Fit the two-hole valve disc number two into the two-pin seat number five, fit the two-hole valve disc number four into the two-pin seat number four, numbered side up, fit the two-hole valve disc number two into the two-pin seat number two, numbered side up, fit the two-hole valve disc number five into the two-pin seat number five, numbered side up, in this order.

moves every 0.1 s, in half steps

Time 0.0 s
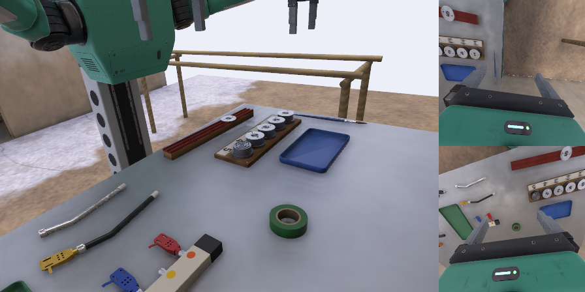C527 R480510383499600500567501574110e388467374 L564525487500600501568500574110e556483579

R498498501500500500460 L498498501
R499500503500504500460
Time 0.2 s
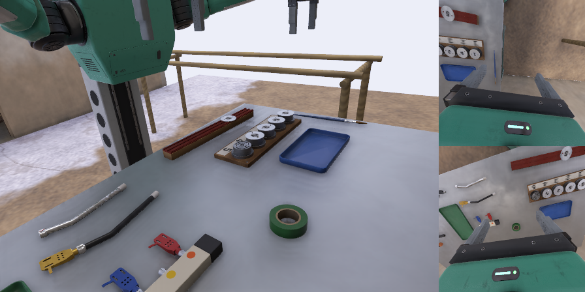C527 R480510383499600500568501574095e388467374 L564525487500600501568500574110e556483579

R504506507500510500460
R513514513500520500476
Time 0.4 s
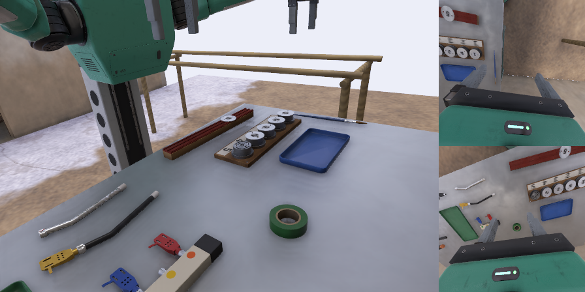C527 R481511384499600500570501572066e389467374 L564525487500600501568500574110e556483579

R521520520500530500500
R527524526500536500500
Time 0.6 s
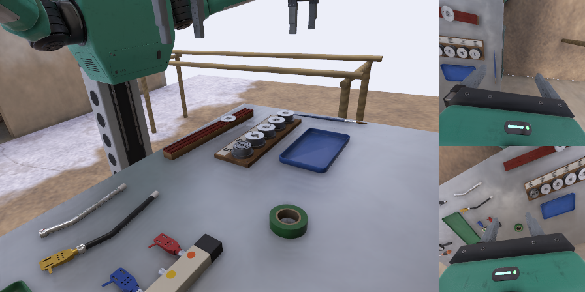C527 R484514386499600500579501562060e391468375 L564525487500600501568500574110e556483579

R525526527500538500500
R525528527500540500500
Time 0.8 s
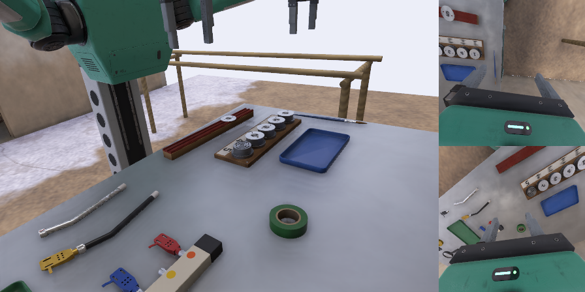C527 R487517389499600500587501550060e395468375 L564525487500600501568500574110e556483579

R524528525500540500500
R527528526500540500500e534498510
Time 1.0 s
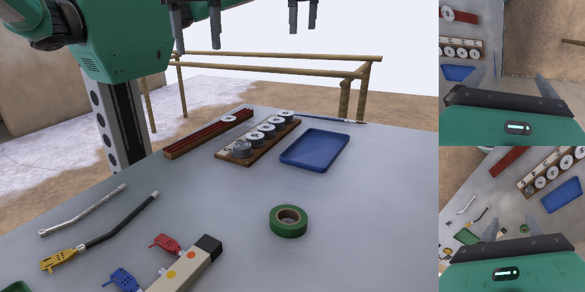C527 R490520391498600500593502537060e398468376 L564525487500600501568500574110e556483579

R527528526499540498500
R524528525499540498500
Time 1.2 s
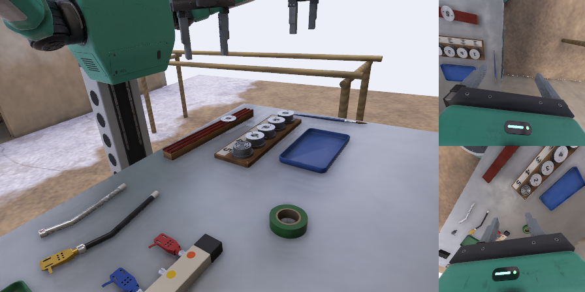C527 R493523394499600499597501523060e401467377 L564525487500600501568500574110e556483579

R524528525500540500500
R524528525502540499500
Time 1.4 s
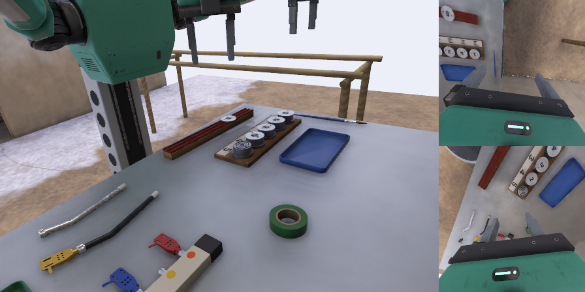C527 R496526396499600500600501508060e404468378 L564525487500600501568500574110e556483579

R523530523502540499500
R523532523499538498500
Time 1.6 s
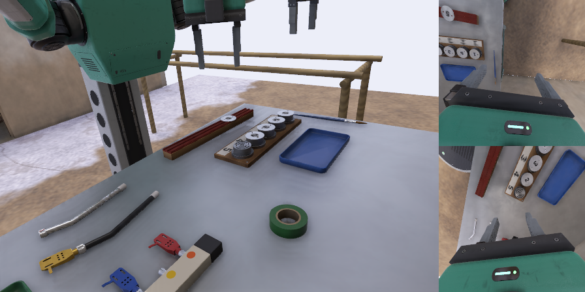C527 R498529399499600500600501494060e407469378 L564525487500600501568500574110e556483579

R523532523499538498500
R523532523500540500500e534502514
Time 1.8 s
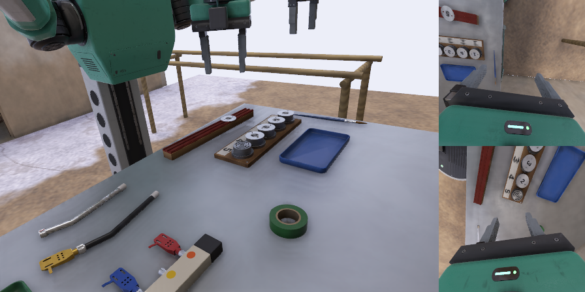C527 R501533401499600500598501480060e410469379 L564525487500600501568500574110e556483579

R522534522500540500500
R522534522500540500500
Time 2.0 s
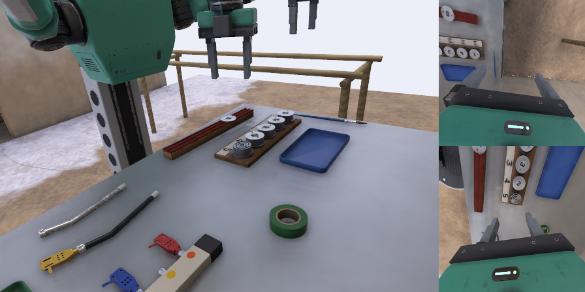C527 R504537403499600500594501466060e414469381 L564525487500600501568500574110e556483579

R521534520499540498500
R519534519499540498500
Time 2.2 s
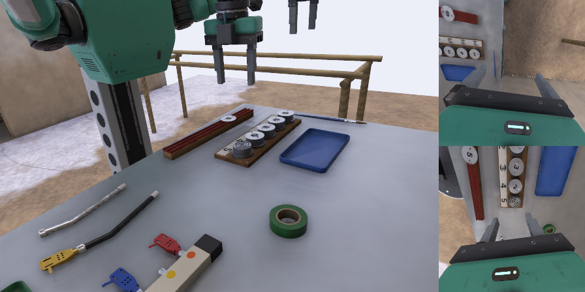C527 R507540405499600500588501452060e417470382 L564525487500600501568500574110e556483579

R519534519500538500500
R519536519502538499500
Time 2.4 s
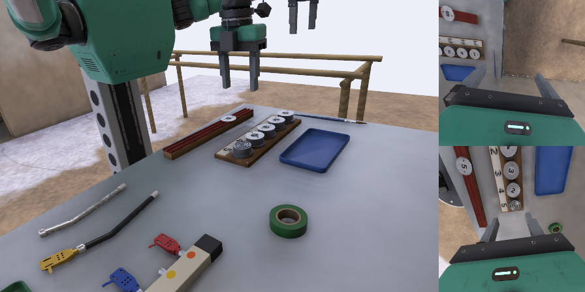C527 R509544407499600500580501441060e420471383 L564525487500600501568500574110e556483579

R517538518501540497500
R516540516499540498500
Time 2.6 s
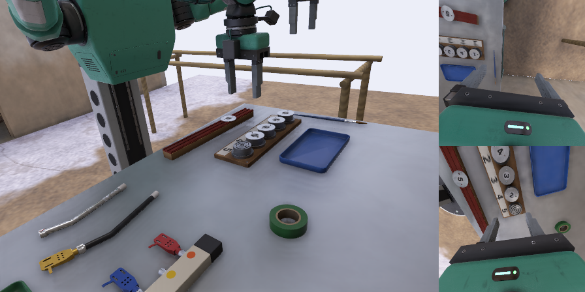C527 R511549409500600500571500429060e423473384 L564525487500600501568500574110e556483579

R515540514500540500500
R514540515500540500500e530512515
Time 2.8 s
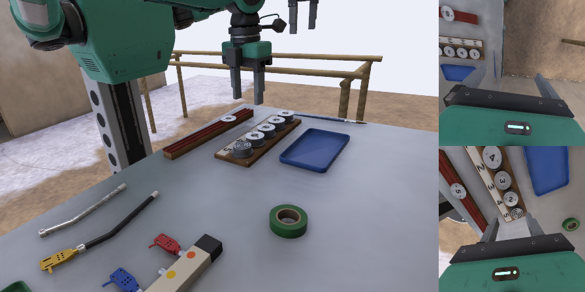C527 R513553410499600500560501420060e426474385 L564525487500600501568500574110e556483579

R513542513500540500500
R512542512499538498500
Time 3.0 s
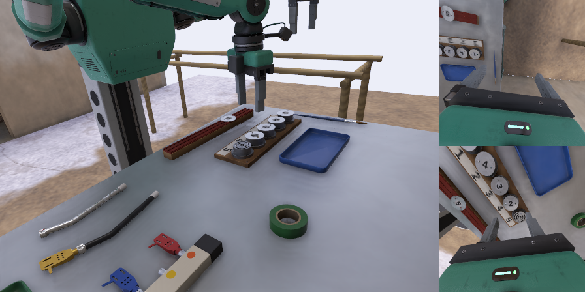C527 R514558412499600500548500412060e428475387 L564525487500600501568500574110e556483579

R508544509499538498500
R504544507499538498500
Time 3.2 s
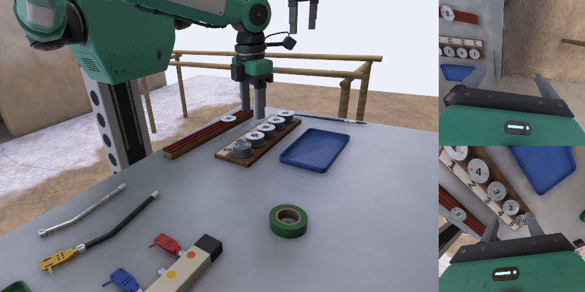C527 R515562413499600499535500406060e430477387 L564525487500600501568500574110e556483579

R503548505500536500500
R502542503500528500500
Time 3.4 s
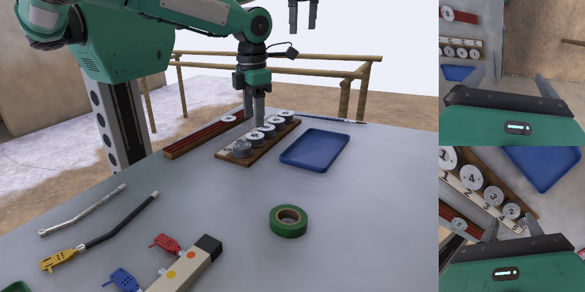C527 R516567413499600500523500403060e432479388 L564525487500600501568500574110e556483579

R499530503499518498500
R498518501501508497500
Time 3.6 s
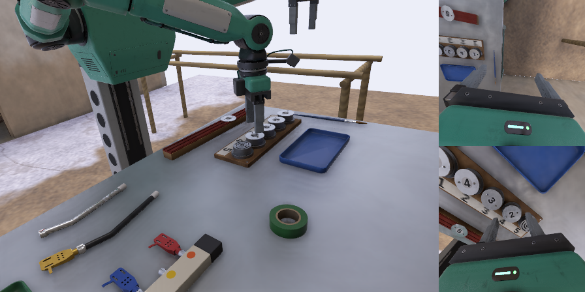C527 R516570413500600499518499402060e433481388 L564525487500600501568500574110e556483579

hold
R497498499500500500500
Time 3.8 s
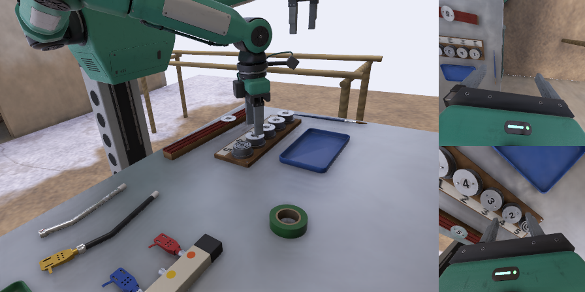C527 R516571413500600500517500402060e433481388 L564525487500600501568500574110e556483579

hold
hold
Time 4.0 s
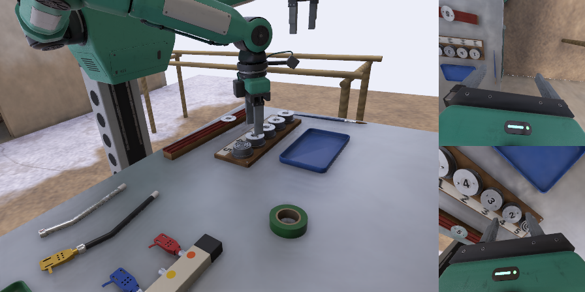C527 R516571413500600499517500402060e433481388 L564525487500600501568500574110e556483579

R497506499
R496516500
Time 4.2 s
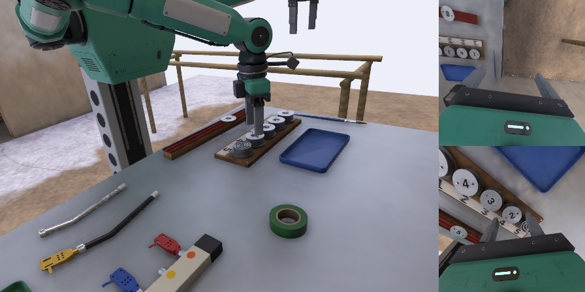C527 R516572413500600499517499402060e433481388 L564525487500600501568500574110e556483579

R497526502
R498528501
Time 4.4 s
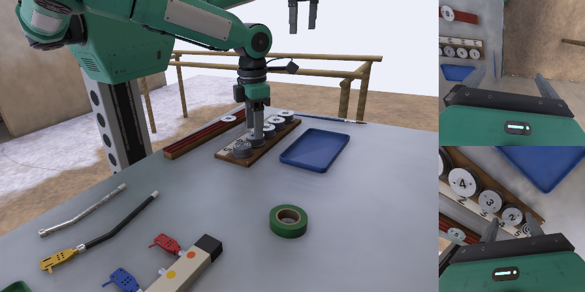C527 R516575413500600499517500402060e434483388 L564525487500600501568500574110e556483579

R497522499
R497514499
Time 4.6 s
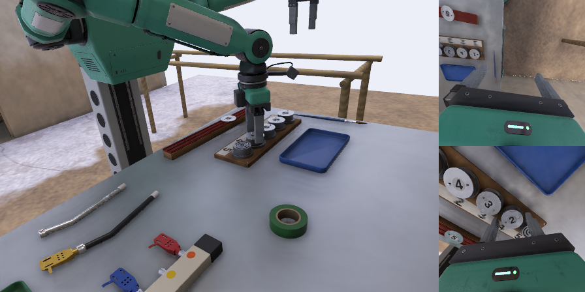C527 R516577413500600500517500402060e434485388 L564525487500600501568500574110e556483579

R497506499
hold
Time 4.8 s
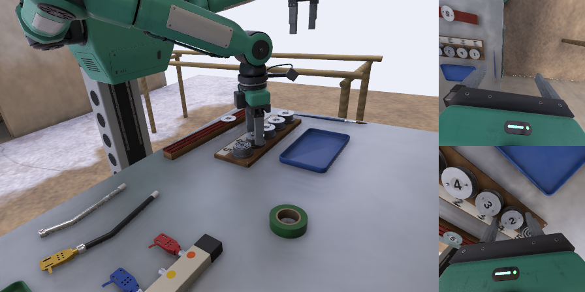C527 R516578413500600499518500402060e435485388 L564525487500600501568500574110e556483579

R497498499500500500479
hold
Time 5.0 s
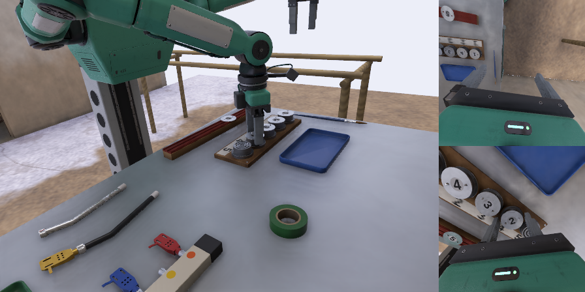C527 R516578413499600499517500402048e435485388 L564525487500600501568500574110e556483579

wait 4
R496498500500500500490
hold
R497492502
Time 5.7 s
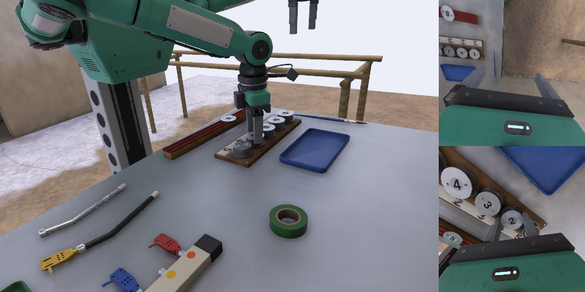C527 R516578413499600499517500402047e435485388 L564525487500600501568500574110e556483579

R497482502
R496470500502494499500
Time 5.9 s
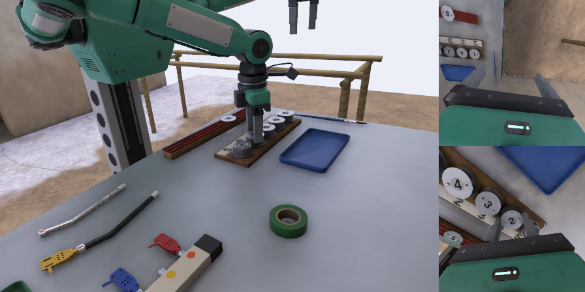C527 R516577413499600499517500402047e434484388 L564525487500600501568500574110e556483579

R495464499502486499500e493480500
R494468494500476500500e495488499
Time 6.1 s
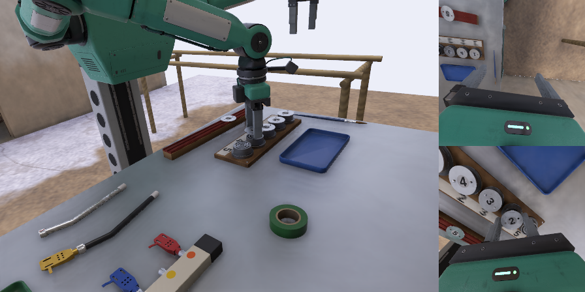C527 R516573413500600500522500402047e433482388 L564525487500600501568500574110e556483579

R492476491500466500500e492496495
R490484487500462500500
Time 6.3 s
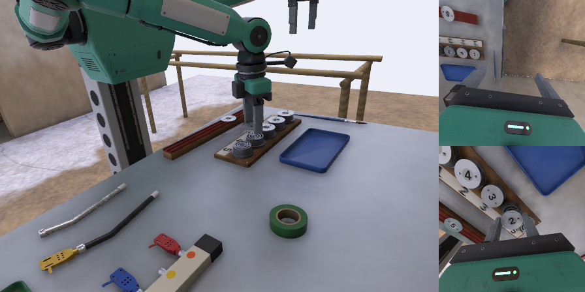C527 R515571413500600500530500405047e432481387 L564525487500600501568500574110e556483579

R486488485500460500500
R485492483500460500500
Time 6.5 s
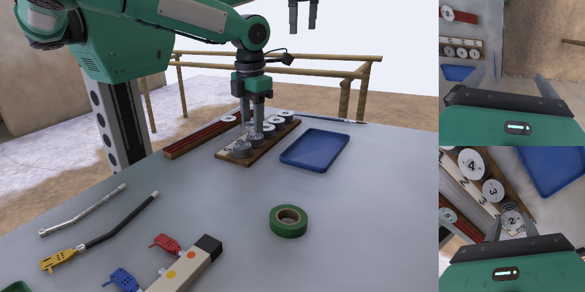C527 R514569411500600500546500411047e431481386 L564525487500600501568500574110e556483579

R485494483500460500500
R486494485500460500500
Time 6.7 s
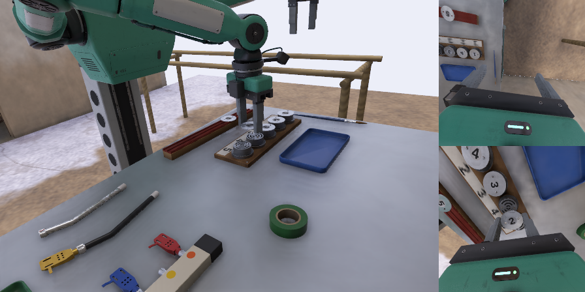C527 R513569409499600500559500419047e429482385 L564525487500600501568500574110e556483579

R486496485500460500500
R485500483500460500500
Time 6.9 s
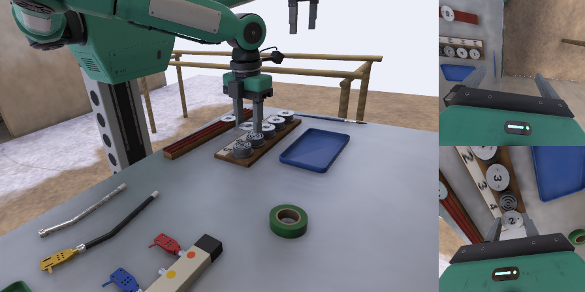C527 R512569408499600500570500429047e427482384 L564525487500600501568500574110e556483579

R484502484500460500500
R484502484500460500500
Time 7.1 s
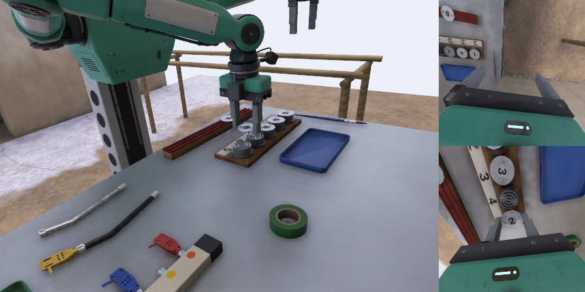C527 R510569406499600500580500440047e425483382 L564525487500600501568500574110e556483579

R486504485499462498500
R486506485499462498500
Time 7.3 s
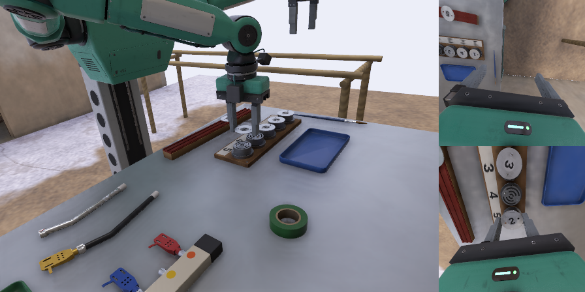C527 R509570404500600500587500452047e424484381 L564525487500600501568500574110e556483579

R487510487500460500500e494512494
R489512490500460500500e498510497
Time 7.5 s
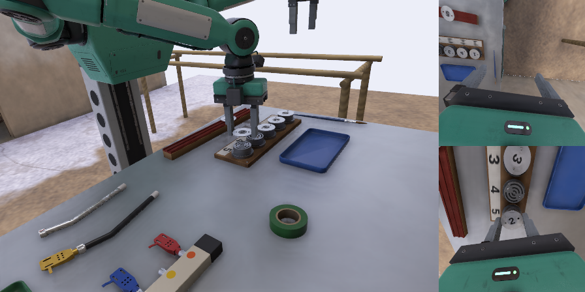C527 R508571403500600500594500465047e423485380 L564525487500600501568500574110e556483579

R493516492500460500500
R495516496500466500500
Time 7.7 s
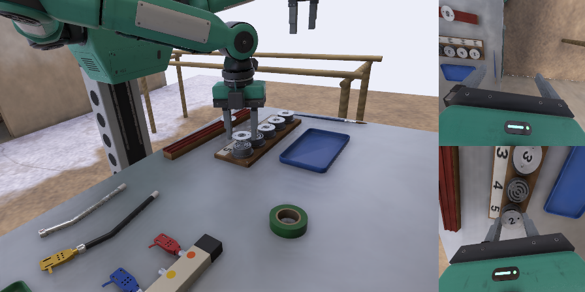C527 R507572402500600500598500479047e422486380 L564525487500600501568500574110e556483579

R496516498500476500500
R497510499500486500500
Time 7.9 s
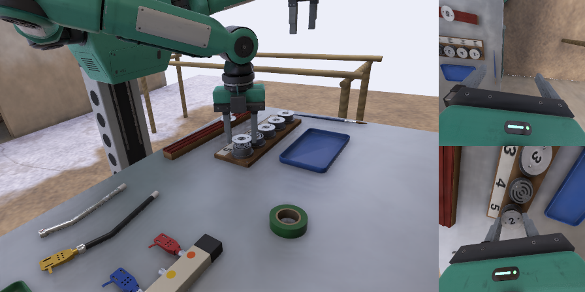C527 R507574402500600500599500488047e422488380 L564525487500600501568500574110e556483579

hold
hold
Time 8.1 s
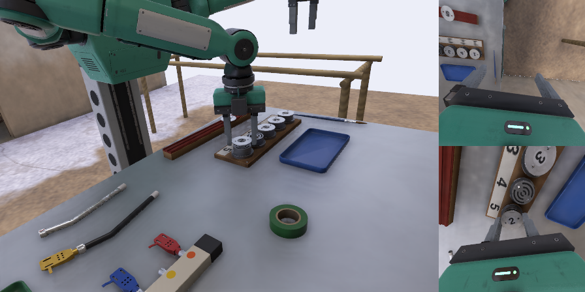C527 R507575402499600500600501491047e422488380 L564525487500600501568500574110e556483579

hold
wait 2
R496496500
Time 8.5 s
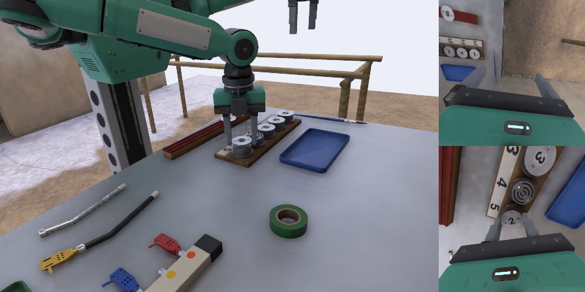C527 R507575402499600500600501491047e422488380 L564525487500600501568500574110e556483579

hold
R496496500
hold
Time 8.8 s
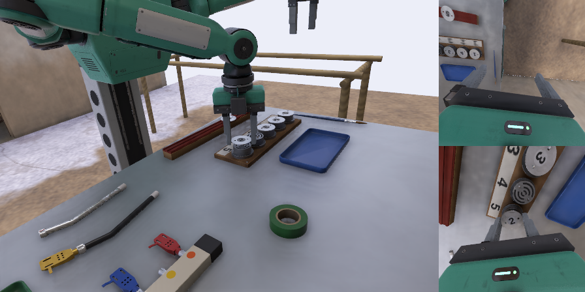C527 R507575402499600500600501491047e422488380 L564525487500600501568500574110e556483579

hold
R498502501500498500504
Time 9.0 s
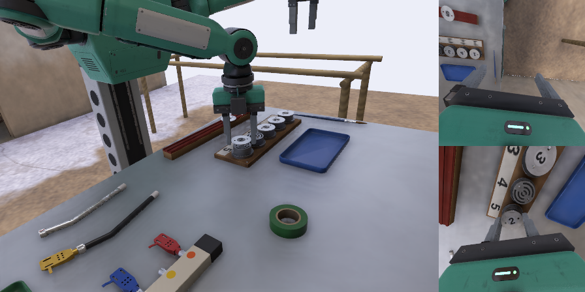C527 R507575402499600500600501491047e422488380 L564525487500600501568500574110e556483579

R500504500
R500508500
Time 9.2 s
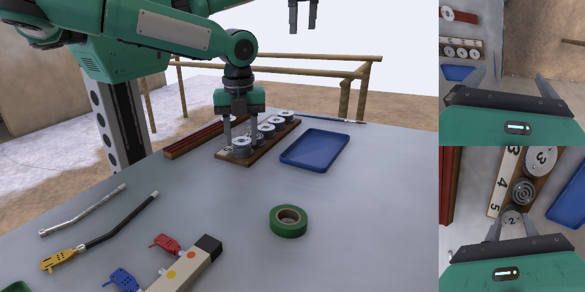C527 R507575402499600500600501491047e422488380 L564525487500600501568500574110e556483579

R498510501
R496510500
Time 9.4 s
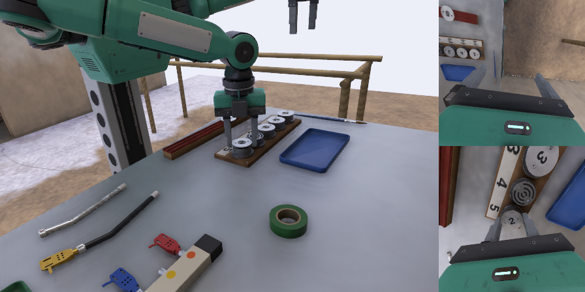C527 R507577402499600500600501491047e423489380 L564525487500600501568500574110e556483579

R497510499
hold
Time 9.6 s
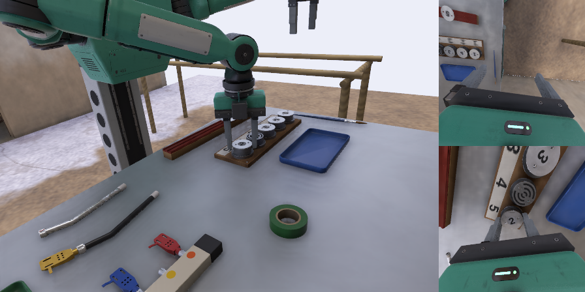C527 R507578402499600500600501491047e423490380 L564525487500600501568500574110e556483579

hold
hold
R496500500499500498513
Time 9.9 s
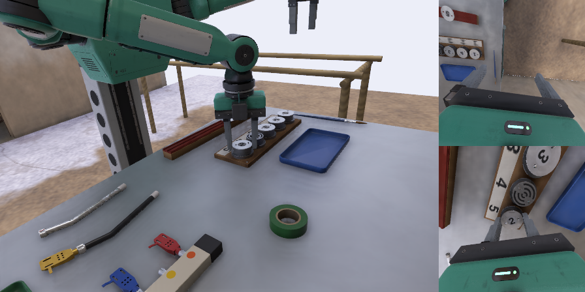C527 R507578402499600500600501491047e423490380 L564525487500600501568500574110e556483579

hold
R496500500500500500500
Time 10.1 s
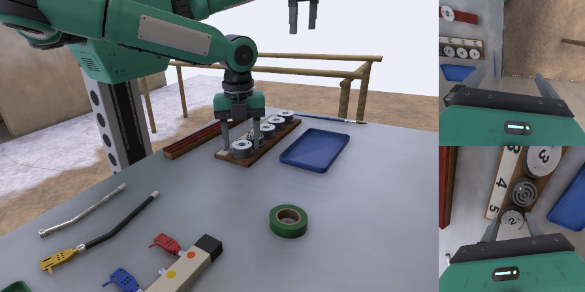C527 R507578402500600499600500491060e423490380 L564525487500600501568500574110e556483579

hold
hold
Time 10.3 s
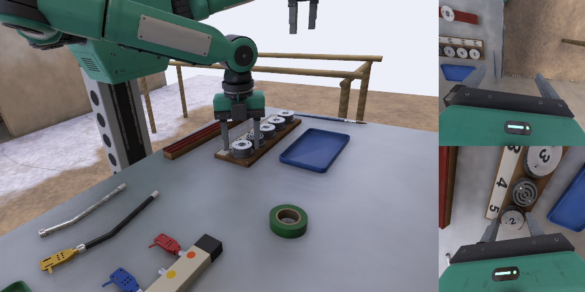C527 R507578402500600500600500491060e423490380 L564525487500600501568500574110e556483579

hold
R498488501
R499476503
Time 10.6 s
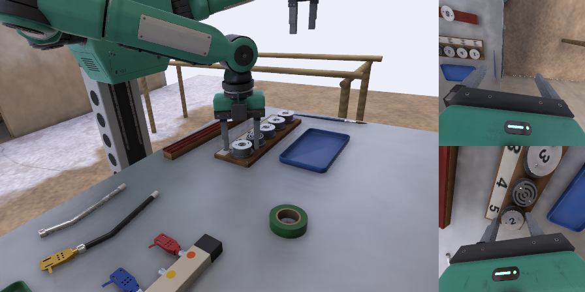C527 R507577402500600500600500491060e423490380 L564525487500600501568500574110e556483579

R504462507500504500500
R508458514500508500500
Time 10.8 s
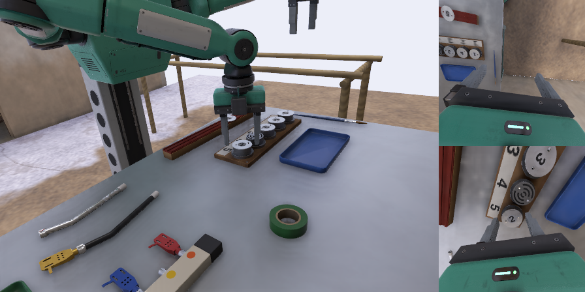C527 R507574402500600500600500490060e423488380 L564525487500600501568500574110e556483579

R520464530500520500500
R529476545500530500500
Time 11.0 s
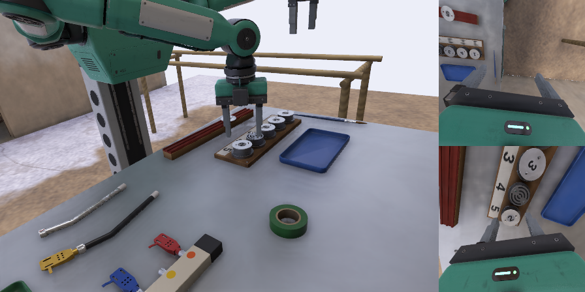C527 R509570405500600500599500484060e424486381 L564525487500600501568500574110e556483579

R536488553500536500500e548490534
R537494555500538500500
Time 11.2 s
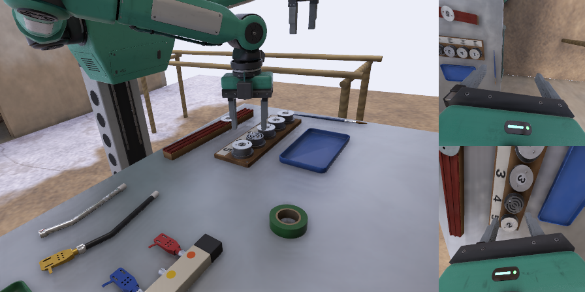C527 R514569410499600500596500472060e429485384 L564525487500600501568500574110e556483579

R538498556500538500500
R538498556500538500500
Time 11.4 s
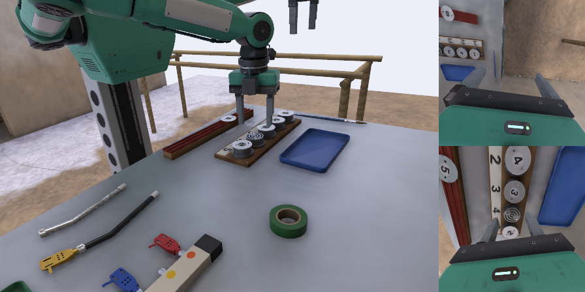C527 R518569416499600499591501459060e434484388 L564525487500600501568500574110e556483579

R538498556501538497500
R540498555501538497500
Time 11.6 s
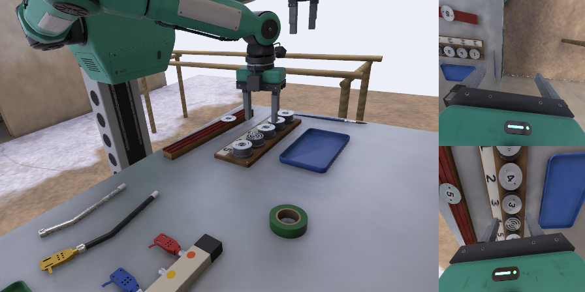C527 R522569422499600500584500447060e439484392 L564525487500600501568500574110e556483579

R538500556500538500500
R537502555500538500500
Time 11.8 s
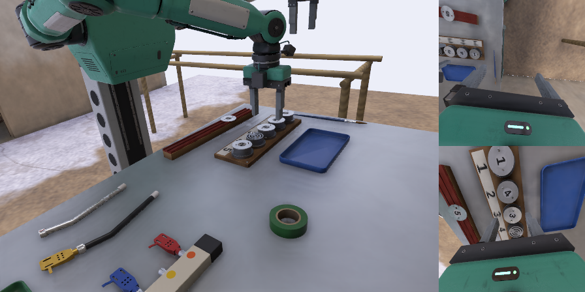C527 R527569427499600500576500435060e444485396 L564525487500600501568500574110e556483579

R534506549500536500500
R527512542499530498500
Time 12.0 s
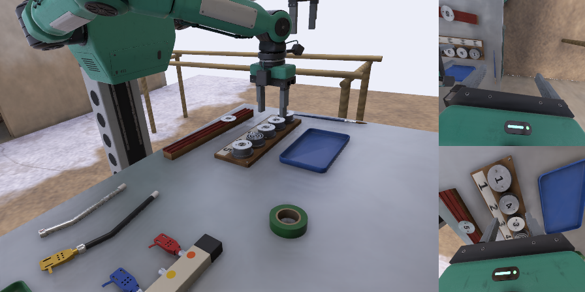C527 R531569433499600500567500426060e449486401 L564525487500600501568500574110e556483579

R516518527499520498500
R507518512501510497500
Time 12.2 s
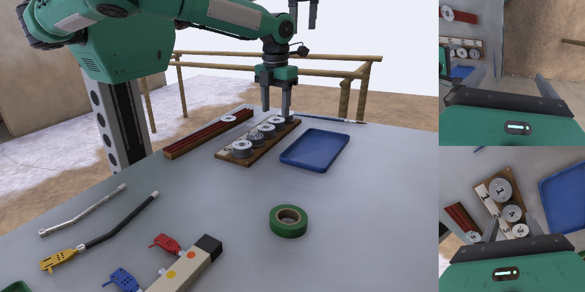C527 R533572436499600499561500420060e451487404 L564525487500600501568500574110e556483579

R500512500502504499500
hold
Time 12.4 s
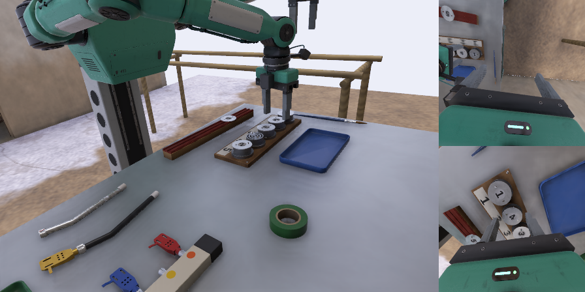C527 R534573436500600500559500419060e452488404 L564525487500600501568500574110e556483579

hold
hold
R498508501
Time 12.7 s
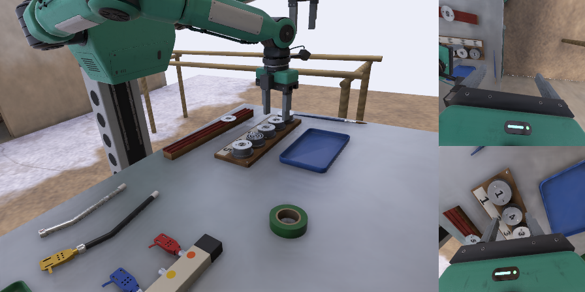C527 R534573436500600500559500419060e452488404 L564525487500600501568500574110e556483579

R498520501e506512506
R496522500e506510506
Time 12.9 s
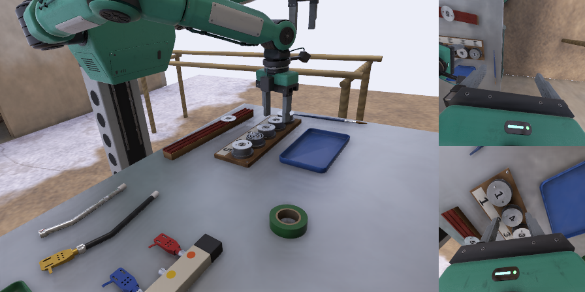C527 R534576436500600500559500419060e452489404 L564525487500600501568500574110e556483579

R497514499
R497506499
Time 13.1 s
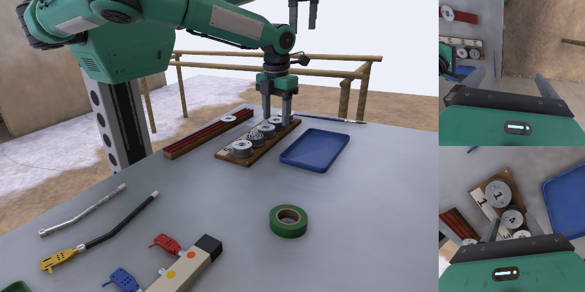C527 R534577436499600500559500419060e453489404 L564525487500600501568500574110e556483579

hold
hold
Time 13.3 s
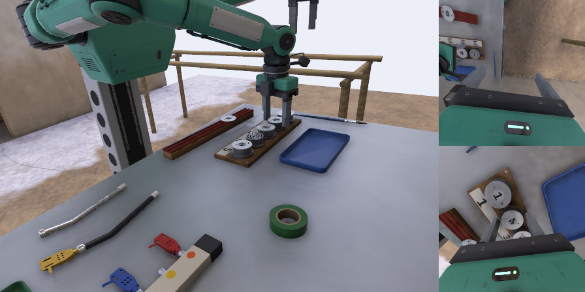C527 R534578436499600500559500419060e453490404 L564525487500600501568500574110e556483579

R497498499499500498479
hold
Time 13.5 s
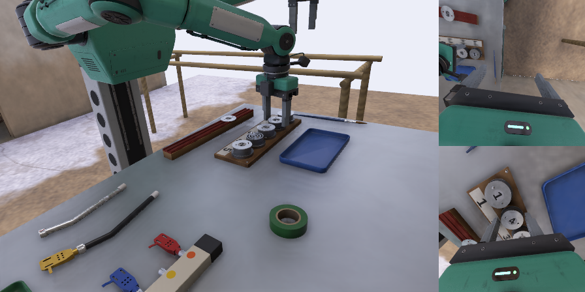C527 R534578436500600500559500419048e453490404 L564525487500600501568500574110e556483579

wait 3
R497498502500500500490
hold
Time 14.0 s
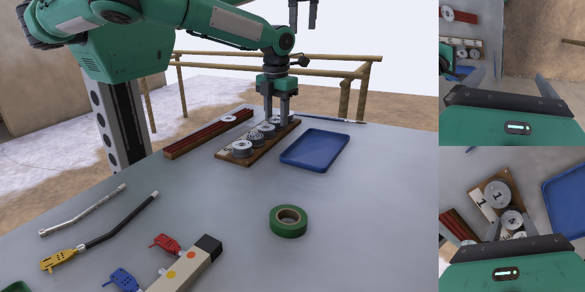C527 R534578436500600499559499419047e452489404 L564525487500600501568500574110e556483579

hold
R497490502
R496480500
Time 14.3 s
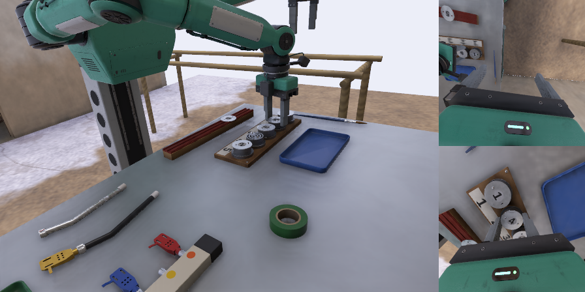C527 R534577436500600499559499419047e452489404 L564525487500600501568500574110e556483579

R493466497
R490458492500496500500
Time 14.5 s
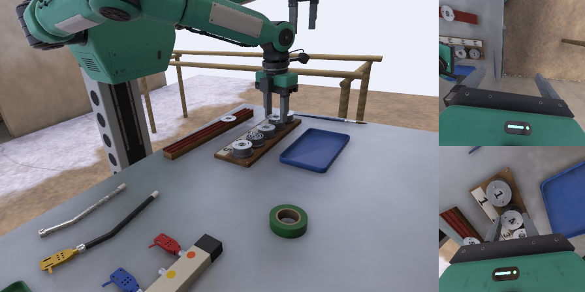C527 R533574436500600499559499419047e452487404 L564525487500600501568500574110e556483579

R481462476500488500500
R469472460500480500500
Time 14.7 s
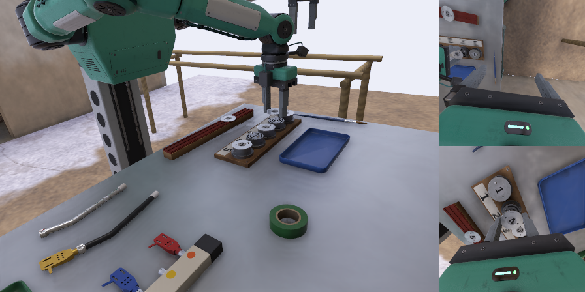C527 R532570434500600499562499422047e450485402 L564525487500600501568500574110e556483579

R456486442501472502500
R448492433500468500500
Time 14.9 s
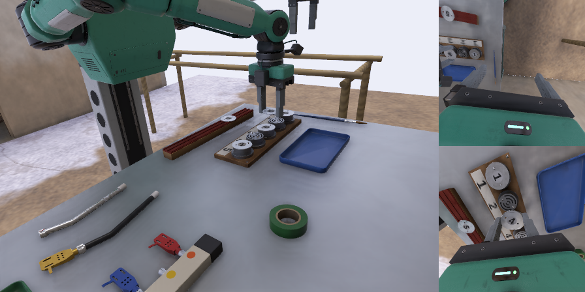C527 R528569429500600499570500428047e445484398 L564525487500600501568500574110e556483579

R446500430500466500500
R449504435500468500500
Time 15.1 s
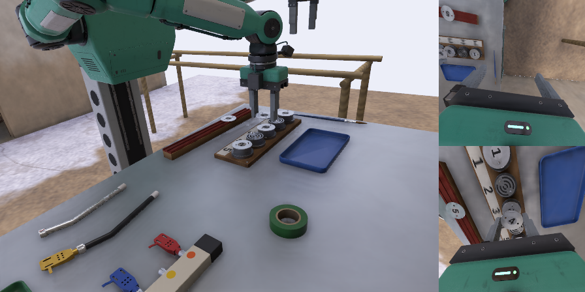C527 R522569422500600499578499437047e439484392 L564525487500600501568500574110e556483579

R459516447500472500500
R471524464500478500500
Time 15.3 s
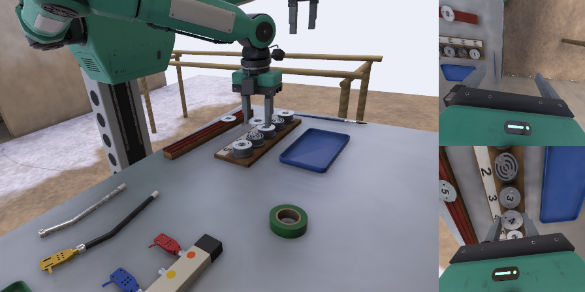C527 R518570416500600500584500446047e434485388 L564525487500600501568500574110e556483579

R483526482498486501500
R491520493498494501500
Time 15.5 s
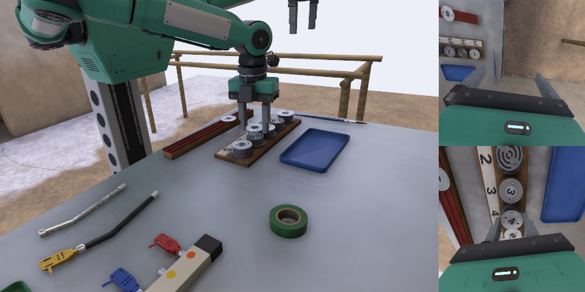C527 R516573413500600499587500451047e433487386 L564525487500600501568500574110e556483579

R497510499500498500500
hold
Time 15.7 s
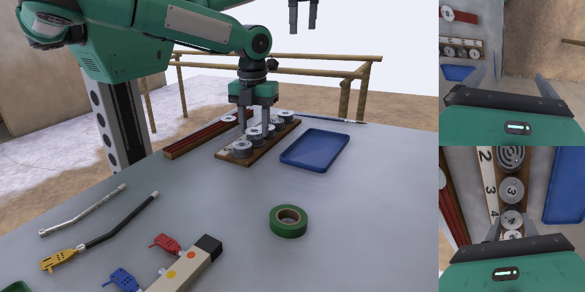C527 R516575413500600499587500452047e433487386 L564525487500600501568500574110e556483579

hold
hold
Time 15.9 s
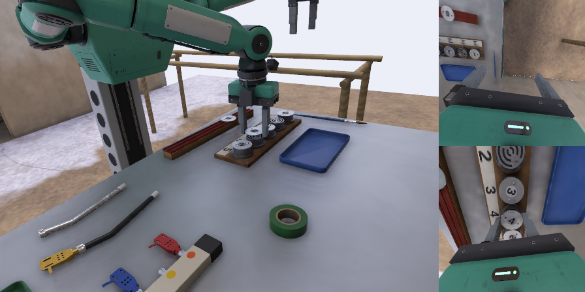C527 R516575413500600499588500452047e433488386 L564525487500600501568500574110e556483579

R497500499500500500504
R497504499
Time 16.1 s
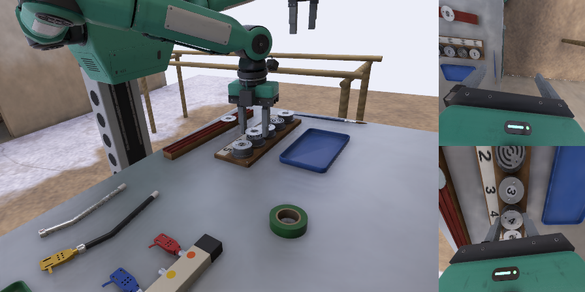C527 R516575413500600499588500452047e433488386 L564525487500600501568500574110e556483579

R497508499e505500504
R497508499e508502505
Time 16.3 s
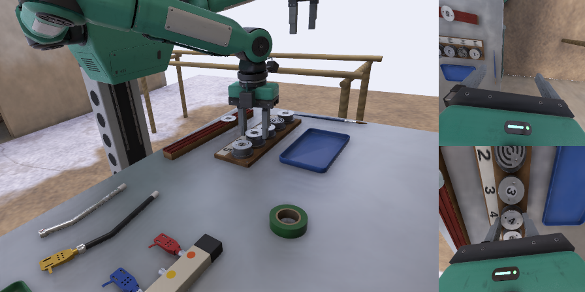C527 R516576413500600500588500452047e433488387 L564525487500600501568500574110e556483579

R498508501
R498510501
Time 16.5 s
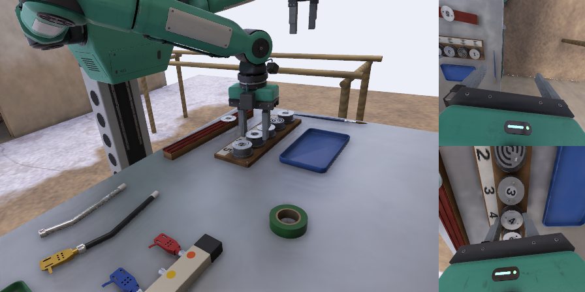C527 R516577413500600499588500452047e433488387 L564525487500600501568500574110e556483579

hold
hold
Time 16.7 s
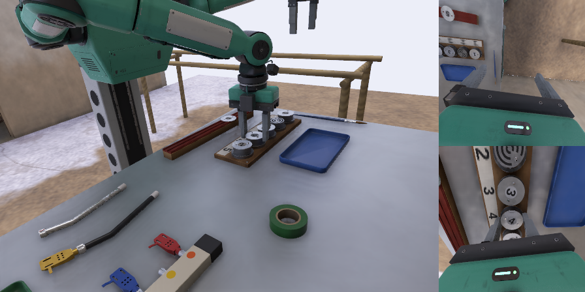C527 R516578413500600499588500452047e434488387 L564525487500600501568500574110e556483579

hold
R496500500500500500513
hold
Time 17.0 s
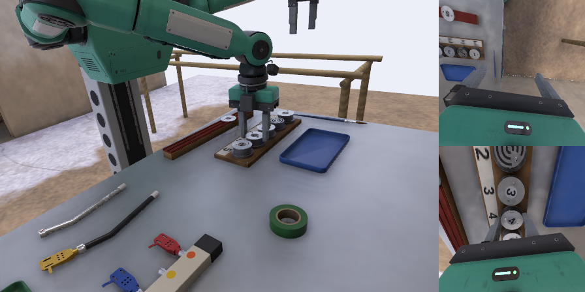C527 R516578413500600499588500452055e434488387 L564525487500600501568500574110e556483579

hold
hold
R498498501
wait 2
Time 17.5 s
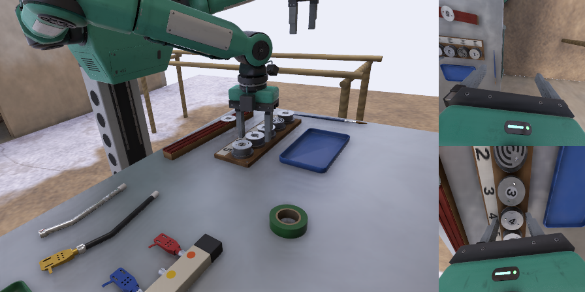C527 R516578413499600499588500452060e434488387 L564525487500600501568500574110e556483579

R497498499
hold
R497492499
R497482499
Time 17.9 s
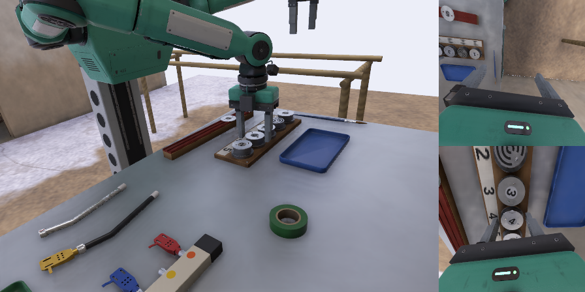C527 R516578413499600499588500452060e434488387 L564525487500600501568500574110e556483579

R497472499500504500500
R493464497500512500500
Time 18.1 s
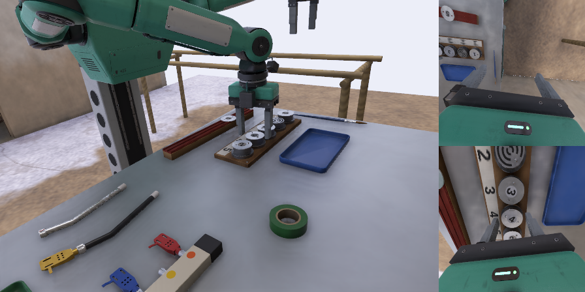C527 R516575413499600499587500451060e433487387 L564525487500600501568500574110e556483579

R490464492500522500500
R487470487502532499500
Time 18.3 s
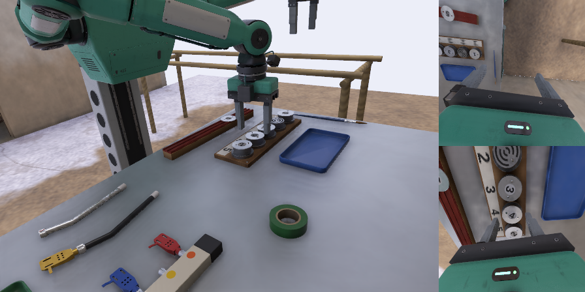C527 R515571413499600499583500445060e432485386 L564525487500600501568500574110e556483579

R484480481502538499500
R482488478500540500500
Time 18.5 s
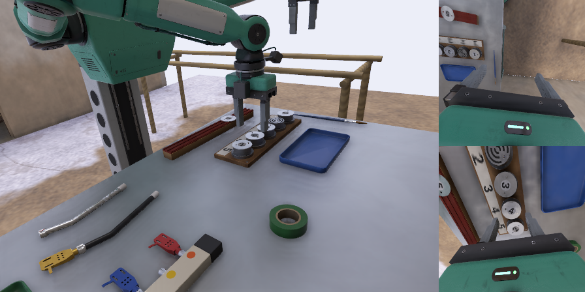C527 R514569411500600500575500434060e430483385 L564525487500600501568500574110e556483579

R479494477500540500500
R478496476500540500500
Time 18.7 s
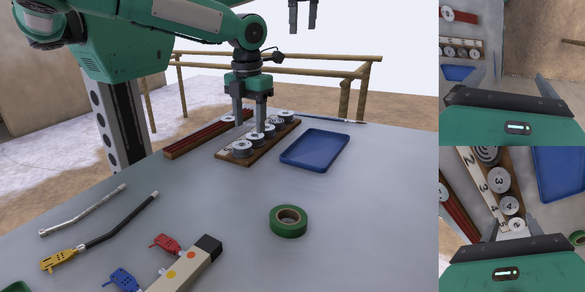C527 R512569409500600500565500424060e428482384 L564525487500600501568500574110e556483579

R480498475500540500500
R481502476500540500500e488490496
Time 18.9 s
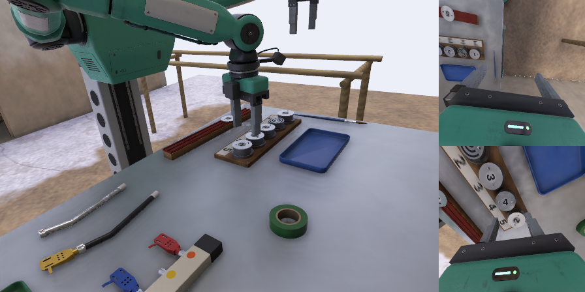C527 R510569406500600500553500415060e426482383 L564525487500600501568500574110e556483579

R482506478500540500500e491494496
R481512481500540500500
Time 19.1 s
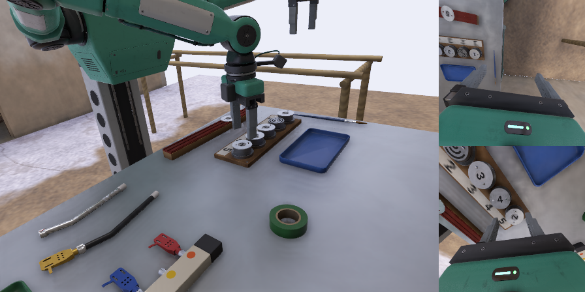C527 R509569404500600500540500408060e424480383 L564525487500600501568500574110e556483579

R486516488500534500500
R491518493500524500500
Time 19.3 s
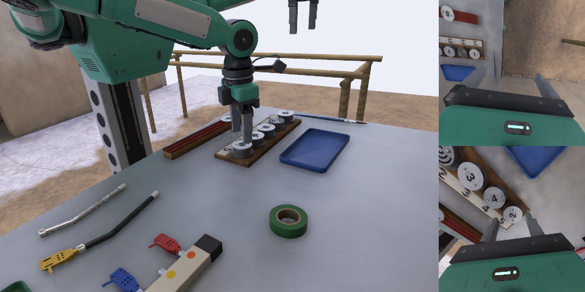C527 R507571402500600500527500404060e423481382 L564525487500600501568500574110e556483579

R496512498500514500500
R497506499
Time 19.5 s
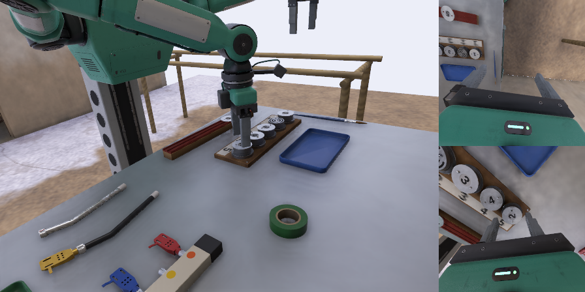C527 R507573402500600500522500402060e423481382 L564525487500600501568500574110e556483579

hold
hold
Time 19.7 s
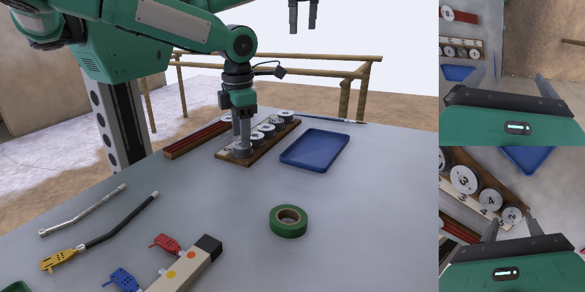C527 R507573402500600500521500402060e423481382 L564525487500600501568500574110e556483579

hold
R498510501
R500520500499502498500
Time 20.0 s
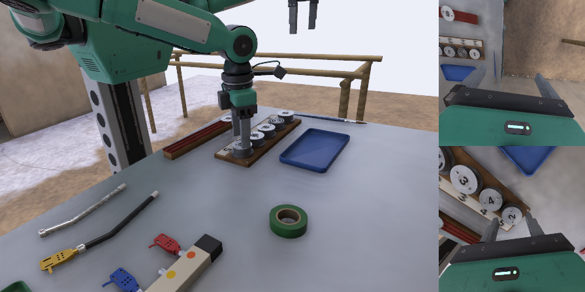C527 R507574402500600500521500402060e424482382 L564525487500600501568500574110e556483579

R500522500
R497514499
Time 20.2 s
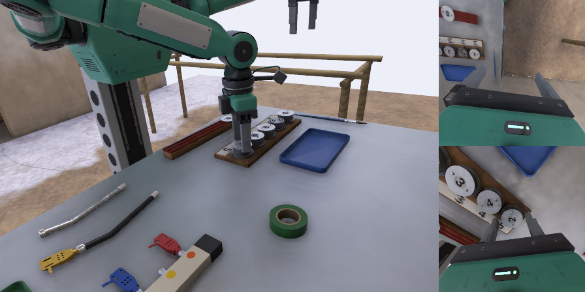C527 R507577402500600500520500402060e424483382 L564525487500600501568500574110e556483579

R496508500
hold
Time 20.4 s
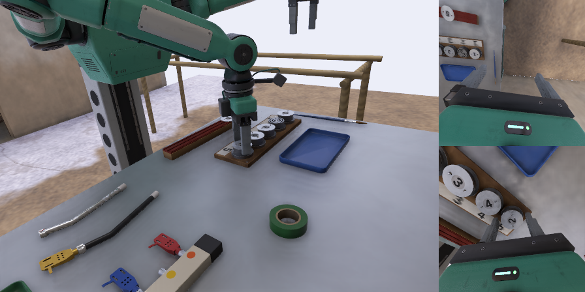C527 R507578402500600500520499402060e424484382 L564525487500600501568500574110e556483579

hold
R498498501500500500479
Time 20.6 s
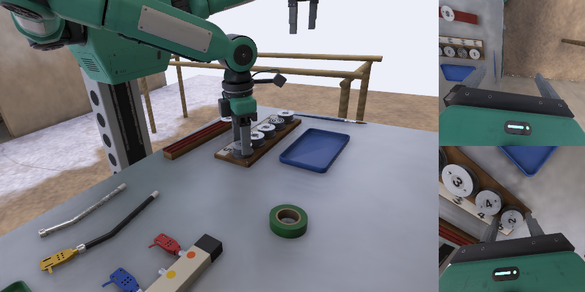C527 R507578402500600500520499402060e424484382 L564525487500600501568500574110e556483579

hold
hold
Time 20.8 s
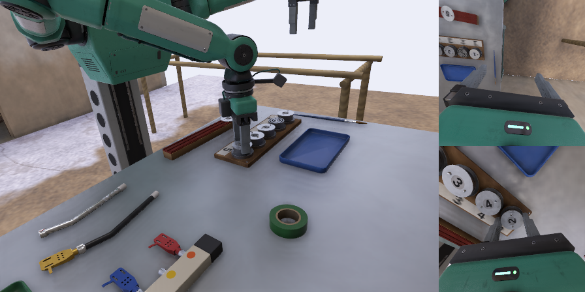C527 R507578402500600499520499402047e425484382 L564525487500600501568500574110e556483579

hold
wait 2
R496488500500500500490
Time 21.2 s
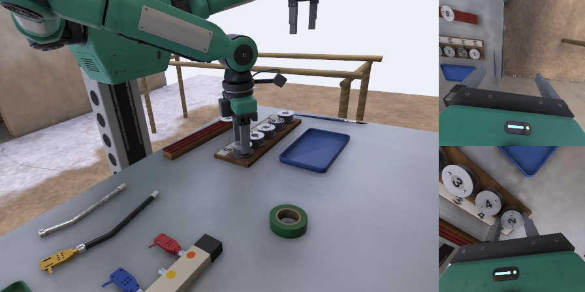C527 R507578402500600499520499402047e425484382 L564525487500600501568500574110e556483579

R498476501500498500500
R502462508500494500500
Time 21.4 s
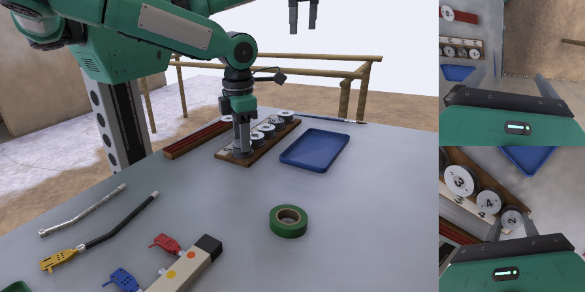C527 R507576402500600499521499402047e424483382 L564525487500600501568500574110e556483579

R509456515500486500500
R517464525500476500500
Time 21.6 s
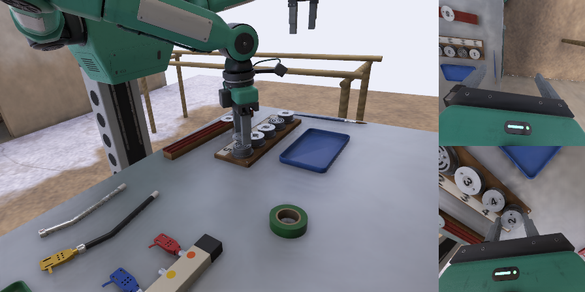C527 R508571403500600499525499403047e424481383 L564525487500600501568500574110e556483579

R521478532500466500500
R524490537500460500500
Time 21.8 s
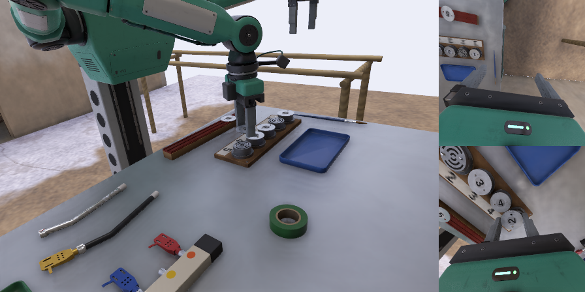C527 R511569407500600499536500407047e427481384 L564525487500600501568500574110e556483579

R524494537500460500500
R524498537500460500500
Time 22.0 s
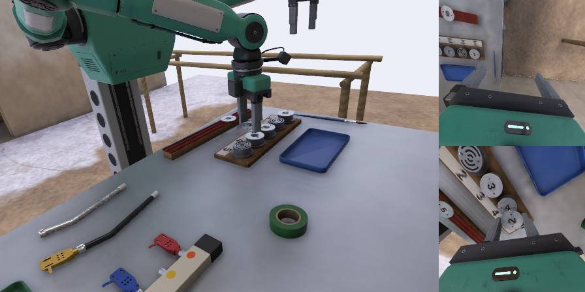C527 R514569410500600499550500413047e430482386 L564525487500600501568500574110e556483579

R524498537500460500500
R524498537500460500500e532508523
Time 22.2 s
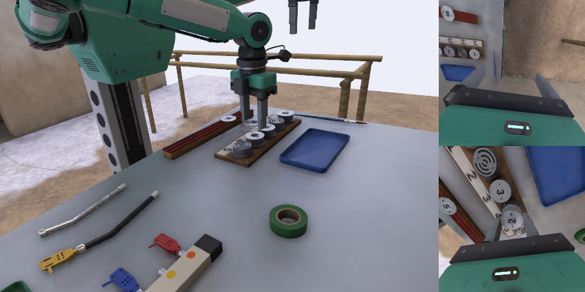C527 R517569414499600499562500421047e433483388 L564525487500600501568500574110e556483579

R523498535499460498500e532508523
R523498535499460498500e529510522
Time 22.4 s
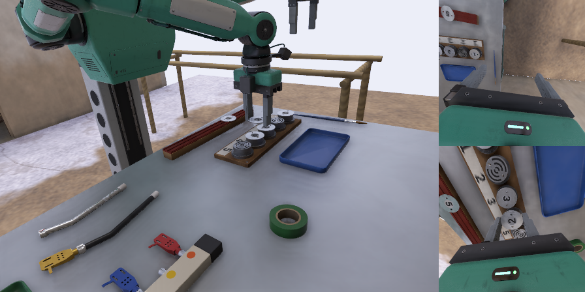C527 R519569418500600499573500431047e436483390 L564525487500600501568500574110e556483579

R523498535500460500500e531512524
R526498536500460500500
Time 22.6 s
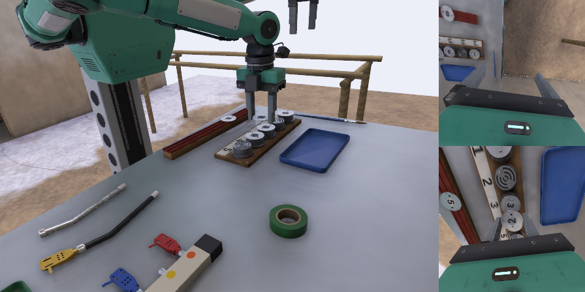C527 R522569421500600499582500443047e439484392 L564525487500600501568500574110e556483579

R524498537502460499500
R524498537500460500500
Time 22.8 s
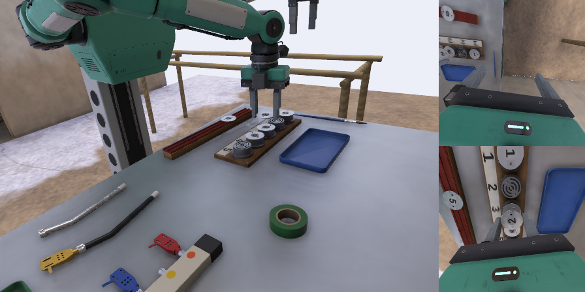C527 R525569425500600499589500455047e442485394 L564525487500600501568500574110e556483579

R523498535500460500500
R524502537499460498500
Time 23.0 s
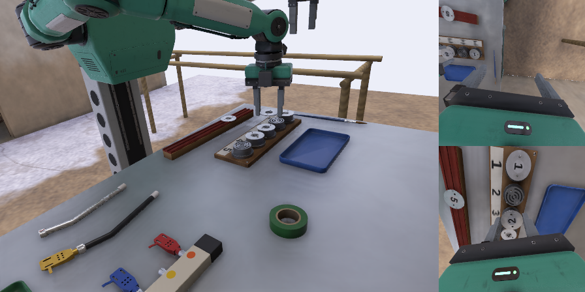C527 R528569429499600499595500469047e445486397 L564525487500600501568500574110e556483579

R523506535499460498500
R522514533500460500500
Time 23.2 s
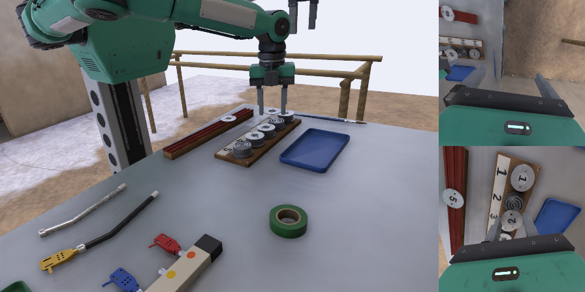C527 R531569432500600499599500483047e448488399 L564525487500600501568500574110e556483579

R516520527502464499500
R509524515502474499500
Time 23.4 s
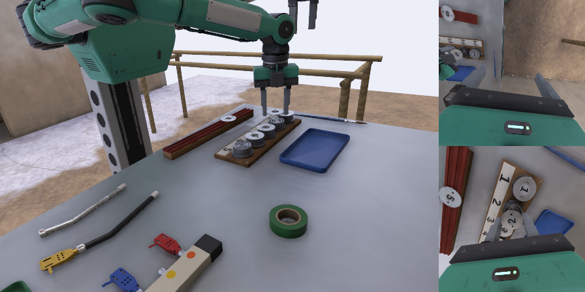C527 R533572435500600499600500497047e450490402 L564525487500600501568500574110e556483579

R503520505499486498500
R498512501500494500500
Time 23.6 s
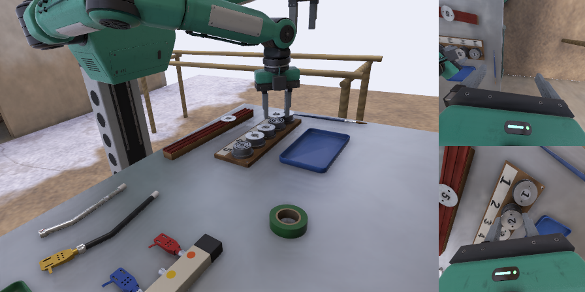C527 R534574436500600500600500502047e451492402 L564525487500600501568500574110e556483579

R497502502500498500500
hold
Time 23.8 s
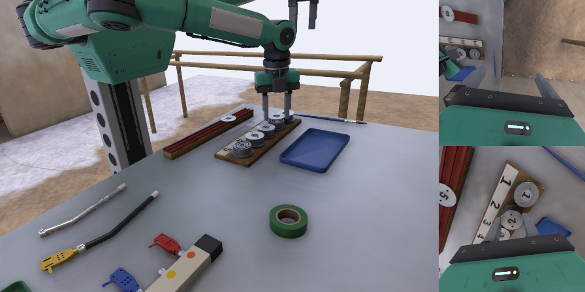C527 R534575436500600500600500503047e451493402 L564525487500600501568500574110e556483579

hold
R497500499500500500504
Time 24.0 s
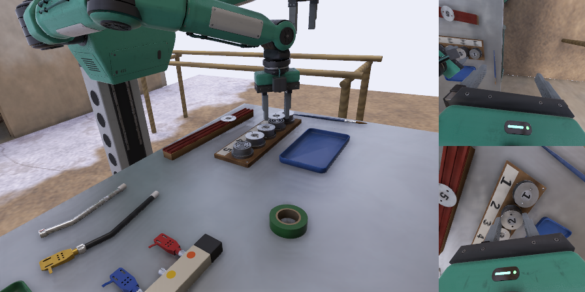C527 R534575436500600499600500503047e451492402 L564525487500600501568500574110e556483579

R497504499
R497508499
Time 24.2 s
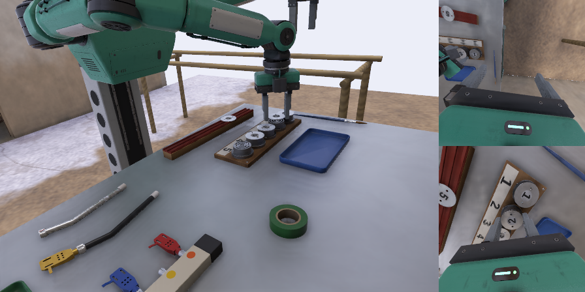C527 R534575436500600499600500504047e452493403 L564525487500600501568500574110e556483579

R497508499
R497508499
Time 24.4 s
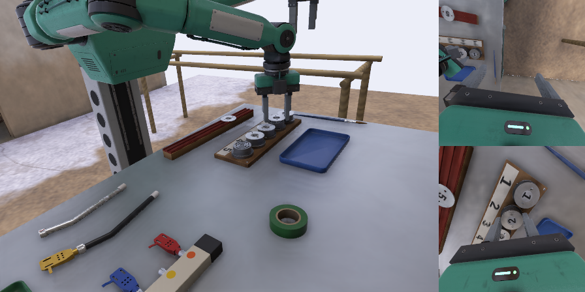C527 R534576436500600499600500504047e452493403 L564525487500600501568500574110e556483579

R496510500
hold
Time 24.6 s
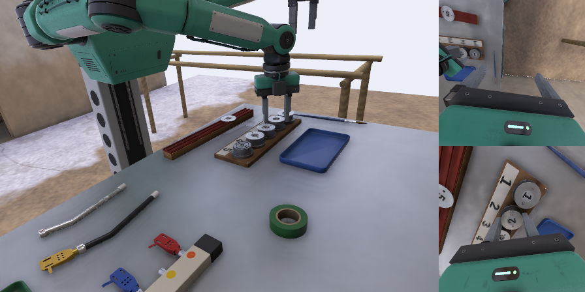C527 R534577436500600499600500503047e452494403 L564525487500600501568500574110e556483579

hold
hold
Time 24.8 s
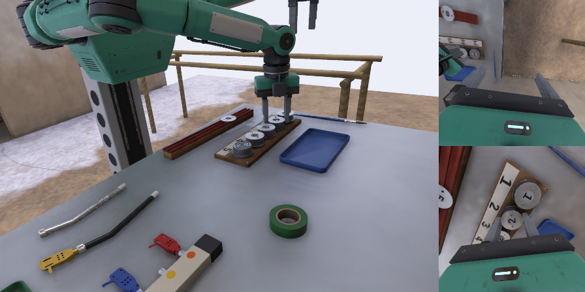C527 R534578436500600499600500503047e452494403 L564525487500600501568500574110e556483579

R497500499500500500513
hold
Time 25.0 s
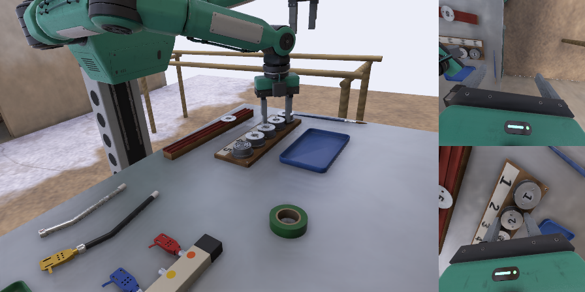C527 R534578436500600499600500503060e452494403 L564525487500600501568500574110e556483579

hold
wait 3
R497490499
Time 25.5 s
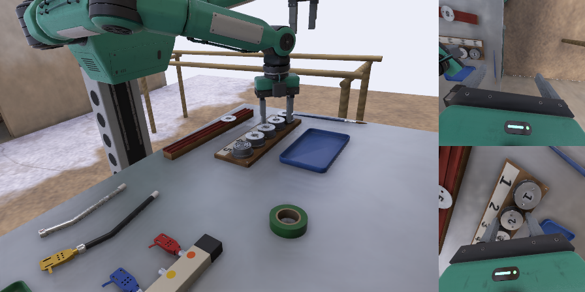C527 R534578436500600499600500503060e452494403 L564525487500600501568500574110e556483579

R496478500
R492466502
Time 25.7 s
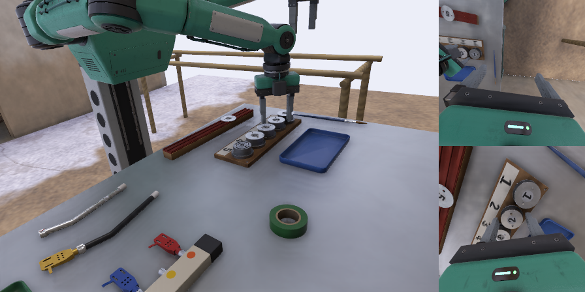C527 R534576436500600499600500503060e451493402 L564525487500600501568500574110e556483579

R485458507500504500500
R470462516500514500500
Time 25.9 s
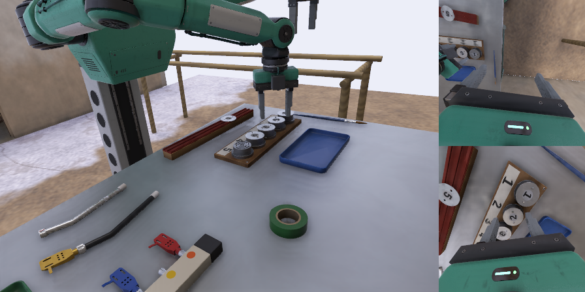C527 R533572437500600499600500502060e450491402 L564525487500600501568500574110e556483579

R452474524500522500500e482470485
R436486529500530500500e477470481
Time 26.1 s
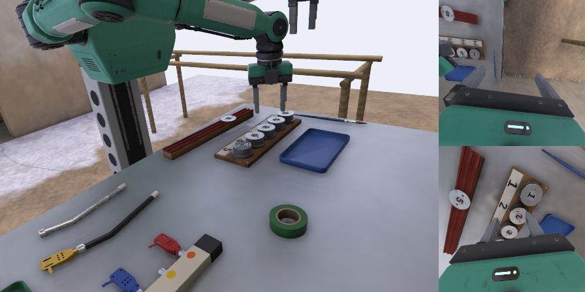C527 R528570439500600499600500495060e448487400 L564525487500600501568500574110e556483579

R426492533500534500500e474470480
R422496537500536500500e475472482
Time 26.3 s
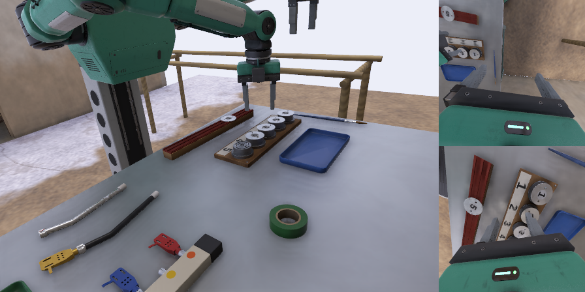C527 R521569443500600499598500483060e445484398 L564525487500600501568500574110e556483579

R422498537500536500500e475476482
R424504536501536502500e480480486
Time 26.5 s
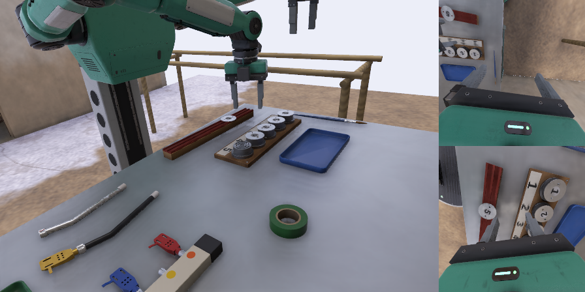C527 R513569447500600499595499470060e443481396 L564525487500600501568500574110e556483579

R427510534503534501500
R442520528501530502500
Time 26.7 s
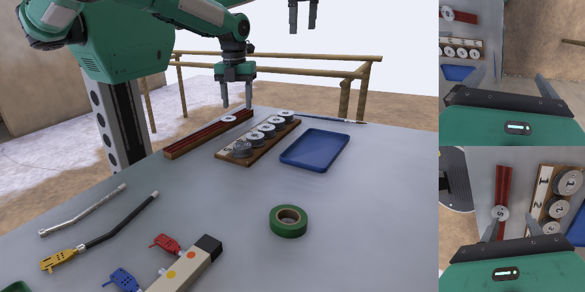C527 R506570451500600499591500458060e441478395 L564525487500600501568500574110e556483579

R459528517500524500500
R478528511500514500500
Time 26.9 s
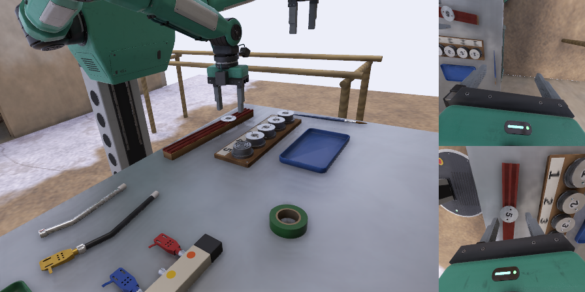C527 R502573453500600499587500450060e441479395 L564525487500600501568500574110e556483579

R490522503500508500500
R496512500
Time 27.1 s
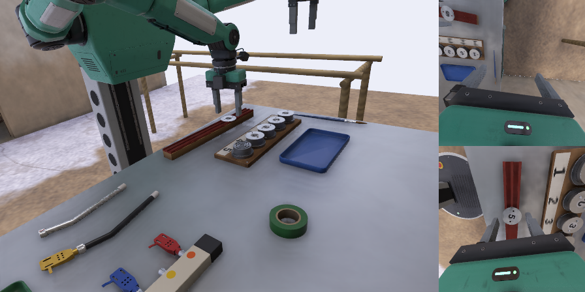C527 R501575453500600499585500447060e441480395 L564525487500600501568500574110e556483579

hold
hold
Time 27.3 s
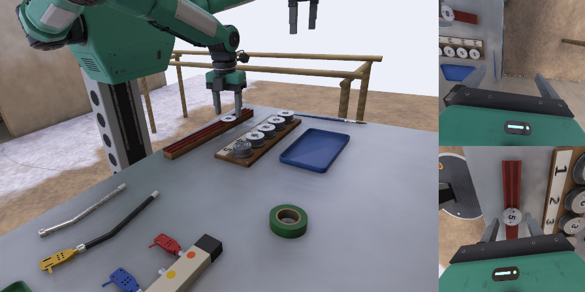C527 R501576453500600499585500447060e441480395 L564525487500600501568500574110e556483579

R497510499
R496522498
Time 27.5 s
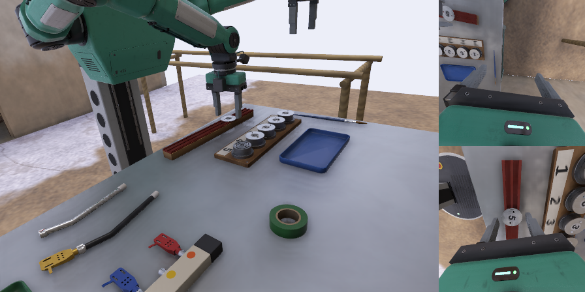C527 R501578453500600499585500447060e441481395 L564525487500600501568500574110e556483579

R496522498
R499514498
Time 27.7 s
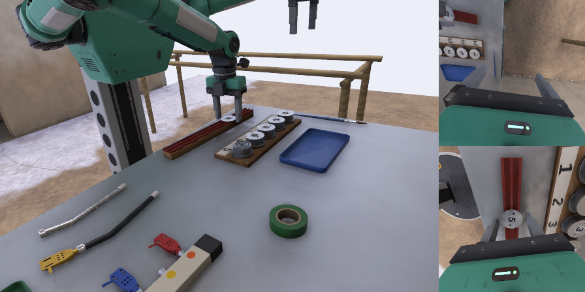C527 R501580453500600499585500447060e442482395 L564525487500600501568500574110e556483579

hold
hold
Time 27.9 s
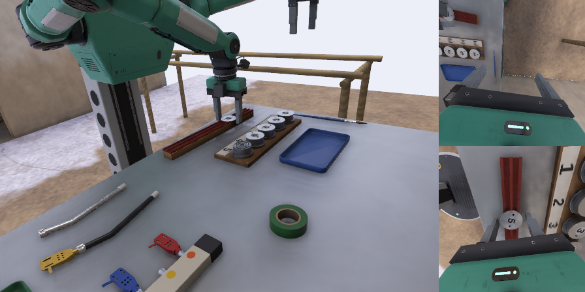C527 R501580453500600499585500447060e442483395 L564525487500600501568500574110e556483579

hold
R496500500500500500479
hold
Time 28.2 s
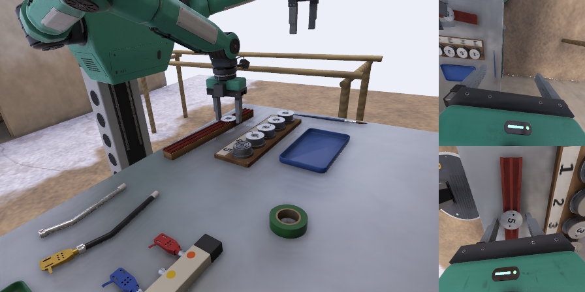C527 R501580453500600499585500447060e442483395 L564525487500600501568500574110e556483579

hold
hold
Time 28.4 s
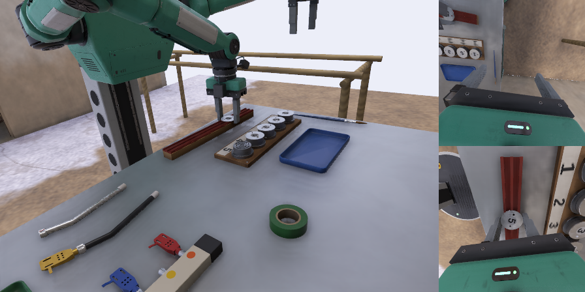C527 R500581453500600499585500447047e442483395 L564525487500600501568500574110e556483579

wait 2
R498490501502500499490
R497478499
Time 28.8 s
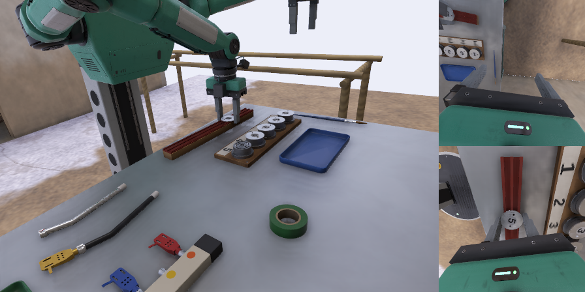C527 R501580453500600500585500447047e442483395 L564525487500600501568500574110e556483579

R498460497500500500500
R499450491
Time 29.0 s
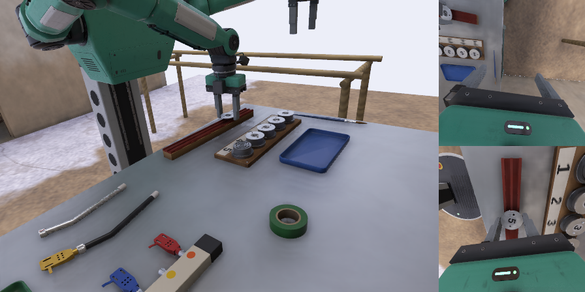C527 R500577453500600500585500447047e441481394 L564525487500600501568500574110e556483579

R502452476500506500500
R504464456500512500500
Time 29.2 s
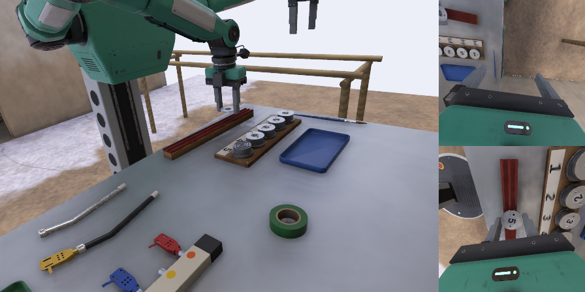C527 R501572451500600499584500446047e439478393 L564525487500600501568500574110e556483579

R508478432500516500500e471490478
R511490414500520500500
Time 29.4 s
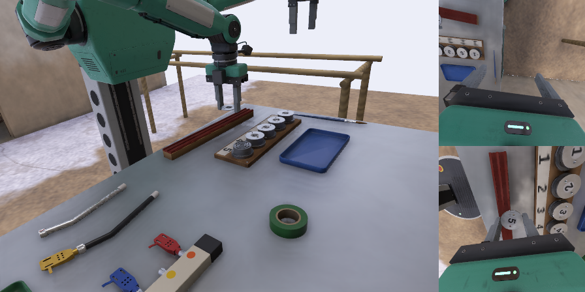C527 R502569444500600500581500441047e435477391 L564525487500600501568500574110e556483579

R513496401500524500500
R511498398500526500500
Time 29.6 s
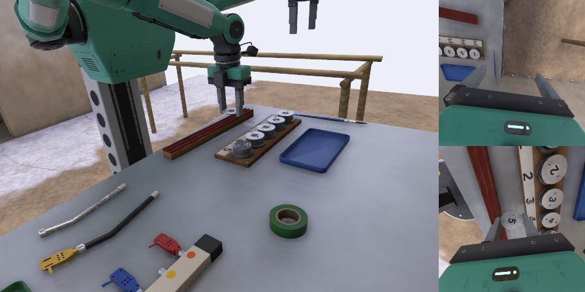C527 R503569434499600500576500434047e431478388 L564525487500600501568500574110e556483579

R511498398499526498500
R512498400499526498500
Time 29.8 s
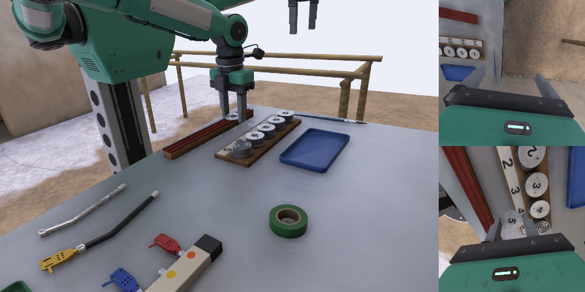C527 R504569423500600500569500428047e427479385 L564525487500600501568500574110e556483579

R512500404499524498500
R511506409500522500500e487510489
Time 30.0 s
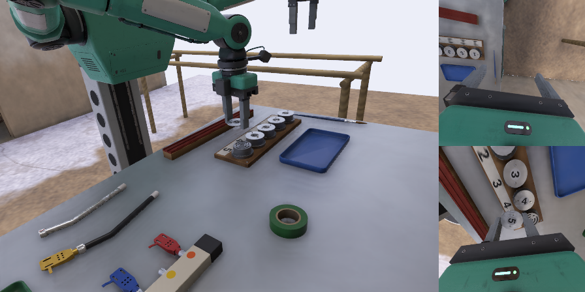C527 R506569413500600500562500422047e424480383 L564525487500600501568500574110e556483579

R508516428498518501500e497514495
R506524448497516499500
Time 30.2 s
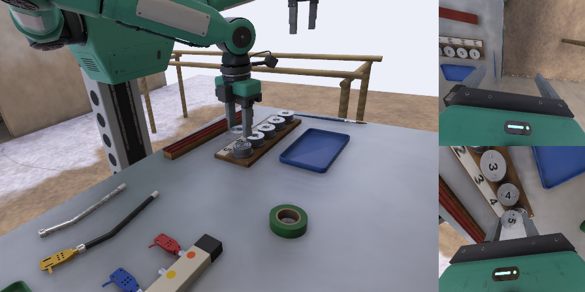C527 R506570406499600500558501418047e423481382 L564525487500600501568500574110e556483579

R501524474499510498500
R499518491
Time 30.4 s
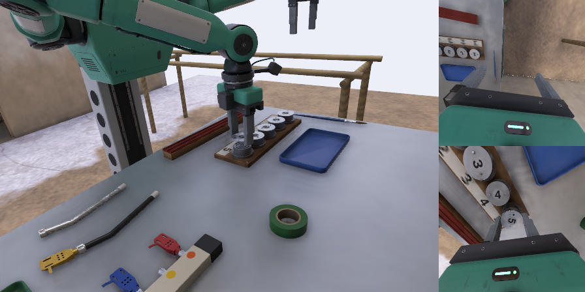C527 R507573402500600500553500415047e423483381 L564525487500600501568500574110e556483579

R498510501
hold
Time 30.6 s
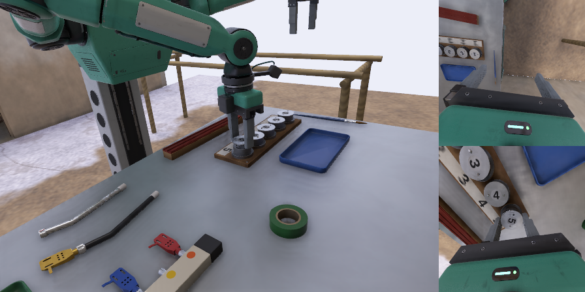C527 R507575402500600500553500415047e423484381 L564525487500600501568500574110e556483579

hold
hold
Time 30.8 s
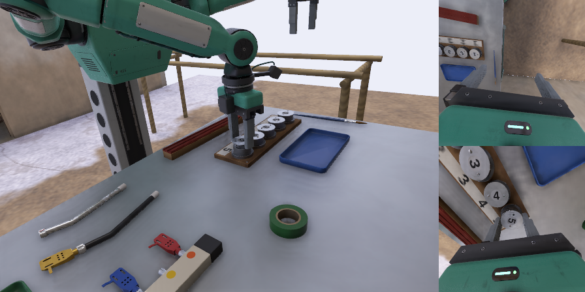C527 R507575402500600500553500415047e423484381 L564525487500600501568500574110e556483579

R497502499500500500504
R498504501
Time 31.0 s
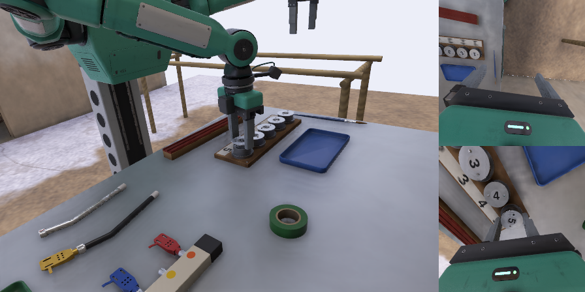C527 R507575402500600500553500415047e423484381 L564525487500600501568500574110e556483579

R497508502
R498508501
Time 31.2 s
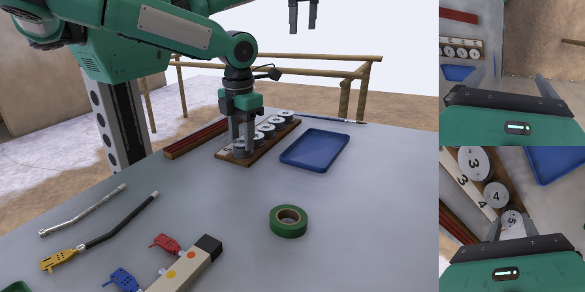C527 R507576402500600500553500415047e424484381 L564525487500600501568500574110e556483579

R497510499
R497510499
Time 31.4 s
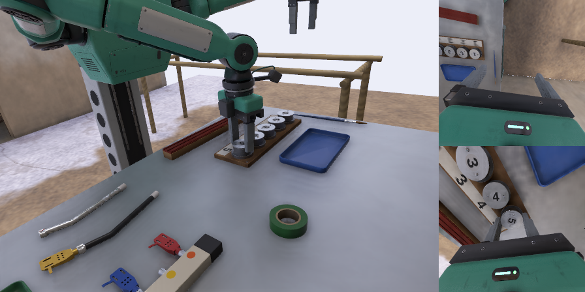C527 R507578402500600500553500415047e424485381 L564525487500600501568500574110e556483579

hold
hold
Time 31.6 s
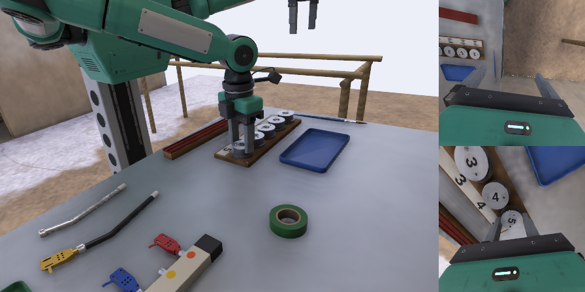C527 R507578402500600500553500415047e424486381 L564525487500600501568500574110e556483579

R497502499500500500513
hold
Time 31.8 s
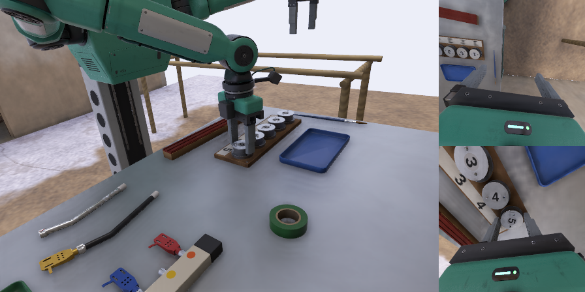C527 R507578402500600500553500415060e424486381 L564525487500600501568500574110e556483579

hold
hold
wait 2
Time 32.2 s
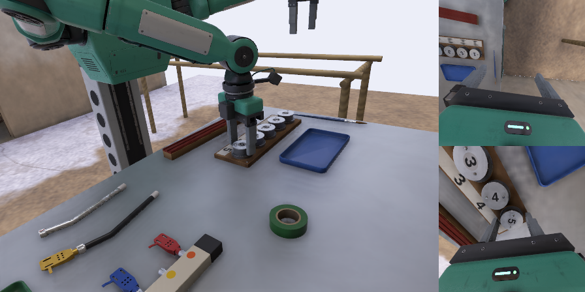C527 R507578402500600500553500415060e424486381 L564525487500600501568500574110e556483579

R498488501
R498478501
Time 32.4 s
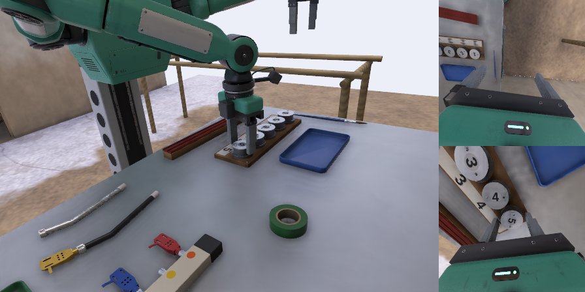C527 R507577402500600500553500415060e424486381 L564525487500600501568500574110e556483579

R498460501
R497442499
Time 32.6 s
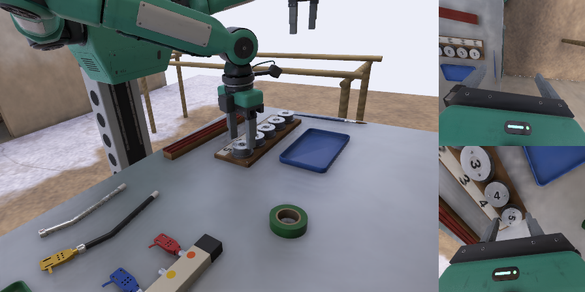C527 R507573402500600500553500415060e423484381 L564525487500600501568500574110e556483579

R497422499
R497412502
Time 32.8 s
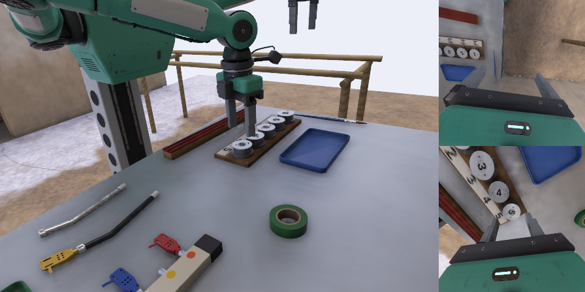C527 R507564402500600500553500415060e422480381 L564525487500600501568500574110e556483579

R497416502e490460506
R498430501e492466507
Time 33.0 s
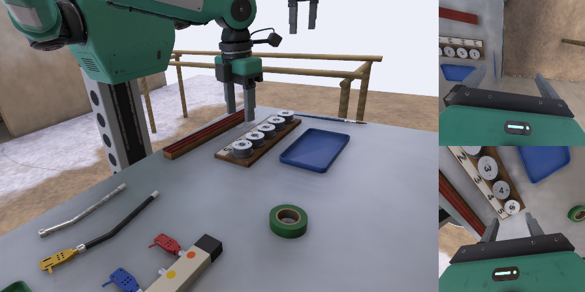C527 R507556402500600499553500415060e420476382 L564525487500600501568500574110e556483579

R497452499
R497470499
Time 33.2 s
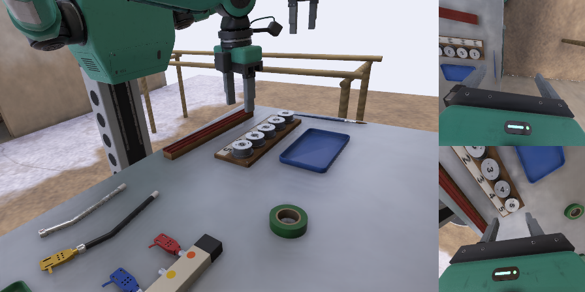C527 R507552402500600500553500415060e419473382 L564525487500600501568500574110e556483579

R497486499
R497494499
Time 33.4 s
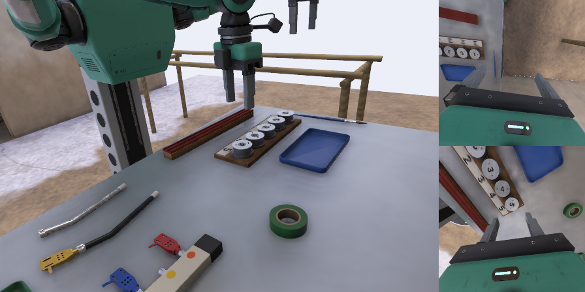C527 R507551402500600500553500415060e419472382 L564525487500600501568500574110e556483579

hold
hold
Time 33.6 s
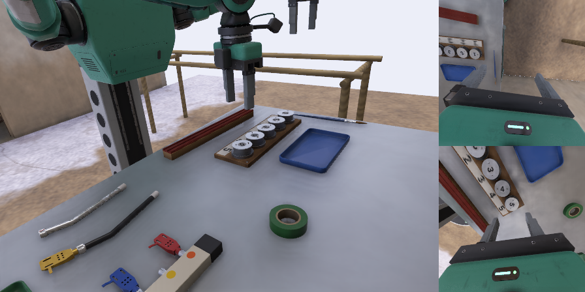C527 R507551402500600500553500415060e419472382 L564525487500600501568500574110e556483579

hold
hold
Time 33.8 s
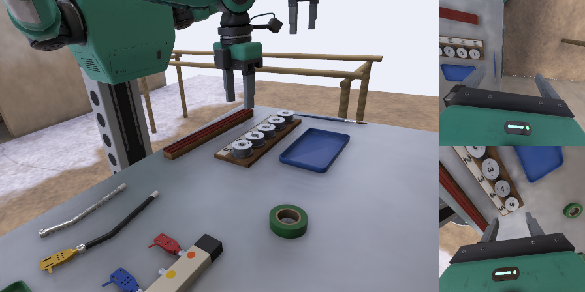C527 R507551402500600500553500415060e419472382 L564525487500600501568500574110e556483579

hold
hold
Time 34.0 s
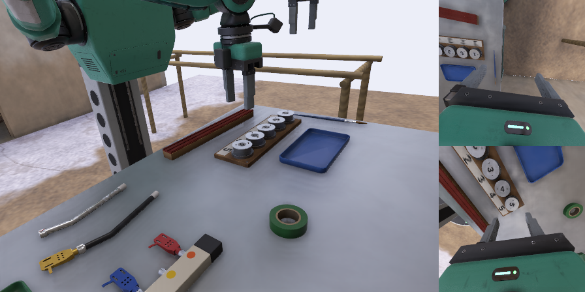C527 R507551402500600500553500415060e419472382 L564525487500600501568500574110e556483579

hold
hold
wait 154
done
